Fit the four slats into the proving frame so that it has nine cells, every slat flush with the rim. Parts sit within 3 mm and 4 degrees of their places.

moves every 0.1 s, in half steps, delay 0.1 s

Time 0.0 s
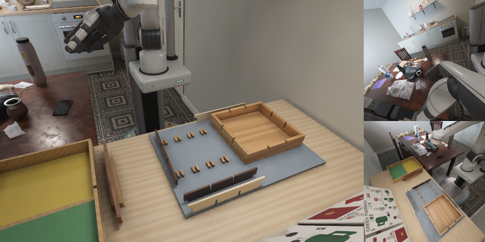C537 R411557431428553456458518589136t521485675i530648677m506649678r482650673l460647646e464499531

hold
Ri499500500m500497500
Ri497500500m500473498r500485502l500497502
Ri494500500m501438479r501441491l502469509
Ri493500499m502424446r502417458l508424494
Rm503447440r503432425l510415454
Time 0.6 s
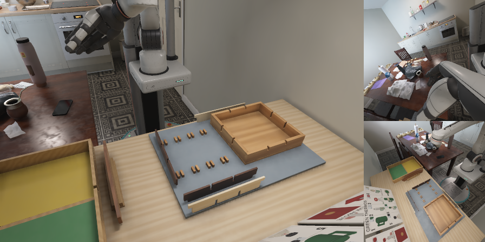C537 R411557431428553456458518589117t521484675i525648677m506598665r483605669l462624654e464499531

R501498502m502479459r502470437l507448436
Rr501494472l501487451
Rm500499491r501500497l500501482
R498500501m500500493r501500497l500502494
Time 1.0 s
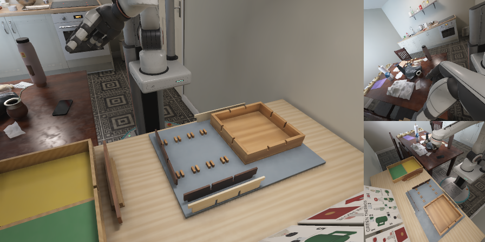C537 R411557431428553456458518589097t521484675i522643678m509562612r485556599l469554590e464499531

Rr500500497l501501496 B500505500
Rr500500497l501500497 B501518500
Rr500500498l501500498 B501533500
B502540500
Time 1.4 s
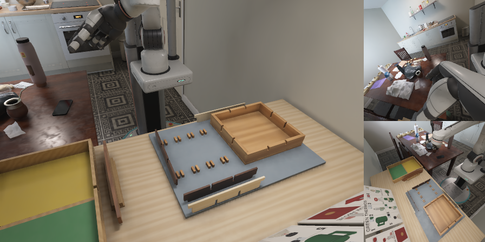C537 R415558433428554456458518589097t521484675i522643678m509562605r486556596l470555585e466499532

Rr500501498 B501536501
B501524500
hold
hold
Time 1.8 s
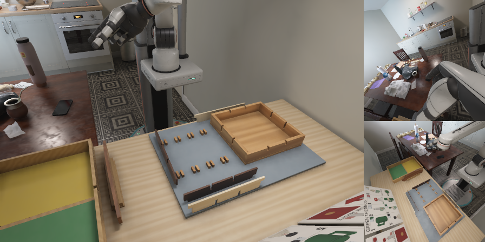C537 R429557439428553456458518589097t521484675i522643678m509562605r486557594l470555584e480499538

hold
hold
hold
hold
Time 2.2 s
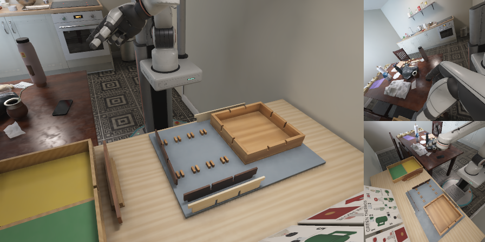C537 R427557438428553456458518589097t521484675i522643678m509562605r486557594l470555584e480499537

hold
hold
R500500500501498497500t500505501i500497500
R502502499502496495500t500510501i500491500
R506504498505492490500t500514501i500492499
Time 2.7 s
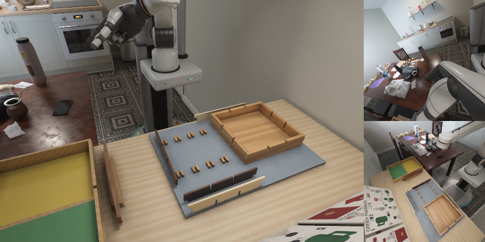C537 R428557438429554455458517589091t522488676i522638679m509562605r486557594l470555584e480499538

R507506495504486483500t500513500i500494498
R508508493505482479500t500512500i500493499
R510510492506478476500t500512500i500488500
R511512489508476476500t500513500i500486500
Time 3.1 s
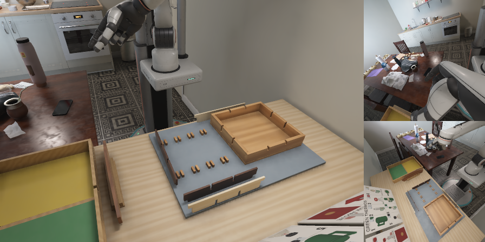C537 R430560436441564451451520585069t522505677i522628678m509562605r486557594l470555584e479498541

R511512489508476476500t500512500i500487500
R511512489506476476500t500511500i500487500
R513514489503474475500t500510500i500488500
R513516489501472476500t500510500i500489500
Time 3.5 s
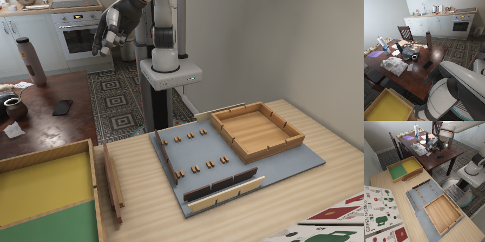C537 R433563433460575446442525577048t522518677i522612678m509562605r486557594l470555584e479498546

R513516489501472476500t500509500i500489500
R512516487499472477500t500509500i500489500
R514518486498472479500t500510500i500489500
R514520486496472480500t500511500i500489500
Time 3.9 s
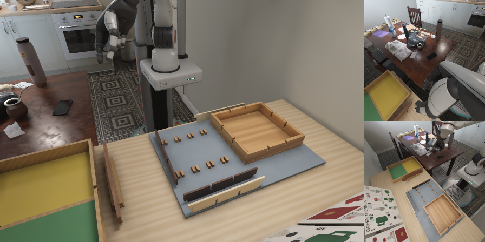C537 R438568429489580441431537563026t522532677i522596678m509562605r486557594l470555584e478498551

R514522486494472479500t500511500i500491500
R516524485492472480500t500511500i500495500
R518526485491472482500t500502499i500496499
R517526483489472483500t501509497i502487497m500500497r500501497l500500498
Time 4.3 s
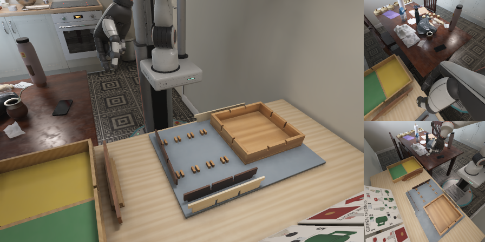C537 R443574425514577438427550546008t522545677i522586678m509562605r486557594l470555584e478497554

R519528482487472484500t500502500i500499500m500500501r499500500l500500501
R521530481483474485500t500507499i500495499m500500499r500500499l500500499
R522534480482474486500t499496502i499507502m500500502r500500501l500500501
R524536480479474489500t499500500i500501500
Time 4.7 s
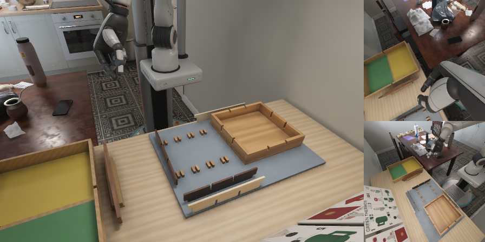C537 R447579421533569436426561528001t522549676i523581677m509562605r486557593l470555584e478497555

R524538480477476492500t499498501i499505501
R526540479477478496500
R528540478478482498500
R530540478477484502500
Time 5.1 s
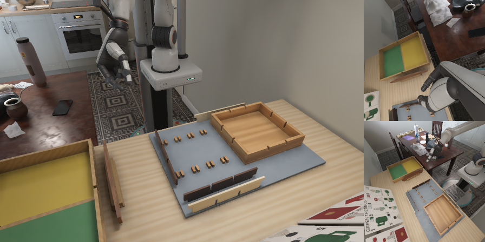C537 R455587415551555434427568500004t521548677i522584678m509562606r486557594l470555584e478497555

R531540479478486504500
R532540479480490508500
R534540478482492514500
R534540478485492517500
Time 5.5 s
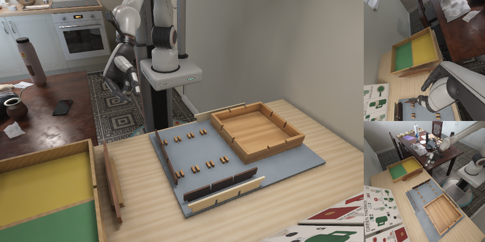C537 R462595409555547431425563482004t521548677i522584678m509562606r486557594l470555584e477498551

R532540479488494520500
R531538481491496521500
R531532481493496520500
R529528482495496519500
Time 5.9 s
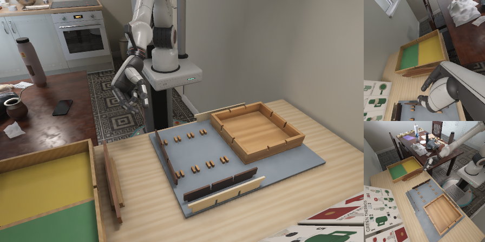C537 R468603404552549430417550474004t521548677i522584678m509562606r486557594l470555584e477498545

R526526485497498520500
R525524486502500521500
R526526485502500523500
R532534479505498528500
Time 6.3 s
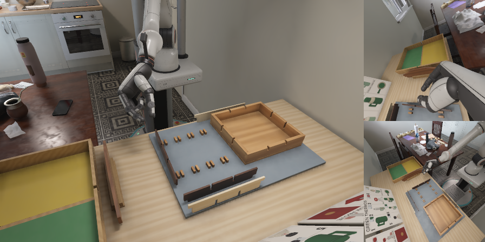C537 R473608401547554430412539471004t521548677i522584678m509562606r486557594l470555584e477499539

R535538475506498532500
R535536475509500533500
R536536477511502532500
R536538477512502530500
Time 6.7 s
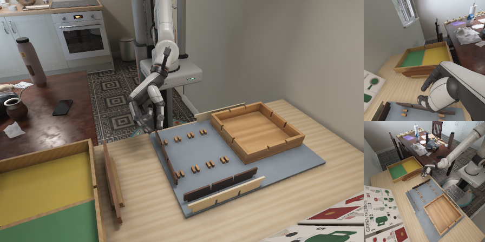C537 R479616396534566433406519471004t521548677i522584678m509562606r486557594l470555584e481502528

R534538478515502526500
R527536481516502524500
R520532486514502518500
R512526493508500510500
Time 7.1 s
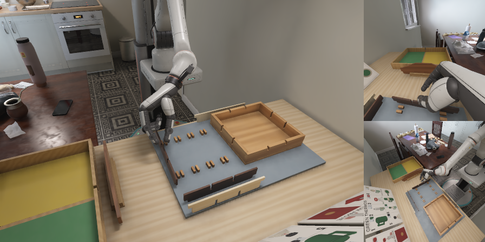C537 R485626391516580442403500474004t521548677i522584678m509562606r486557594l470555584e488507516

R506514498504500505500
R500506500
hold
hold
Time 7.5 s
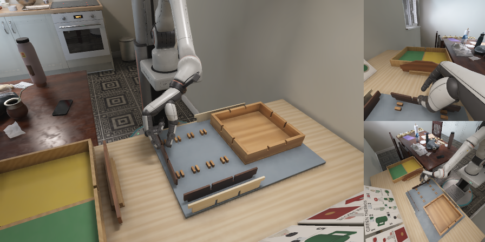C537 R487630390512582445403497474004t521548677i522584678m509562606r486557594l470555584e490510511

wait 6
R499498503
hold
hold
R501508504
R502518506
R502524506500498500500
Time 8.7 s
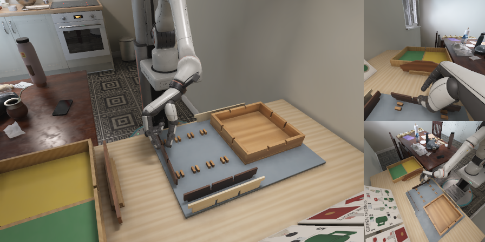C537 R487630390513582444403497474004t521548677i522584678m509562606r486557594l470555584e490510511

R502526506
R501524504
R501522502t500503500i500498500
R499516503t500506500i500496500
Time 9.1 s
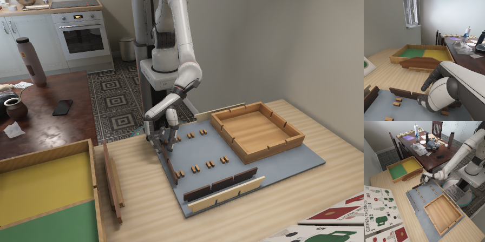C537 R487636391513582445404497473004t521548677i522584678m509562606r486557594l470555584e491512508

R499512503
R499506503t500505500i500496500
Rt500504500i500496500
Rt500504500i500496500
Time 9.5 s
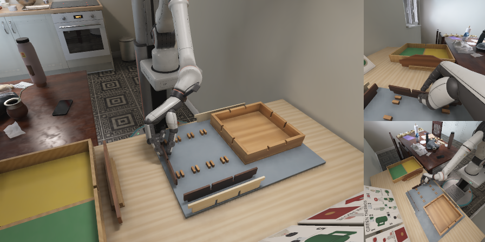C537 R487639391513582445404497473000t521554677i523580678m509562606r486557594l470555584e492513506

Rt500502499i500498499
Rt501505498i501495498m500500497r500500498l501500498
Rt501509497i502491497m500499495r500500496l501501496
R498496501t501509497r500500496
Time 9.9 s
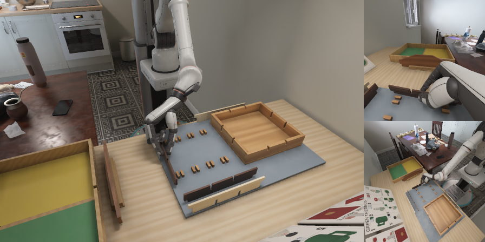C537 R487639391513582445404497473000t521555677i523579678m509562606r486557594l470555584e492513506

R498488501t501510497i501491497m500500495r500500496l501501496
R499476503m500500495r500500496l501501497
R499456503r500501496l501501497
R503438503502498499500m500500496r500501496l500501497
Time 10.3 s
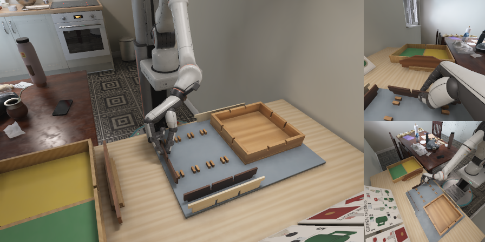C537 R487637391513582445404497473000t521556676i523578678m509562598r486557588l470557579e491512507

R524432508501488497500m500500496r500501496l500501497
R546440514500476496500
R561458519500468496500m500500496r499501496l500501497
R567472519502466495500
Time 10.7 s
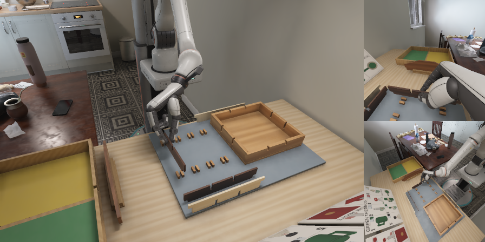C537 R493624393519582446406499465000t521556676i523578678m509562594r486558583l470558575e489506517

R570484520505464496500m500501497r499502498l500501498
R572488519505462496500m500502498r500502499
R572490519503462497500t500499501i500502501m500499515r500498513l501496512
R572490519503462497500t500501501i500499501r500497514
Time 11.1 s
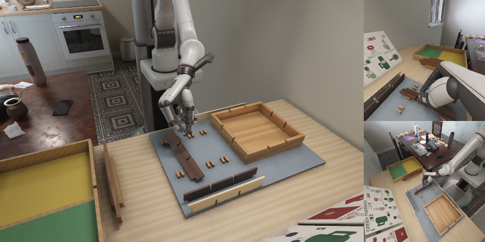C537 R509620397534583456419502442000t522559676i523575677m509563590r486560580l469560573e488503524

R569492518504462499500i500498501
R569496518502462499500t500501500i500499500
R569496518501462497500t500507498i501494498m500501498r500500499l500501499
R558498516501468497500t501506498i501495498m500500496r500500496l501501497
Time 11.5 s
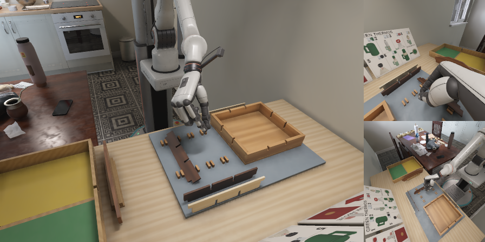C537 R525619401545584468438504422000t521557677i523576679m509561606r486557594l470555585e488502527

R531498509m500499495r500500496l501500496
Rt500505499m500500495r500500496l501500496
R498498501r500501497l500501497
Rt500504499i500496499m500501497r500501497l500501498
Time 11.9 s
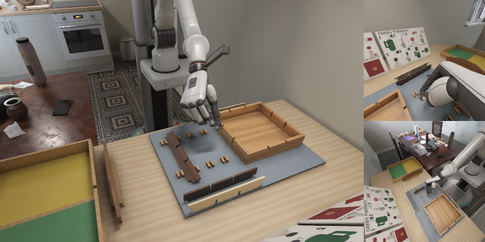C537 R533619404549584476449504414000t521558677i523576678m509561600r486557589l470556581e488502527

Ri501496499r500502498
Ri501496499l500500499
R496500501500502500500t500501499i500498499l501500500
R494500500501504502500t500494500i499505500m500500504r500500503l500500502
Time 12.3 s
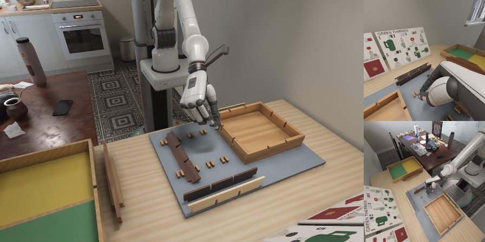C537 R533619403549583476449505414000t521559677i524576679m509562597r486558587l470557579e488502527

R489502500499510503500t500487500i498515501m500500503r500497505l501498504
R482506498498518505500t500486500i498515501m500500503r500497505l501498504
R476512499497524508500i499508500m500500503r500500503l500499503
R471514496495528510500r500501502l500500502
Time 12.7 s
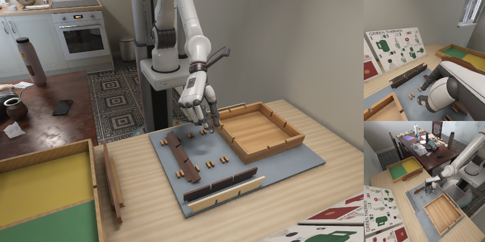C537 R530620402544585470441502419009t521545677i522590679m509562601r486556592l470555583e489503527

R468518495494532511500m499500503r500501502
R466518494492534512500m500500503
R466520494490532513500m500500502
R466520494488530513500
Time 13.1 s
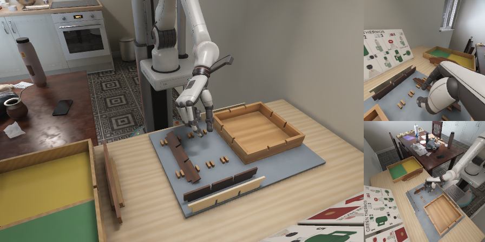C537 R523623401531586459426495433011t521543677i522590679m509562605r486557594l470555584e493504523

R466522494487530516500
R466522494485530517500
R466524494483528517500t500501500
R467528493482524520500
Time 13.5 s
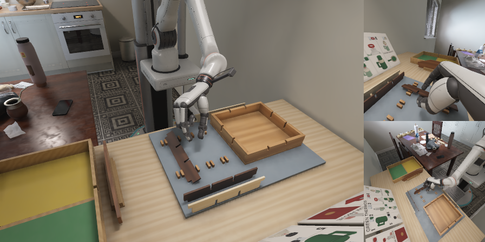C537 R514628398509583444413479455012t521543677i522590679m509562605r486557594l470555584e499509516

R470528495482520520500
R475526497482516515500
R482520498487512511500
R487516499495508508500
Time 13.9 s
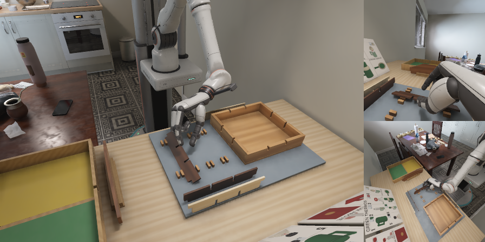C537 R507634397491575435412463470011t521544677i522590679m509562605r486557594l470555584e507517507

R493510498498504505500
hold
R498502501
hold
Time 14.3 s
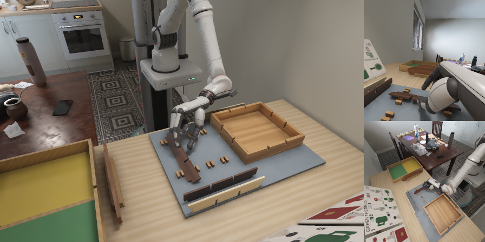C537 R506636396487574434412460473011t521544677i522590679m509562605r486557594l470555584e510521503

hold
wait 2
R498506501
R497514499499500498500
R496520500
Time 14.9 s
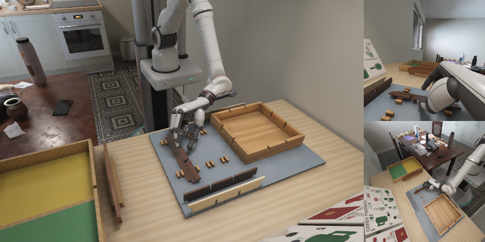C537 R506637396487574434412460473011t521544677i522590679m509562605r486557594l470555584e510521503

R496520500
R496520500
R494518500499500498500
R494512500
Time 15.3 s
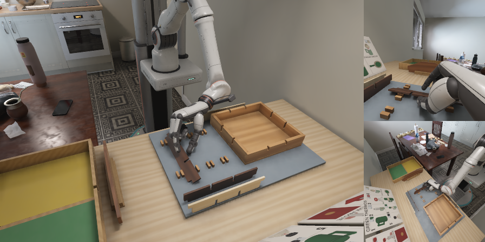C537 R505642396488574433412461473011t521544677i522590679m509562605r486557594l470555584e511524500

R494506500
R493504498t500499500
R490502497
R490496497
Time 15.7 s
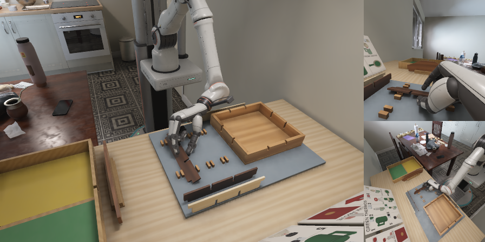C537 R504643395488574433412461473009t523545676i522590679m509562605r486557594l470555584e511525499

R493492498t498498501
R494488500
R494486500t499500500
R493488498
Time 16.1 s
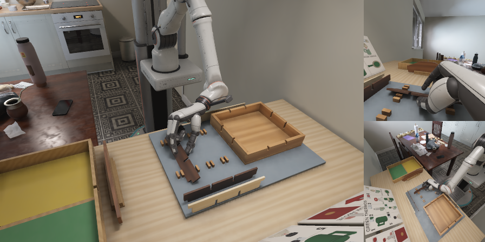C537 R503642395488574433412461473012t521543677i522590679m509562605r486557594l470555584e510524500

R493490498
R491492499
R491494499
R491498499
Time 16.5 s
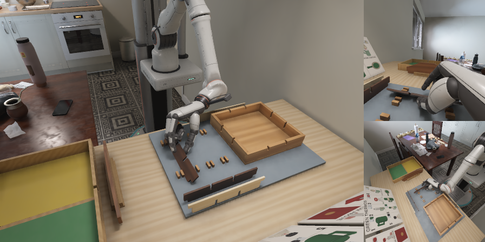C537 R501640394488574433412461473011t521543677i522590679m509562605r486557594l470555584e508523500

R493500498
hold
hold
Rt500504500i500496500
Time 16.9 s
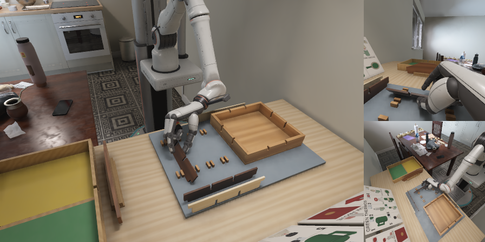C537 R500640394488574433412461473011t521543677i522590679m509562605r486557594l470555584e508523500

Rt501506500i501494500
Ri501494500
Rt500505500i501494500
Rt500505500i501494500
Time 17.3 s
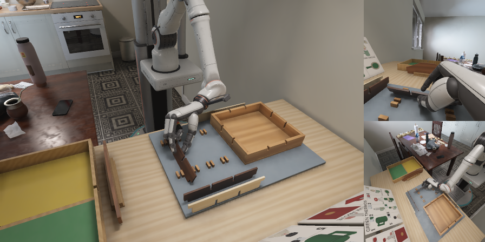C537 R500640394488574433412461473003t522549677i523584679m509562605r486557594l470555584e508523500

Rt500505500i501494500
Rt500505500i501493500
Rt500505500
Rt500503499i500495498
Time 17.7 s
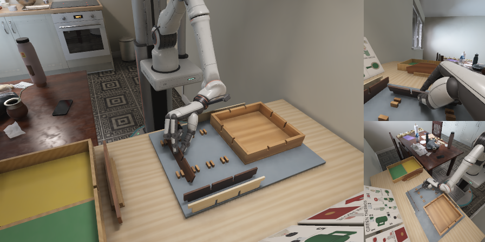C537 R500640394488574433412461473000t522553677i524578679m509562605r486557594l470555584e508523500

Rt500506497i500492497m500500497r500500497l500501498
Rt501510496i502489496m500499495r500500496l501501496
Rt501511496r500500496
Rt501511497i502489496m500500495r500500496l501501496
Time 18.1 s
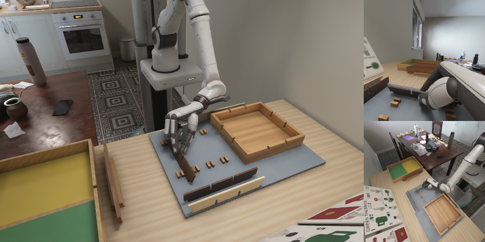C537 R500640394488574433412461473000t521554676i524576679m509562602r486557590l470556581e508523500

Rm500500495r500500496l501501497
Rm500500496r500500496l500501497
Rm500500496r499501496l500501497
Rm500500496r499501496l500501497
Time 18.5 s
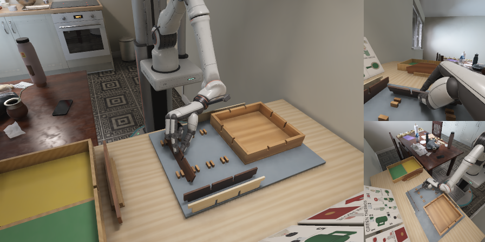C537 R500640394488574433412461473000t521554677i523576679m509562596r486557586l470557577e508523500

R498496501
R498488501m500501496r500501497l500501497
R499476503
R499454503
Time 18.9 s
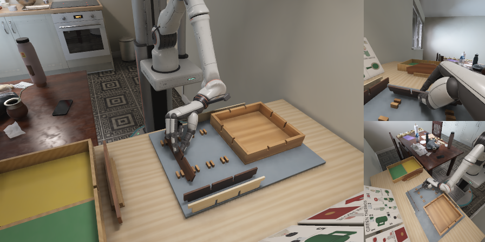C537 R500639394488574433412461473000t521554677i523576679m509562591r486558582l469559574e508522500

R503438503502498499500m500501498r500502498
R520432507504490494500
R542440514510480487500
R554456518514474486500
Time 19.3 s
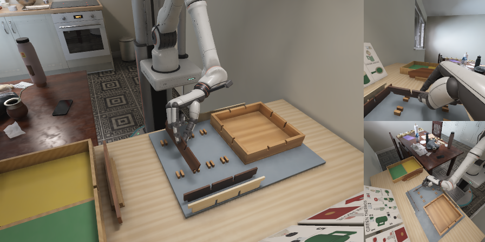C537 R502628394492575434412463470000t521554677i523576679m509564589r486560580l469559573e504515508

R558470516516470487500
R560482515516468487500
R560486517516468487500
R560488517515466490500
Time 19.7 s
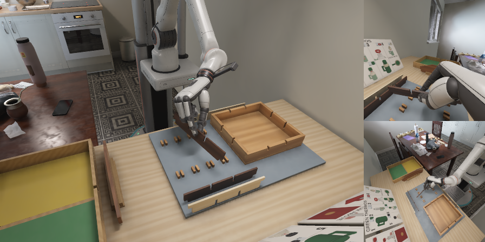C537 R518621398514582445419478446000t521554677i523576679m509564589r486560580l469559572e498507519

R558490516514464492500
R557492514512464493500
R558494516512464493500
R560494515510464492500
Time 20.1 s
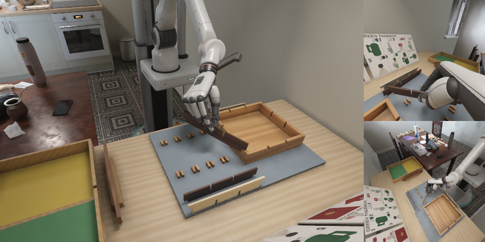C537 R532620402531586459435488425000t521554677i523576679m509564589r486560580l469559572e494504525

R559496513510462492500
R557498514509462494500
R556498512507462495500
R557498514506462493500
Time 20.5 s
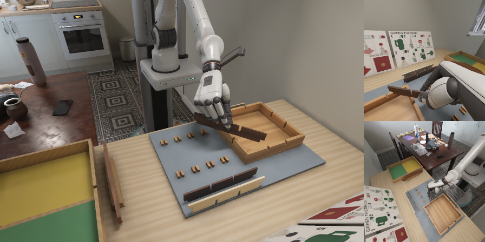C537 R546620406543587475457496410000t521554677i523576679m509564589r486560580l469559572e493503526

R556500512504464494500
R552500512504466494500
R547500512504470494500
R545500510502470493500
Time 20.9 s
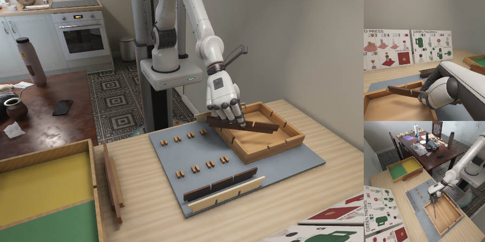C537 R558620410550586491482500402000t521554677i523576679m509564589r486560580l469559572e493504524

R551500510500466494500
R554504511499464492500
R556504510499464492500
R551508510499466492500
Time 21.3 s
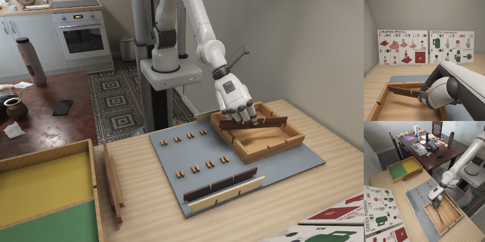C537 R570621413554584504508500400000t521554677i523576679m509564589r486560580l469559572e495507519

R545508510499470492500
R533510508499478492500
R519508505498488494500
R510508503500494496500
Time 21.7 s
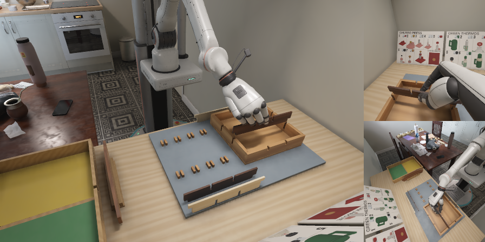C537 R579623415556582514527498404000t521554677i523576679m509564589r486560580l469559572e497510513

R504504500
hold
R498500501500500500500
hold
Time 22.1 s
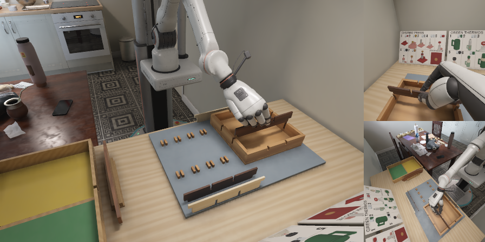C537 R580624416556581515529498404000t521554677i523576679m509564589r486560580l469559572e498512511

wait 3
R497502503501500502500
R496506506501500504500
R495510504501500504500
R497512503
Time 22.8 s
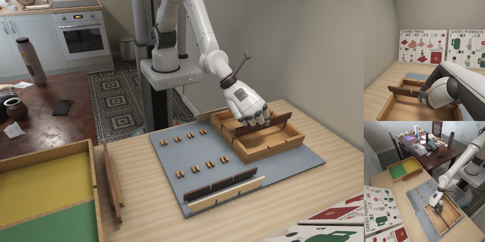C537 R580625416555582516529499404000t521554677i523576679m509564589r486560580l469559572e498512511

R499516503
R499518503
R498520501
R498520501
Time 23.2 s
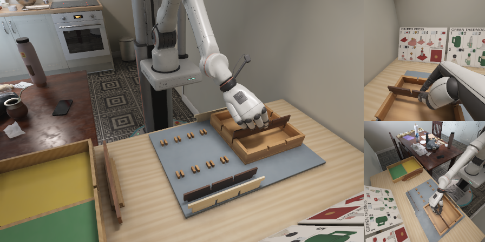C537 R580628416554582516529500404000t521554677i523576679m509564589r486560580l469559572e499513509

R498520501
R498520501
R499518503
R499516503
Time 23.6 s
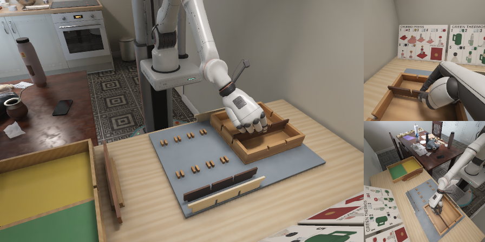C537 R580634416554582516529500404000t521554677i523576679m509564589r486560580l469559572e500515507

R498510501
R498506501
R498502501
R499502503
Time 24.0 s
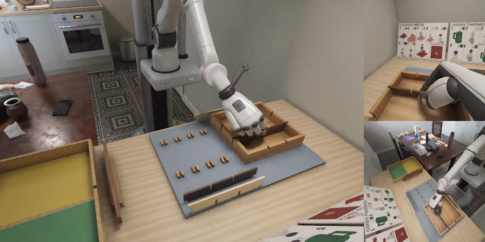C537 R580637416555582516529500404000t521554677i523576679m509564589r486560580l469559572e501516505

hold
hold
R498498501t502508498i501492498r499501500
Rt500503499i500497499r500501500
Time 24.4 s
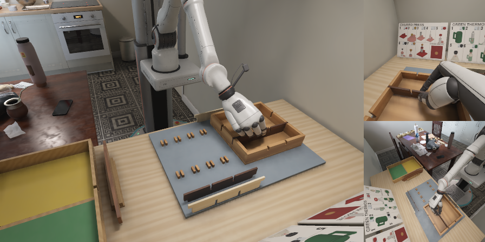C537 R580637416555582516529500404000t521554677i523576679m509564589r486560580l469559572e501516505

R498496501t500499500i500500499r500499500
Rt500499500i500501500r500499500
Rt500498500i500502500
Rt500498500i500502500
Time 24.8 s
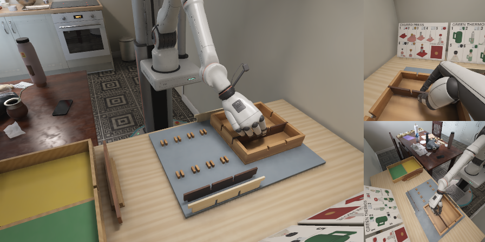C537 R580637416554582516529500404000t521552677i523578679m509564589r486559580l469559573e501516505

Rt500495500i499507500m500499503r500500502l500499502
Rt500495500i499507500r500497504l501497504
Rt500498500m500498510r500498508l501498507
Rm500499506r500499506l501499505
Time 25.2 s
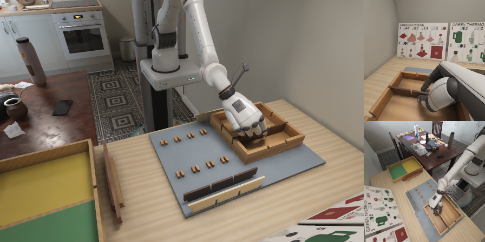C537 R580637416555582516529500404004t521548677i523583679m509563591r486558582l469557575e501516505

R499496503m500497507r500500504l500500503
R499488503m500498505r500500503l500500502
R497478499r500500503l500500502
R489466489m500501503r500500503l501500502
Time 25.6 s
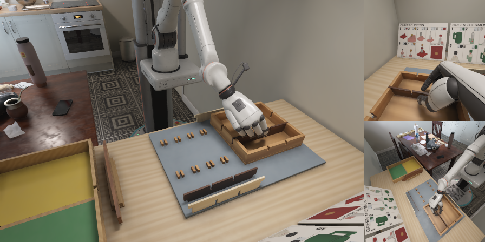C537 R580635416555582516529500404003t521548677i522586679m509559601r486557590l469556581e500515506

R477462475r500500503l501500502
R458468454498500501500m499501502r500500503l500500502
R445478436496500501500m499501502l500500502
R439484427496500500500l500499502
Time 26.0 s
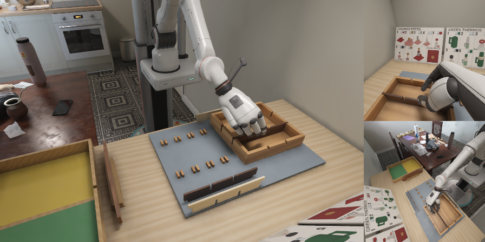C537 R575629410554583515529499404004t521548677i522586679m509560603r486557593l470556583e497514506

R436488424496500500500m500501501
R436490424496500500500m500501501
R436492424496500500500
R436494424494500500500
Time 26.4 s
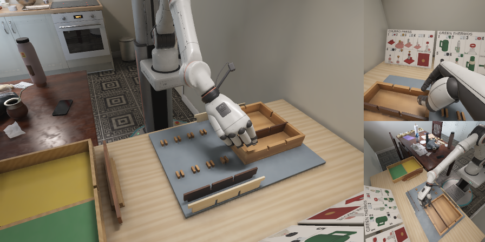C537 R562627394554583513529497404004t521548677i522586679m509561605r486557594l469555585e493519499

R437494426
R437496426493502498500
R437498426
R439500425496502500500
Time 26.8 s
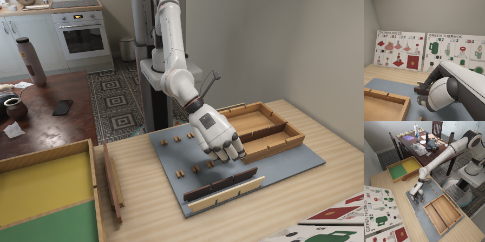C537 R548626377554584511530493405004t521548677i522586679m509562606r486557594l469555585e487526490

R443502430494502500500
R451506442
R464506456496500500500
R476506473
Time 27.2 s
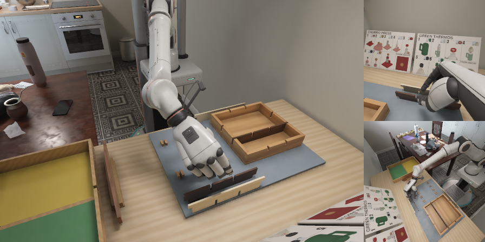C537 R534627361554584509529491405004t521548677i522586679m509562606r486557594l469555585e482537481

R489506489
R497502497
R499500498
hold
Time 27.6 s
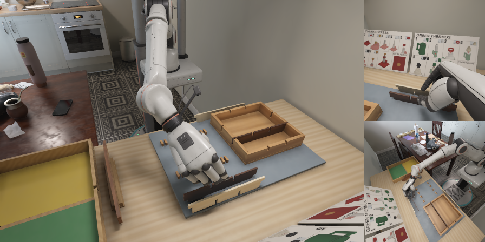C537 R532629358554584508530490405004t521548677i522586679m509562606r486557594l469555585e481541478

hold
R499498503
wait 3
R501504504
R504512505
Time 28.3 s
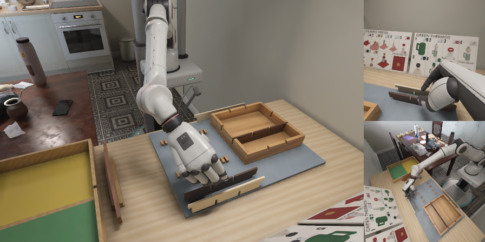C537 R532629358554584508529490405004t521548677i522586679m509562606r486557594l469555585e481541478

R507524506
R507528506
R504526505
R501518504
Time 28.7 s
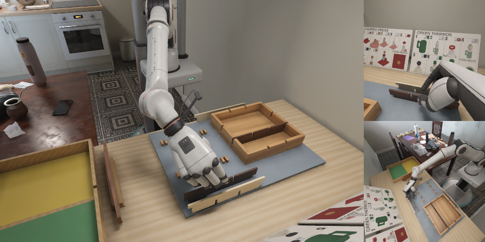C537 R533634358554584508529490405004t521548677i522586679m509562606r486557594l469555585e481542477

R499516503
R499518503t500504500i500496500
R499516503t500506500i500494500
R501510502i500493500
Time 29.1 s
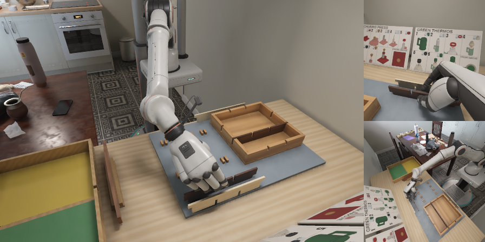C537 R533638359554584508529490405003t521549677i522585679m509562606r486557594l469555585e481544476

Rt500505500i501493500
R502498499t500505500i501493500
Rt500502499i500496499
R500498500t501505498i501493497m500500498r500500498l501501498
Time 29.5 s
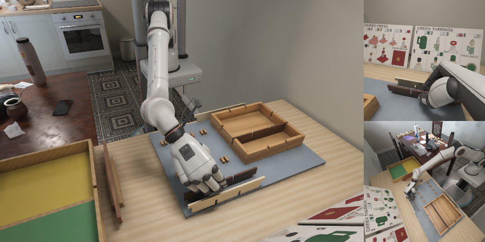C537 R533640358554584507529490405000t521554677i523578680m509562606r486557594l469555585e481545476

Rt501510496i501492496m500499495r500500496l501501496
Rt501515495i501494497r500500496
R501498502t501517496i501492497m500500495r500500496l501501496
Rt502514497i502488497m500500495r500500496l501501496
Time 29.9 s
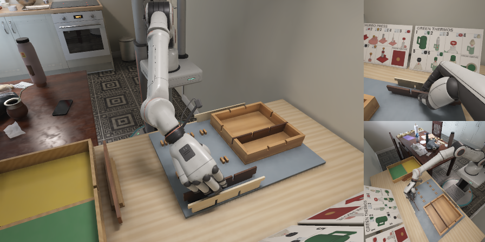C537 R533640358554584508529490405000t521553677i523575679m509561602r486557591l470556582e482546476

Rt502511497i503486496r499500496
Rm500500496r499501496l500501497
R501492502i502486495m500500496r500501496l500501497
R501482502t501512496m501500496r500501496l500501497
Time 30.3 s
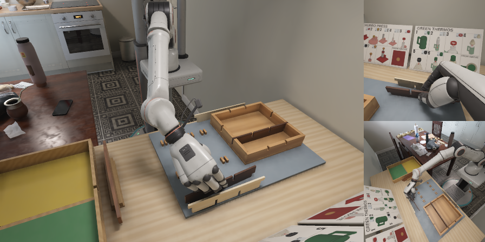C537 R534640358554584508529490405000t521555677i524577679m509561596r486557586l470557577e482545476

R499464503m501501496r500501496l500501497
R499442503
R507430517t502512496m500502498r499502498l500501498
R521432543
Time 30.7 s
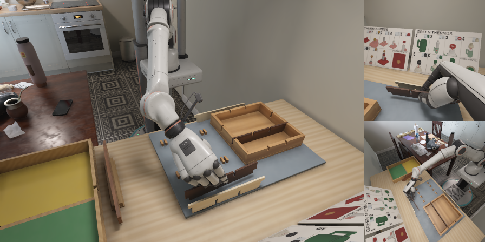C537 R534633358554584507529489405000t521555677i523577679m510562591r486558581l469559573e481542478

R534444570503500501500
R542462587m500501499r500502499
R545478594505500502500
R547486600
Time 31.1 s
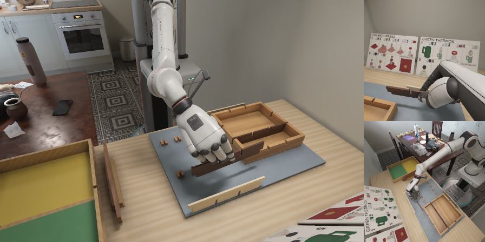C537 R540621371554584507528490405000t521555677i523576679m510564590r486560580l469560572e484527489

R547488598
R547494598504498500500
R549496597505498502500
R547500600505498502500
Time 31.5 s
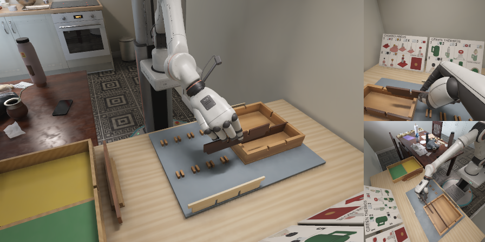C537 R550619391553584508528492404000t521555677i523576679m510564589r486561579l469560572e487515503

R547500598
R547502598504498500500
R547504598505498502500
R546508596
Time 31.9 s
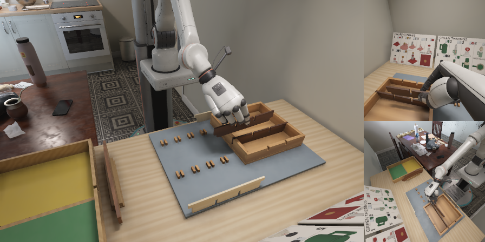C537 R559619410553585510528494404000t521555677i523576679m510564589r486561579l469560572e490507516

R541512589504498500500
R534514577
R523512553
R514510529503500501500
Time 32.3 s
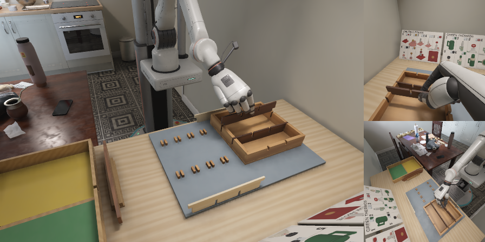C537 R570621431552585512528496404000t521555677i523576679m510564589r486561579l469560572e491503526

R505508513
hold
R499500503t503513496i502488496
hold
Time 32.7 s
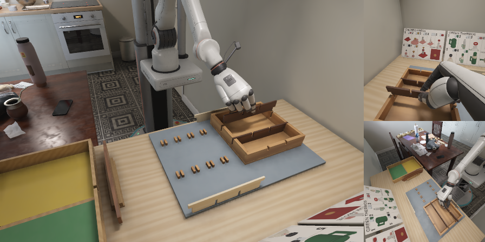C537 R572623435551585513528498404000t521555677i523576679m510564589r486561579l469560572e492503527

hold
hold
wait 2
R496504501500502500500
R496512501498506501500
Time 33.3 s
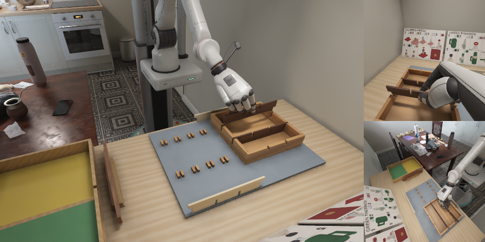C537 R572623435551585513528498404000t521555677i523576679m510564589r486561579l469560572e492503527

R497516503
R497514503
R498516501
R498518501
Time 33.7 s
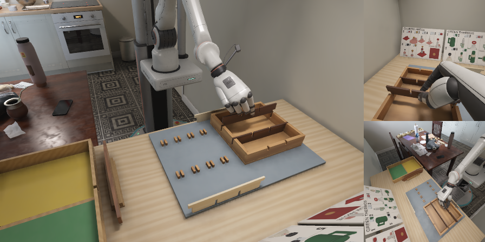C537 R572626435551585511526497403000t521555677i523576679m510564589r486561579l469560572e493504526

R498520501
R496520501
R496522501
R499522503
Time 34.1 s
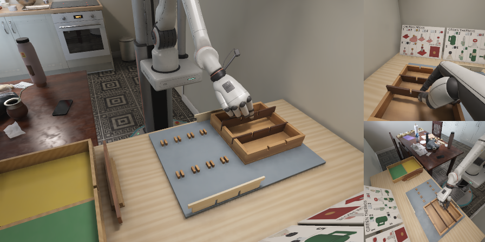C537 R572631435551585511526497403000t521555677i523576679m510564589r486561579l469560572e494505523

R499518503
R498514501
R498510501
R498506501
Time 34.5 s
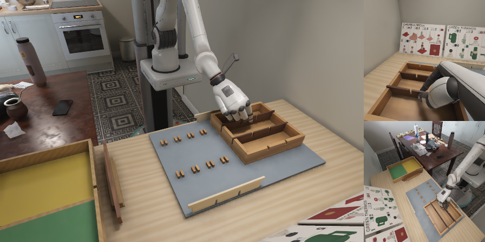C537 R572636435551585511526497403000t521555677i523577679m510564589r486561579l469560572e496506520

R499502503
hold
R498500501
hold
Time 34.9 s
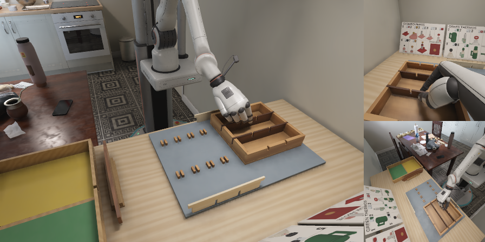C537 R572637435551585511525497403000t521555677i523577679m510564589r486561579l469560572e496507519

hold
R499498503
Rt502509497i501491497
Rt501503499i500497499
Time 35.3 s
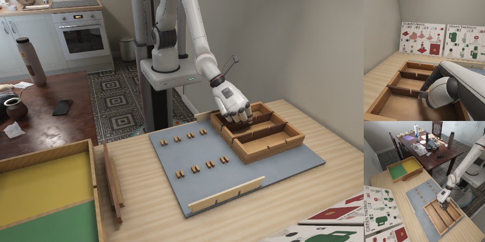C537 R572637435551585511525497403000t522555677i523577679m510564589r486561579l469560572e496507519

R498496501t500499500i500501500
Rt500499500i500501500
Rt500498500i500501500
Rt500498500i500502500
Rt500495500i499508500m500499502r500499502l500499502
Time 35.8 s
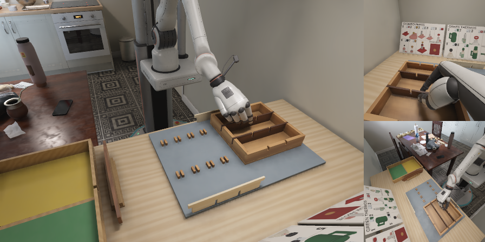C537 R572637435551585511525497403000t521552677i523579679m510564589r486561579l469560572e496507519

Rt500494500i499508499m499501505
Rt500497500i499505499m499499507r500497508l501497507
Rm499498511r500498506l501498504
R499496503r500496506l501498507
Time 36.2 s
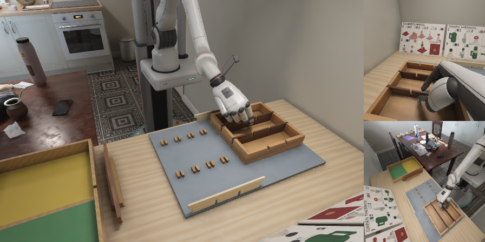C537 R572637435551585511525497403006t521547677i522586678m509564596r486558585l469557577e496507519

R499490503i500499500m500500503r500498505l501499506
R496482501m500500503
R488466503m500500503r500500503
R473456508r500501502l500500501
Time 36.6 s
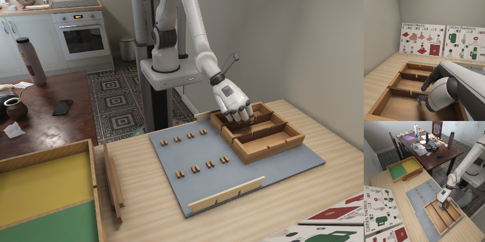C537 R572634435551585511525497403005t521548677i522585678m509562603r486556591l470556583e496506520

R443460518501500497500m500500502r500501502
R412472528
R397482534503498497500
R393490535
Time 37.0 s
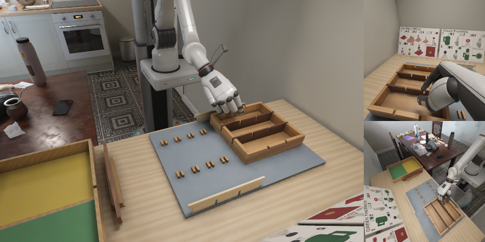C537 R558626440552585511525497403005t521548677i522585678m509562605r486557593l469556584e488502529

R395498533504496499500
R398502531
R408506529502496499500
R424510525502496499500
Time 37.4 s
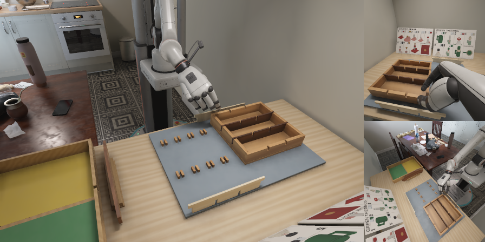C537 R536625447554584512526497404004t521548677i522585678m509562605r486557593l469556584e481499538

R451514517
R475514508
R491510504
R494504502502500499500
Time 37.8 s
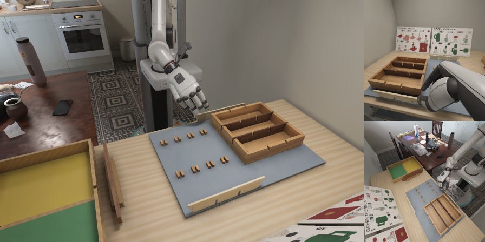C537 R527628450554583513528498404004t521548677i522585678m509562605r486557593l469556584e478499538

hold
hold
hold
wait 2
R503508501500498500500
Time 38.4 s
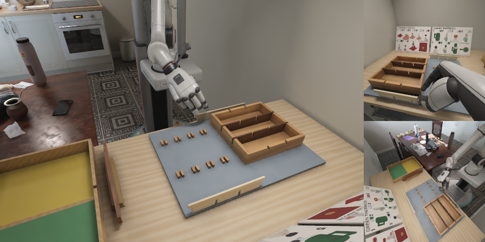C537 R526628450554583514528498404004t521548677i522585678m509562605r486557593l469556584e478499538

R506516500501498502500
R506524500501498502500
R507528502
R503526503
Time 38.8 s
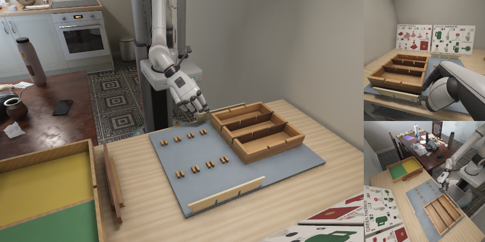C537 R528632450553583515529499404004t521548677i522585678m509562605r486557593l469556584e479500534

R501522502500500500500
R498520501
R498520501t500504500i500497500
R500516500500500500500t500506500i500495500
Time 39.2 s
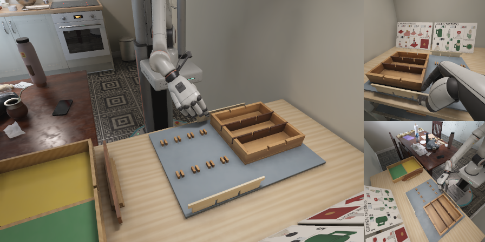C537 R528638450553583516529499404004t521548677i522585678m509562605r486557593l469556584e479501528

R501510502t500506500i500495500
R500504500t500506500i500494500
R498500501t500505500i501494500
Rt500501500i500497500
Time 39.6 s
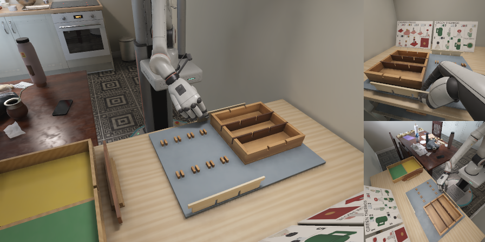C537 R528640450553583516529499404000t521555677i523579679m509562605r486557593l469556584e479502526

Rt501509497i502491497m500500498r500500499l501500499
Rt502517493i503484493m500499495r500500496l501501496
Rt502524490i504478490
Rt502522491m500500495r500500496l501501496
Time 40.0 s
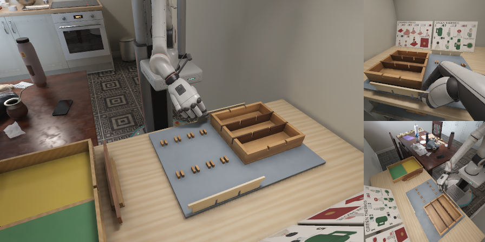C537 R528640450553583516529499404000t522556676i523577678m509561602r486557591l470556582e479502526

R501488502t502522492m500500495r500500496l501501497
R501476502r500501496l501501497
R500456500m500500496r500501496l500501497
R500438500m500500496r500501496l500501497
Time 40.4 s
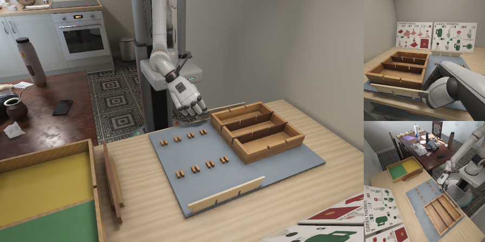C537 R528636450553583516529499404000t521556676i523577678m509562597r486557586l470558577e479501528

R504420500496508501500
R513418501493518503500m500500496r499501497l500501497
R522434502497528503500
R525454499501534502500m500501497r499502498l500501498
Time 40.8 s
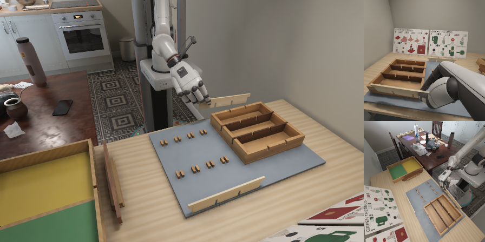C537 R530620449553584508520496402000t521556676i523577678m509562592r486558582l469559574e479498546

R526470496504536500500
R526480496506536498500t503522492m500502498r500502499l500500499
R526484496507536497500
R525486499507536497500
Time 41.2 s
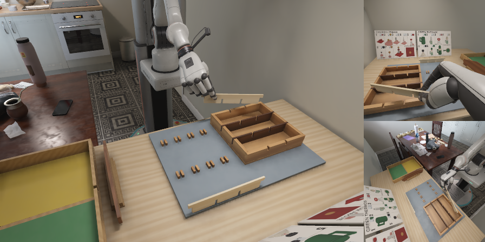C537 R536615448554584496492500400000t521556676i523577678m509564589r486560580l469559572e477498560

R526488496507536495500
R526492496507536495500
R526494496507536495500
R525496499505536496500
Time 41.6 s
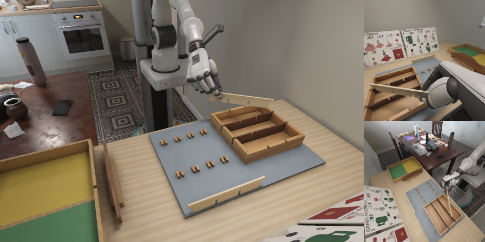C537 R542612446554583485466506406000t521556676i523577678m509564589r486560580l469559572e475498561

R525498497503536497500
R526500496504536499500
R528500495504536499500
R527502498502536499500
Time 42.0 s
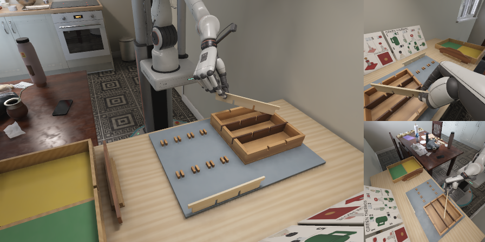C537 R547612445550582473441509420000t521556676i523577678m509564589r486560580l469559572e477497556

R527504498500536500500
R528504495500538500500
R528506495498536501500
R529510497494536502500
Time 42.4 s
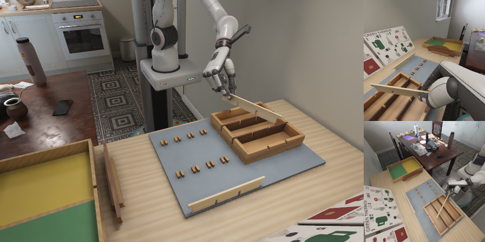C537 R553612444540582460421509440000t521556676i523577678m509564589r486560580l469559572e486498548

R527512498493536505500
R526514496491534506500
R524518495491528506500
R520522496494524507500
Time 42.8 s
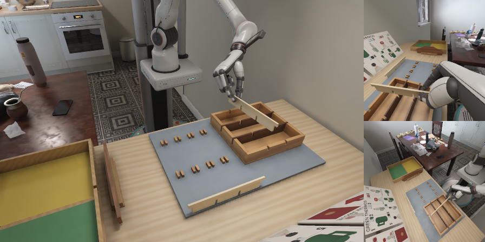C537 R557614443527581448409504459000t521556676i523577678m509564589r486560580l469559572e501502540

R512518497496516506500
R504514499
R500508500500502500500
R497502499
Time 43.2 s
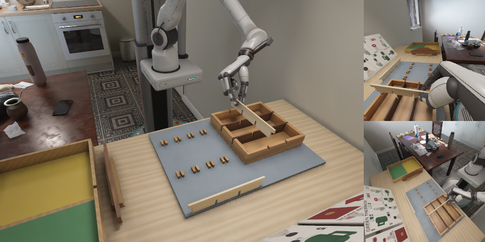C537 R560619442516580442404499471000t521556676i523577678m509564589r486560580l469559572e511506535

R498500501500500500500
hold
R498498501
hold
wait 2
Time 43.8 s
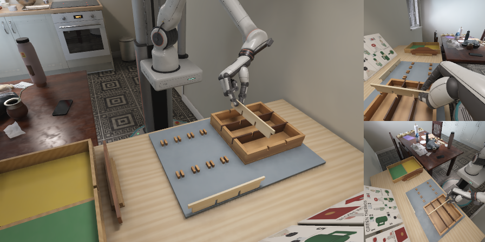C537 R560619441516580442404499472000t521556676i523577678m509564589r486560580l469559572e512507534

hold
hold
R496498500
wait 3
R497520499
R496540495502502499500
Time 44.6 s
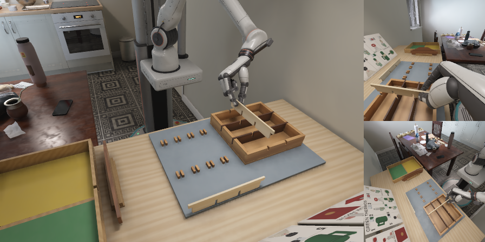C537 R560619441516580442404499472000t521556676i523577678m509564589r486560580l469559572e512507534

R495542498
R496526500
R496520501
R498516501
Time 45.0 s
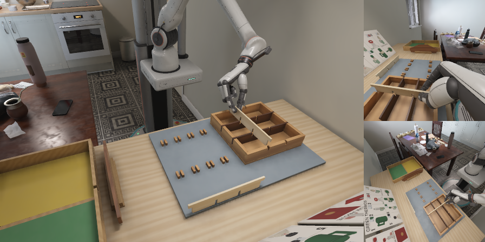C537 R560627441515581443404499473000t521556676i523577678m509564589r486560580l469559572e516509531

R498510501
R498504501
hold
hold
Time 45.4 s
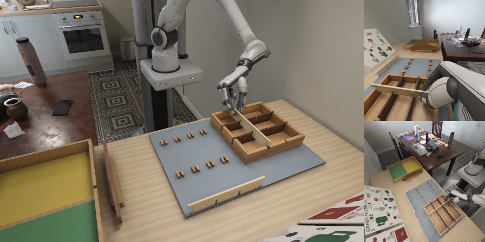C537 R560630441516581443404499473000t521556676i523577678m509564589r486560580l469559572e517510530

hold
R496498501
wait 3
R498500501502500499500
R498502501
R498506501
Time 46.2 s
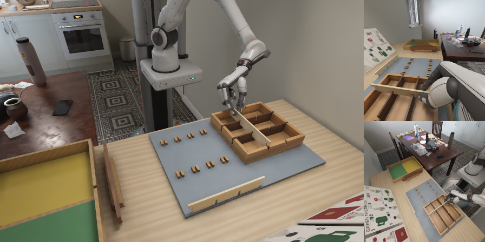C537 R560630441516581443404500473000t521556676i523577678m509564589r486560580l469559572e517510530

R498510501
R498514501
R496514501
R496514501
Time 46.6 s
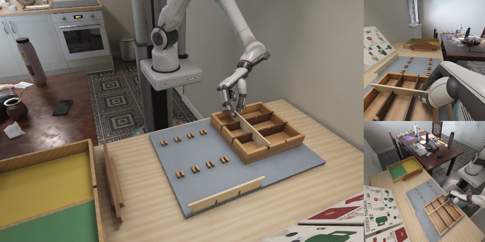C537 R560633441516581444404500473000t521556676i523577678m509564589r486560580l469559572e519511529

R498514501
R498512501
R498508501
hold
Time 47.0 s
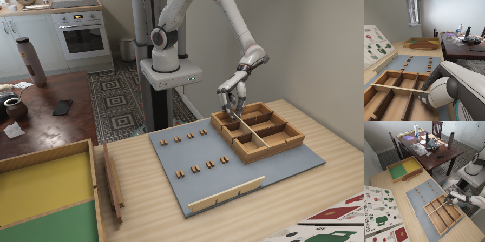C537 R560636441516581444404500473000t521556676i523577678m509564589r486560580l469559572e520513528

R496502501
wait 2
R498498501t503517494i503484494
Rt501506498i501494498
Rt500499500i500501500
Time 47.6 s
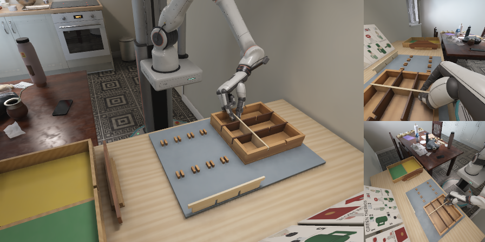C537 R560637441516581444404500473000t522556676i523578678m509564589r486560580l469559572e521513528

R498496501t500499500
Rt500498500i500501500
Rt500498500i499502500
Rt500494500i499506500m500499502r500499502l500499502
Ri499506500m500501505r500498506
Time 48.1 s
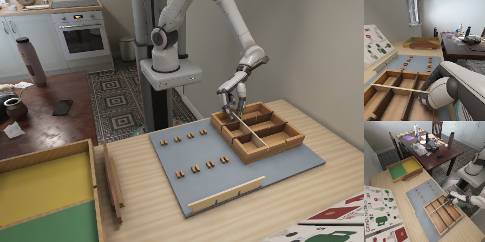C537 R560637441516581444404500473000t521553676i523580678m509564589r486560580l469559572e521513528

Rm500499507r500499505l501497507
Rm500498511r500498509l501499504
R496488501l501498507
R495476498m499501505r500499506l501499506
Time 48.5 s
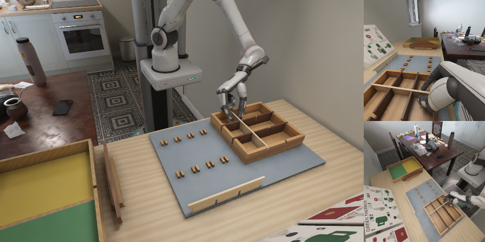C537 R560637441516581444404500473005t521548677i522586678m509563595r486559586l469557577e521513528

R492462486500494496500m499500503l501499505
R488456468500488489500r500500502
R476462445500482483500m500499502
R471474425500476483500m500500502
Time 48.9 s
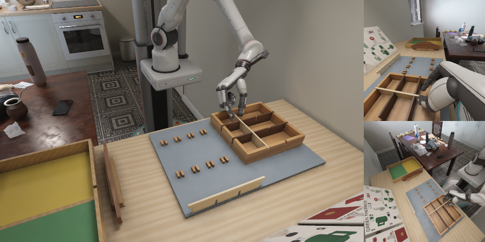C537 R559630438521580444405503468005t521548676i522586678m508562604r486557593l470555584e514509530

R470482417500472483500
R469486415500470483500
R468488414500468485500
R471488415500468489500
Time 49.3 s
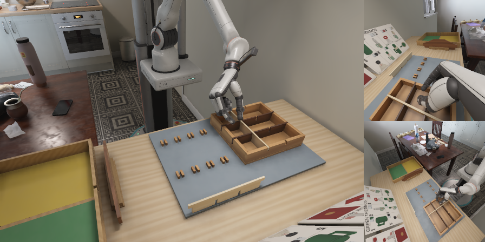C537 R555626421542577451414515450005t521548676i522586678m509562606r486557594l470555584e503505528

R471490415498466490500
R470494413496464491500
R470494413497464493500
R474494416498464494500
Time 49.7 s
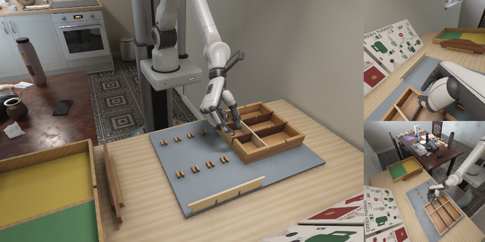C537 R550625405557574463429521432005t521548676i522586678m509562606r486557594l470555584e496506521

R474494418497464497500
R475494420495464498500
R478490423493464498500
R481490424494464500500
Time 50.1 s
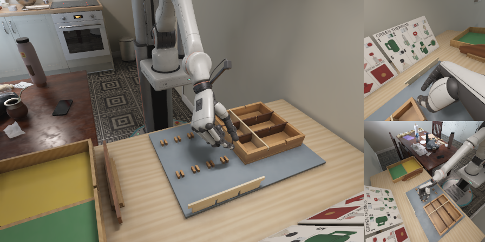C537 R545625386568571482454521414005t521548676i522586678m509562606r486557594l470555584e492512508

R482494427492464501500
R483498429490464502500
R485500433490464502500
R486500437488464503500
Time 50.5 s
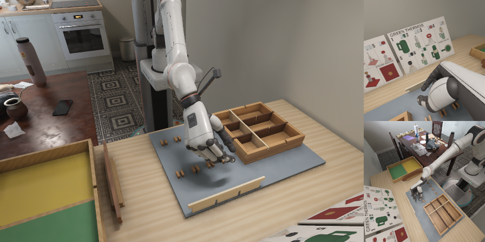C537 R541624371570572498480517403005t521548676i522586678m509562606r486557594l470555584e487522494

R487500439487466505500
R487502440487468505500
R489504444485468506500
R489508451483470507500
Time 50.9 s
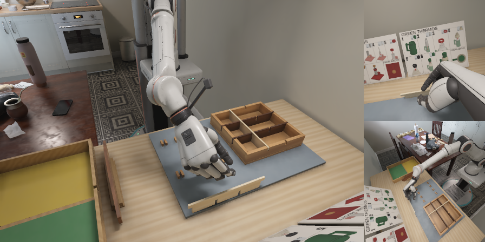C537 R538625359565575511506509401005t521548676i522586678m509562606r486557594l470555584e483538480

R491508461485476506500
R495508470489482504500
R497508482493490503500
R499508492494496502500
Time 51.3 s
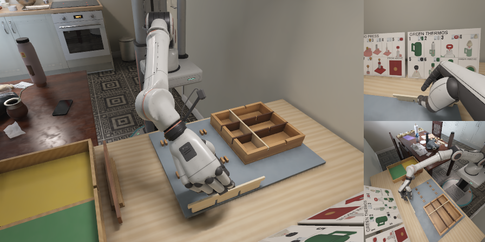C537 R535627350558580516526501403005t521548676i522586678m509562606r486557594l470555584e482555471

R499504496496498501500
hold
hold
R501498502
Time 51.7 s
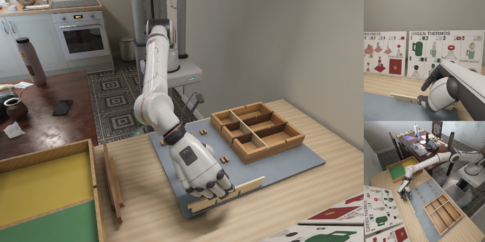C537 R535628348557581516528499404005t521548676i522586678m509562606r486557594l470555584e481559470

hold
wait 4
R501498504
hold
R501498504
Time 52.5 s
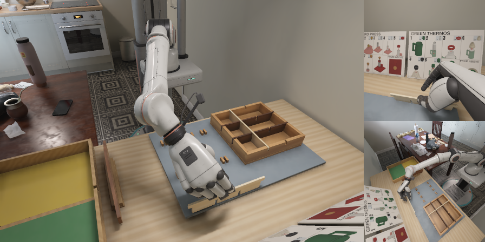C537 R535629348557581516528499404005t521548676i522586678m509562606r486557594l470555584e482559470

hold
hold
R503504503
R506514504
R508524505502498499500
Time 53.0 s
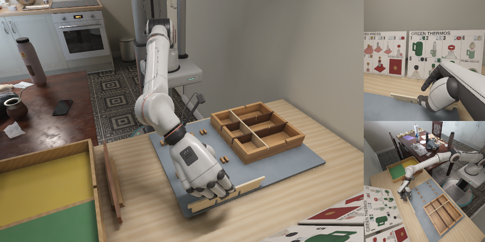C537 R535629348557581516528499404005t521548676i522586678m509562606r486557594l470555584e482559470

R509530507
R506528504
R501520504
R499518503501500502500
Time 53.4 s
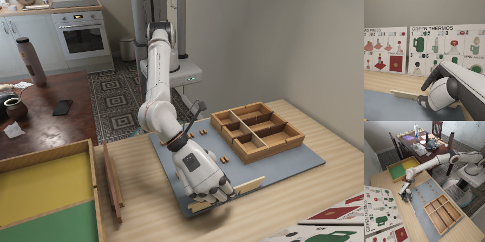C537 R537635349557581517529500404005t521548676i522586678m509562606r486557594l470555584e482562469

R499516503t500502500i500497500
R501514502t500505500i500495500
R501510502i501494500
Rt500504500i501494500
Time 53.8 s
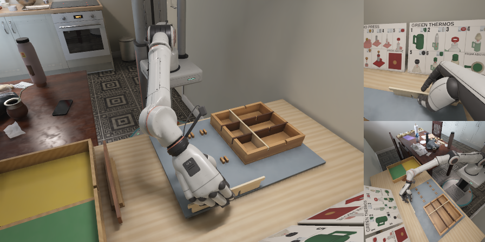C537 R537639349556581517529500404001t521550677i522583678m509562606r486557594l470555584e483564469

Rt500504500i501494500
Rt500504500i501494500
R500498504t500501499i500497499
Rt501505498i501494497m500500498r500500498l500500499
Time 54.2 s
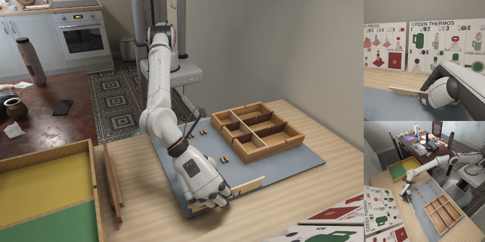C537 R537640349556581517529500404000t521553677i523578679m509562606r486557594l470555584e483565469

Rt501509497i501491496m500499495r500500496l501500496
Rt501511497r500500496
Ri502491497m500500495r500500496l501501496
R501496502m501500495r500500496l501501496
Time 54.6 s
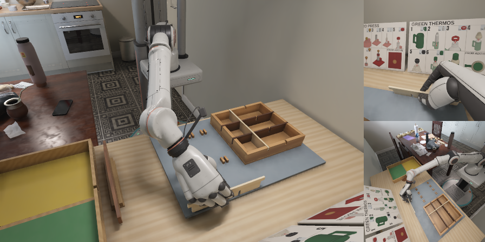C537 R537640349556581517529500404000t521554676i523577678m509561601r486557590l470556581e483564469

R501486502t501509497r500500496
R499474503m500500496r500501496l500501497
R499454503m500500496r499501496l500501497
R500438504500502500500
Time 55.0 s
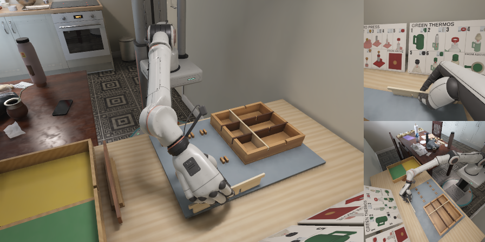C537 R537638349556581517529500404000t521555676i524577678m509562596r486557585l470557577e483563469

R506436515503508497500m500500496r499501497l500501497
R514448529506516493500
R520462540507524491500m500501497r500502498l500501498
R523474547510528492500
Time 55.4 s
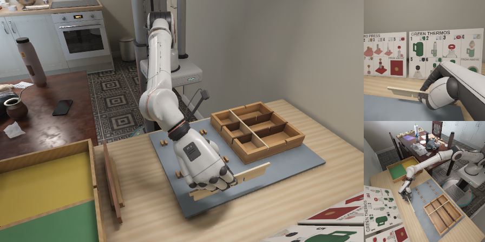C537 R538626352560579515523501403000t521555676i524577678m509562591r486558581l469558573e483551473

R525484553510530492500m500502498r500502499
R529488557510534492500
R530490561509534494500
R530490561507534495500
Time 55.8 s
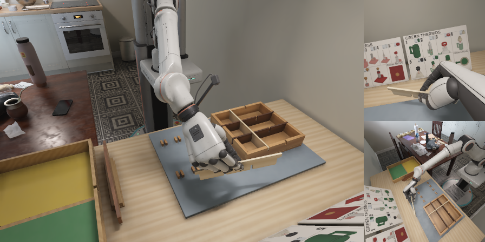C537 R544621362568573505499507400000t521555676i524577678m509564589r486560580l469559572e487531485

R534492564506536498500
R534494566506534500500
R540494568504534500500
R540496568503536501500
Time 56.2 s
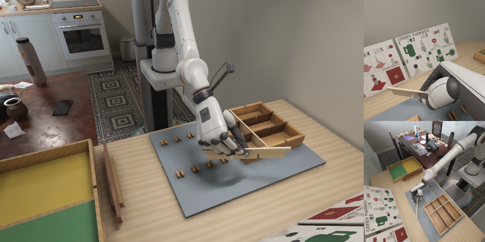C537 R552620374569571489473512404000t521555676i524577678m509564589r486560580l469559572e492518499

R541498572503536501500
R540502575503534501500
R541504576501534504500
R544504575502534506500
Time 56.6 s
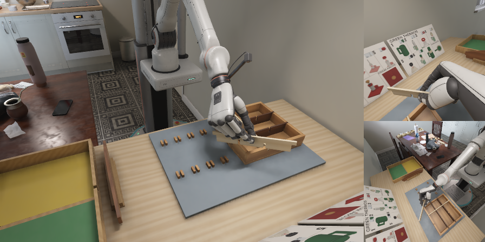C537 R560618388564572471448513416000t521555676i524577678m509564589r486560580l469559572e498511512

R545502572502532506500
R545502572502530506500
R547500570501530508500
R548502569501530508500
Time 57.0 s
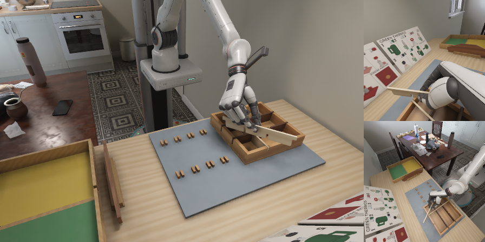C537 R568619403552574457428511432000t521555676i524577678m509564589r486560580l469559572e505509521

R550504568501530508500
R548504567502530510500
R548506567502530510500t502509498r499501499
R549508565504528509500
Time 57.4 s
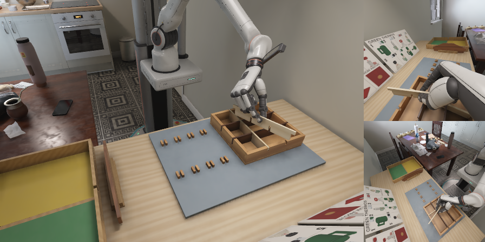C537 R577620417535577446413506451000t521555676i524577678m509564589r486560580l469559572e516512524

R543508556504524509500
R535510544504520509500
R524510527502514506500
R515508516501506504500
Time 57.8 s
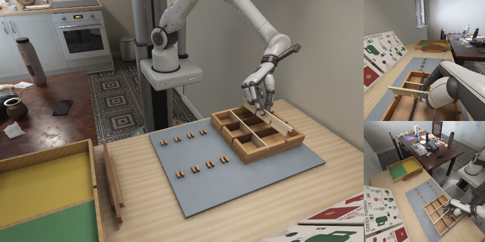C537 R584622429518580443405500469000t522555677i524577678m509564589r485561580l469559572e528518525

R507504506501502502500
hold
R502498499
hold
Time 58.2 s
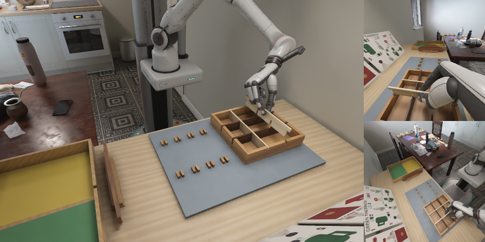C537 R586623431515580442404498472000t522555677i524577678m509564589r485561580l469559572e531521525

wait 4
R496498501
hold
R496498500
hold
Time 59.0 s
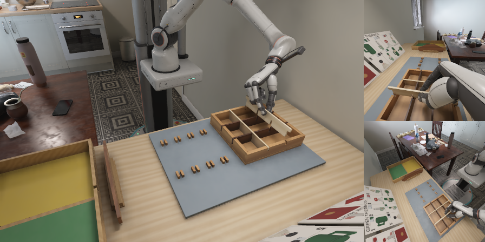C537 R587623431515580442404498472000t522555677i524577678m509564589r485561580l469559572e531521525

hold
hold
R497502497505502496500
R496508491509502494500
R495508487509502494500
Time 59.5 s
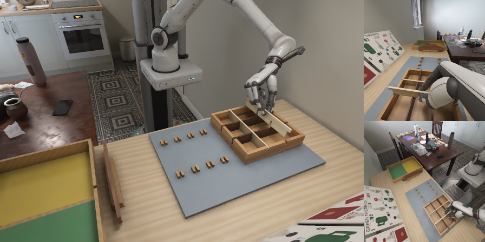C537 R586624431515581443404498472000t522555677i524577678m509564589r485561580l469559572e531521525

R496506491507502495500
R498502494505502496500
R497504497
R497510499502500499500
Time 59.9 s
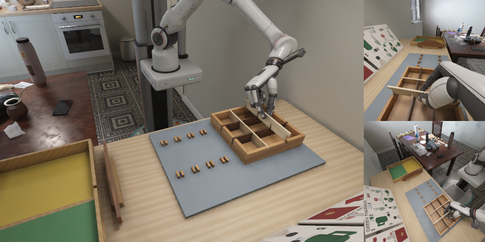C537 R586626429517583448403504474000t522555677i524577678m509564589r485561580l469559572e530522523

R496518501
R496518501
R496516500
R498510501
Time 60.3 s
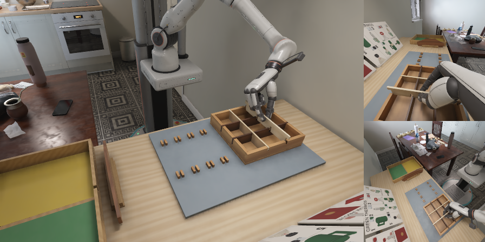C537 R586629429517584448403504474000t522555677i524577678m509564589r485561580l469559572e531523522

hold
hold
R496502500t502510497i500491497
hold
hold
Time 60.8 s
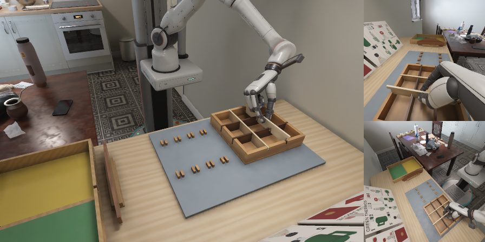C537 R586631429518584448404504474000t522554677i523576678m509564589r485561580l469559572e532523522

hold
R497500503501502504500
R498500507503502507500
R498500507504500509500
R498498507503500507500
R498498507
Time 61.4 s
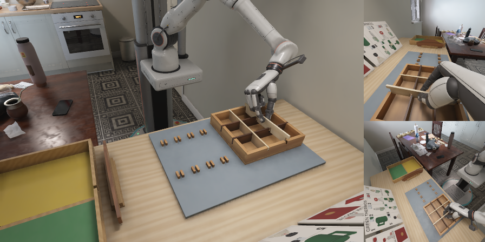C537 R586631429514585449403501475000t523554677i523577678m509564589r485561580l469559572e533525521

R498500505500500504500
R498504501
R498510501500500500500
R498512501
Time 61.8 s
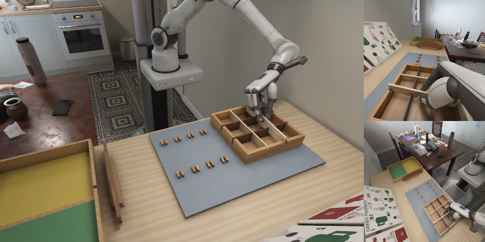C537 R586631430511586450403497475000t522555677i523577678m509564589r485561580l469559572e534526521

R498516501
R498520501
R498520501
R498516501
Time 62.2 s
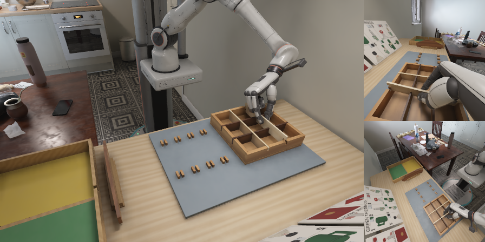C537 R586634430511586450403498475000t523555677i523577678m509564589r485561580l469559572e535527521

R498514501t500509497
R498514501
R498514501
R498514501
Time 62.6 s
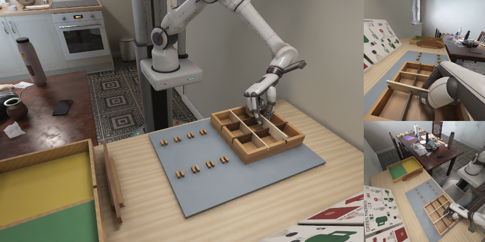C537 R586635430511586450403498474000t524555676i523577678m509564589r485561579l469559572e536528520

Rt498509497l500501500
hold
hold
R498502501
R498490501
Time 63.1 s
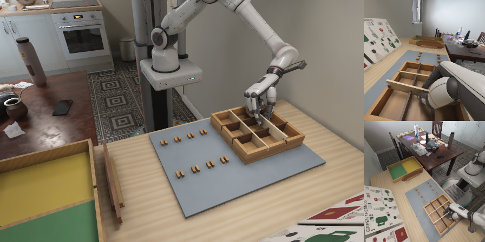C537 R586635430511587451403498474000t523555676i523577678m509564589r485561579l468560572e536528520

R498474501
R498456501
R496448501
R498450501
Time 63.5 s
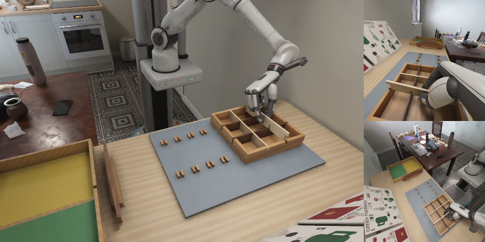C537 R586631430511586450403498475000t522555676i523577678m509564589r485561579l468560572e534526521

R498462501
R498474501
R497484499
hold
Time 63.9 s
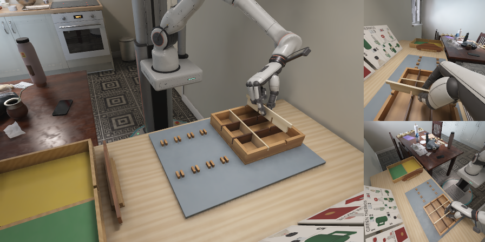C537 R586623430511586450403498475000t522555676i523577678m509564589r485561579l468560572e531523523

R496496501
hold
hold
hold
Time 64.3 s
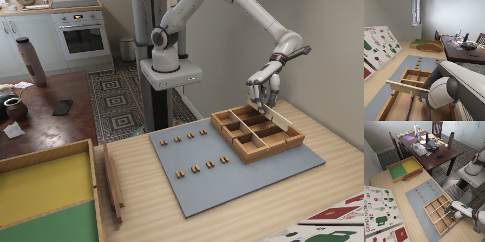C537 R586622430511586450403498475000t522555676i523577678m509564589r485561579l468560572e531522523

hold
R500510500501498504500
R502520499504498509500
R503524501506498510500
R501518502506496509500
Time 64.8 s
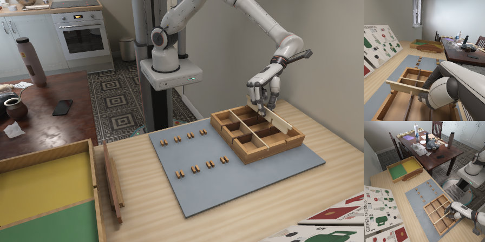C537 R586625430508587452404494474000t522555676i523577678m509564589r485561579l468560572e533524522

R498512501
R498508501501498502500
R498512501t498509497i502490497
R498516501
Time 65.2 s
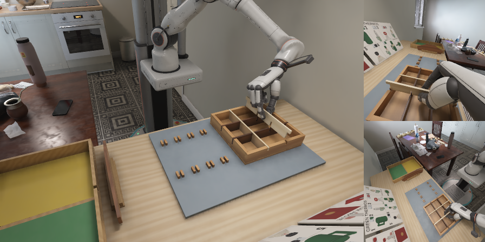C537 R587628431506588454404492472000t522555676i523577678m509564589r485561579l468560572e535527521

R498520501
R496518501
R496510501
R498502501
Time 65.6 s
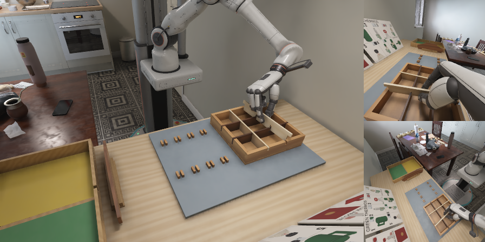C537 R587633431506589454404491472000t521555676i524577679m509564589r485561579l468560572e536529520

hold
hold
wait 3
R496498500501504497500
R496498500502508495500
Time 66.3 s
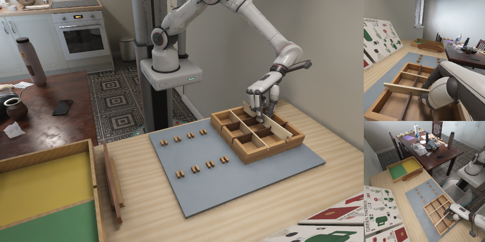C537 R587633430506589454404491472000t521555676i524577679m509564589r485561579l468560572e537529520

R496500500502510495500
R496500500502510495500
R496500500502506495500
hold
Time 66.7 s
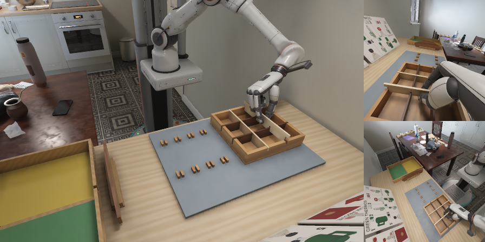C537 R586633430506589455403495478000t521555676i524577679m509564589r485561579l468560572e537530519

R498498501502502499500
hold
Rt501509497
R496498501
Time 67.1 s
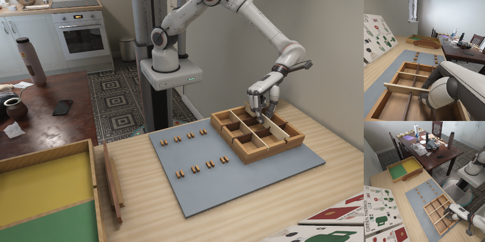C537 R586633430506589456402497480000t521555676i524577679m509564589r485561579l468560572e537530518

R496498501499500498500
hold
hold
hold
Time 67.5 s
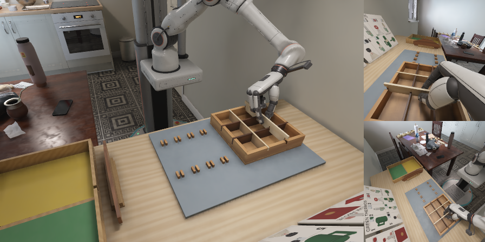C537 R586633430507589456402497480000t521555676i524577679m509564589r485561579l468560572e537530519

hold
R498502501498500501500
R498506501
R499510503
R497512503
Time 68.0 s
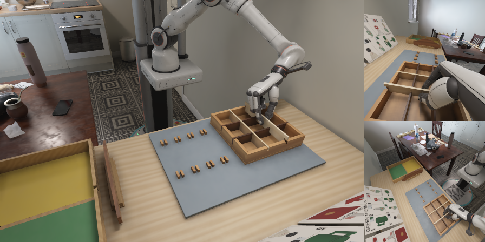C537 R586634430506589455402497480000t521555676i524577679m509564589r485561579l468560572e537530518

R496514501
R498514501
R498512501
R496510501
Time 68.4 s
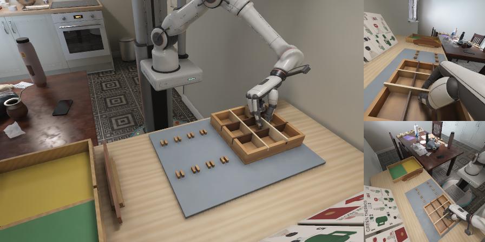C537 R586638430506589455402497480000t521555676i524577679m509564589r485561579l468560572e538532518

R496508501
R498504501
R498502501
hold
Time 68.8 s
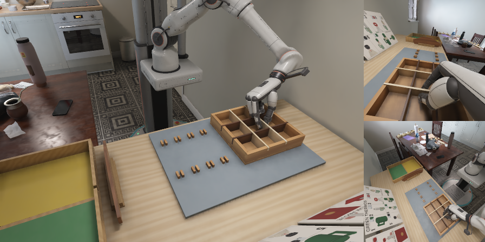C537 R586640430506589455402497480000t521555676i524577679m509564589r485561579l468560572e539533517

hold
Rt501507498i501493497
R498496501t500502499i500497499
Rt500499500i500501500
Rt500499500i500501500
Rt500498500i500502500
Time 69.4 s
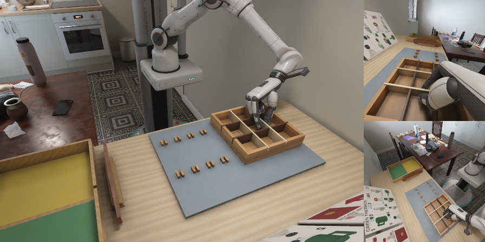C537 R586640430506589455402497480000t521553676i523578679m509564589r485561579l468560572e539533517

Rt500498500i500502500
Rt500495500i499507500m500499502r500499502l500499502
Rm500500503l502496504
Rt500498500m500498510r500497508l501498506
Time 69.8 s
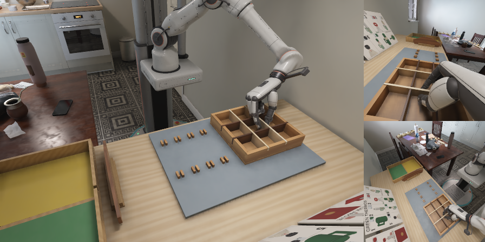C537 R586640430506589455402497480002t521549676i523583678m509564590r485560581l468559573e539533518

R498494501t500498500i499503500m500499506r500498505l501498508
R496486501497500499500t501493500i499507499m500499509r501496506
R496474501495500498500t500487500i499512499m499500508r501498505l501499506
R497458503490500497500t500484500i499516500l501500503
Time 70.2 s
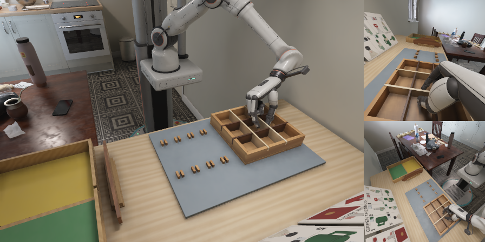C537 R586639430507589454402497480008t521546676i522587678m509562598r486557587l469556581e538532518

R496442506489500498500t500484500i499515500r500500503l501500502
R491430514486500497500t500490500m500500501r499501502
R481424523483500496500
R472422532481500497500r500501502
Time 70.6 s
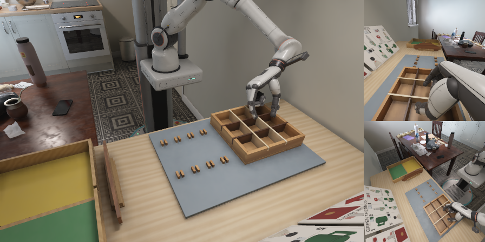C537 R586627431509584447402497480035t521527676i521606678m509562605r486556592l470556584e534525522

R469422536482500498500
R470434533487502499500
R476450527491502499500
R485468517493502498500
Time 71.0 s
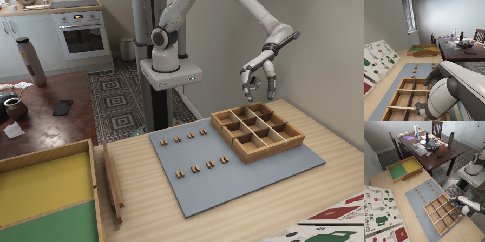C537 R580610439511576436402498480037t521526676i521607678m509562605r486557594l470556584e525515531

R490482508494502500500
R494492502
hold
hold
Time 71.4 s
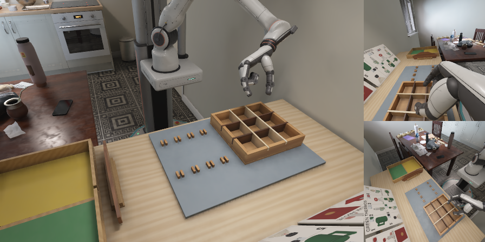C537 R578606440511574434402497480037t521526676i521607678m509562605r486557594l470556584e522512533

hold
hold
hold
hold
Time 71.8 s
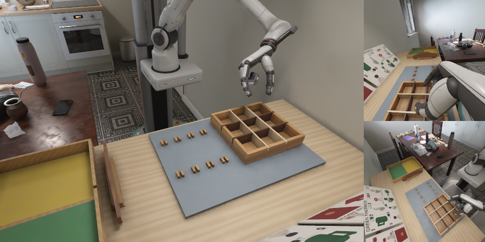C537 R578606440511574434402497480037t521526676i521607678m509562605r486557594l470556584e522512533

hold
hold
hold
hold
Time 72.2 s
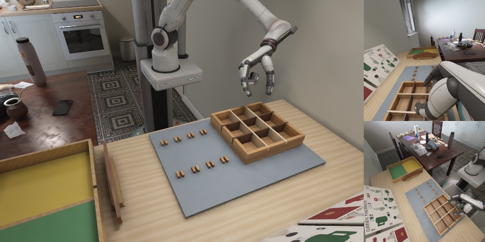C537 R578606440511574434402497480037t521526676i521607678m509562605r486557594l470556584e523512533

done
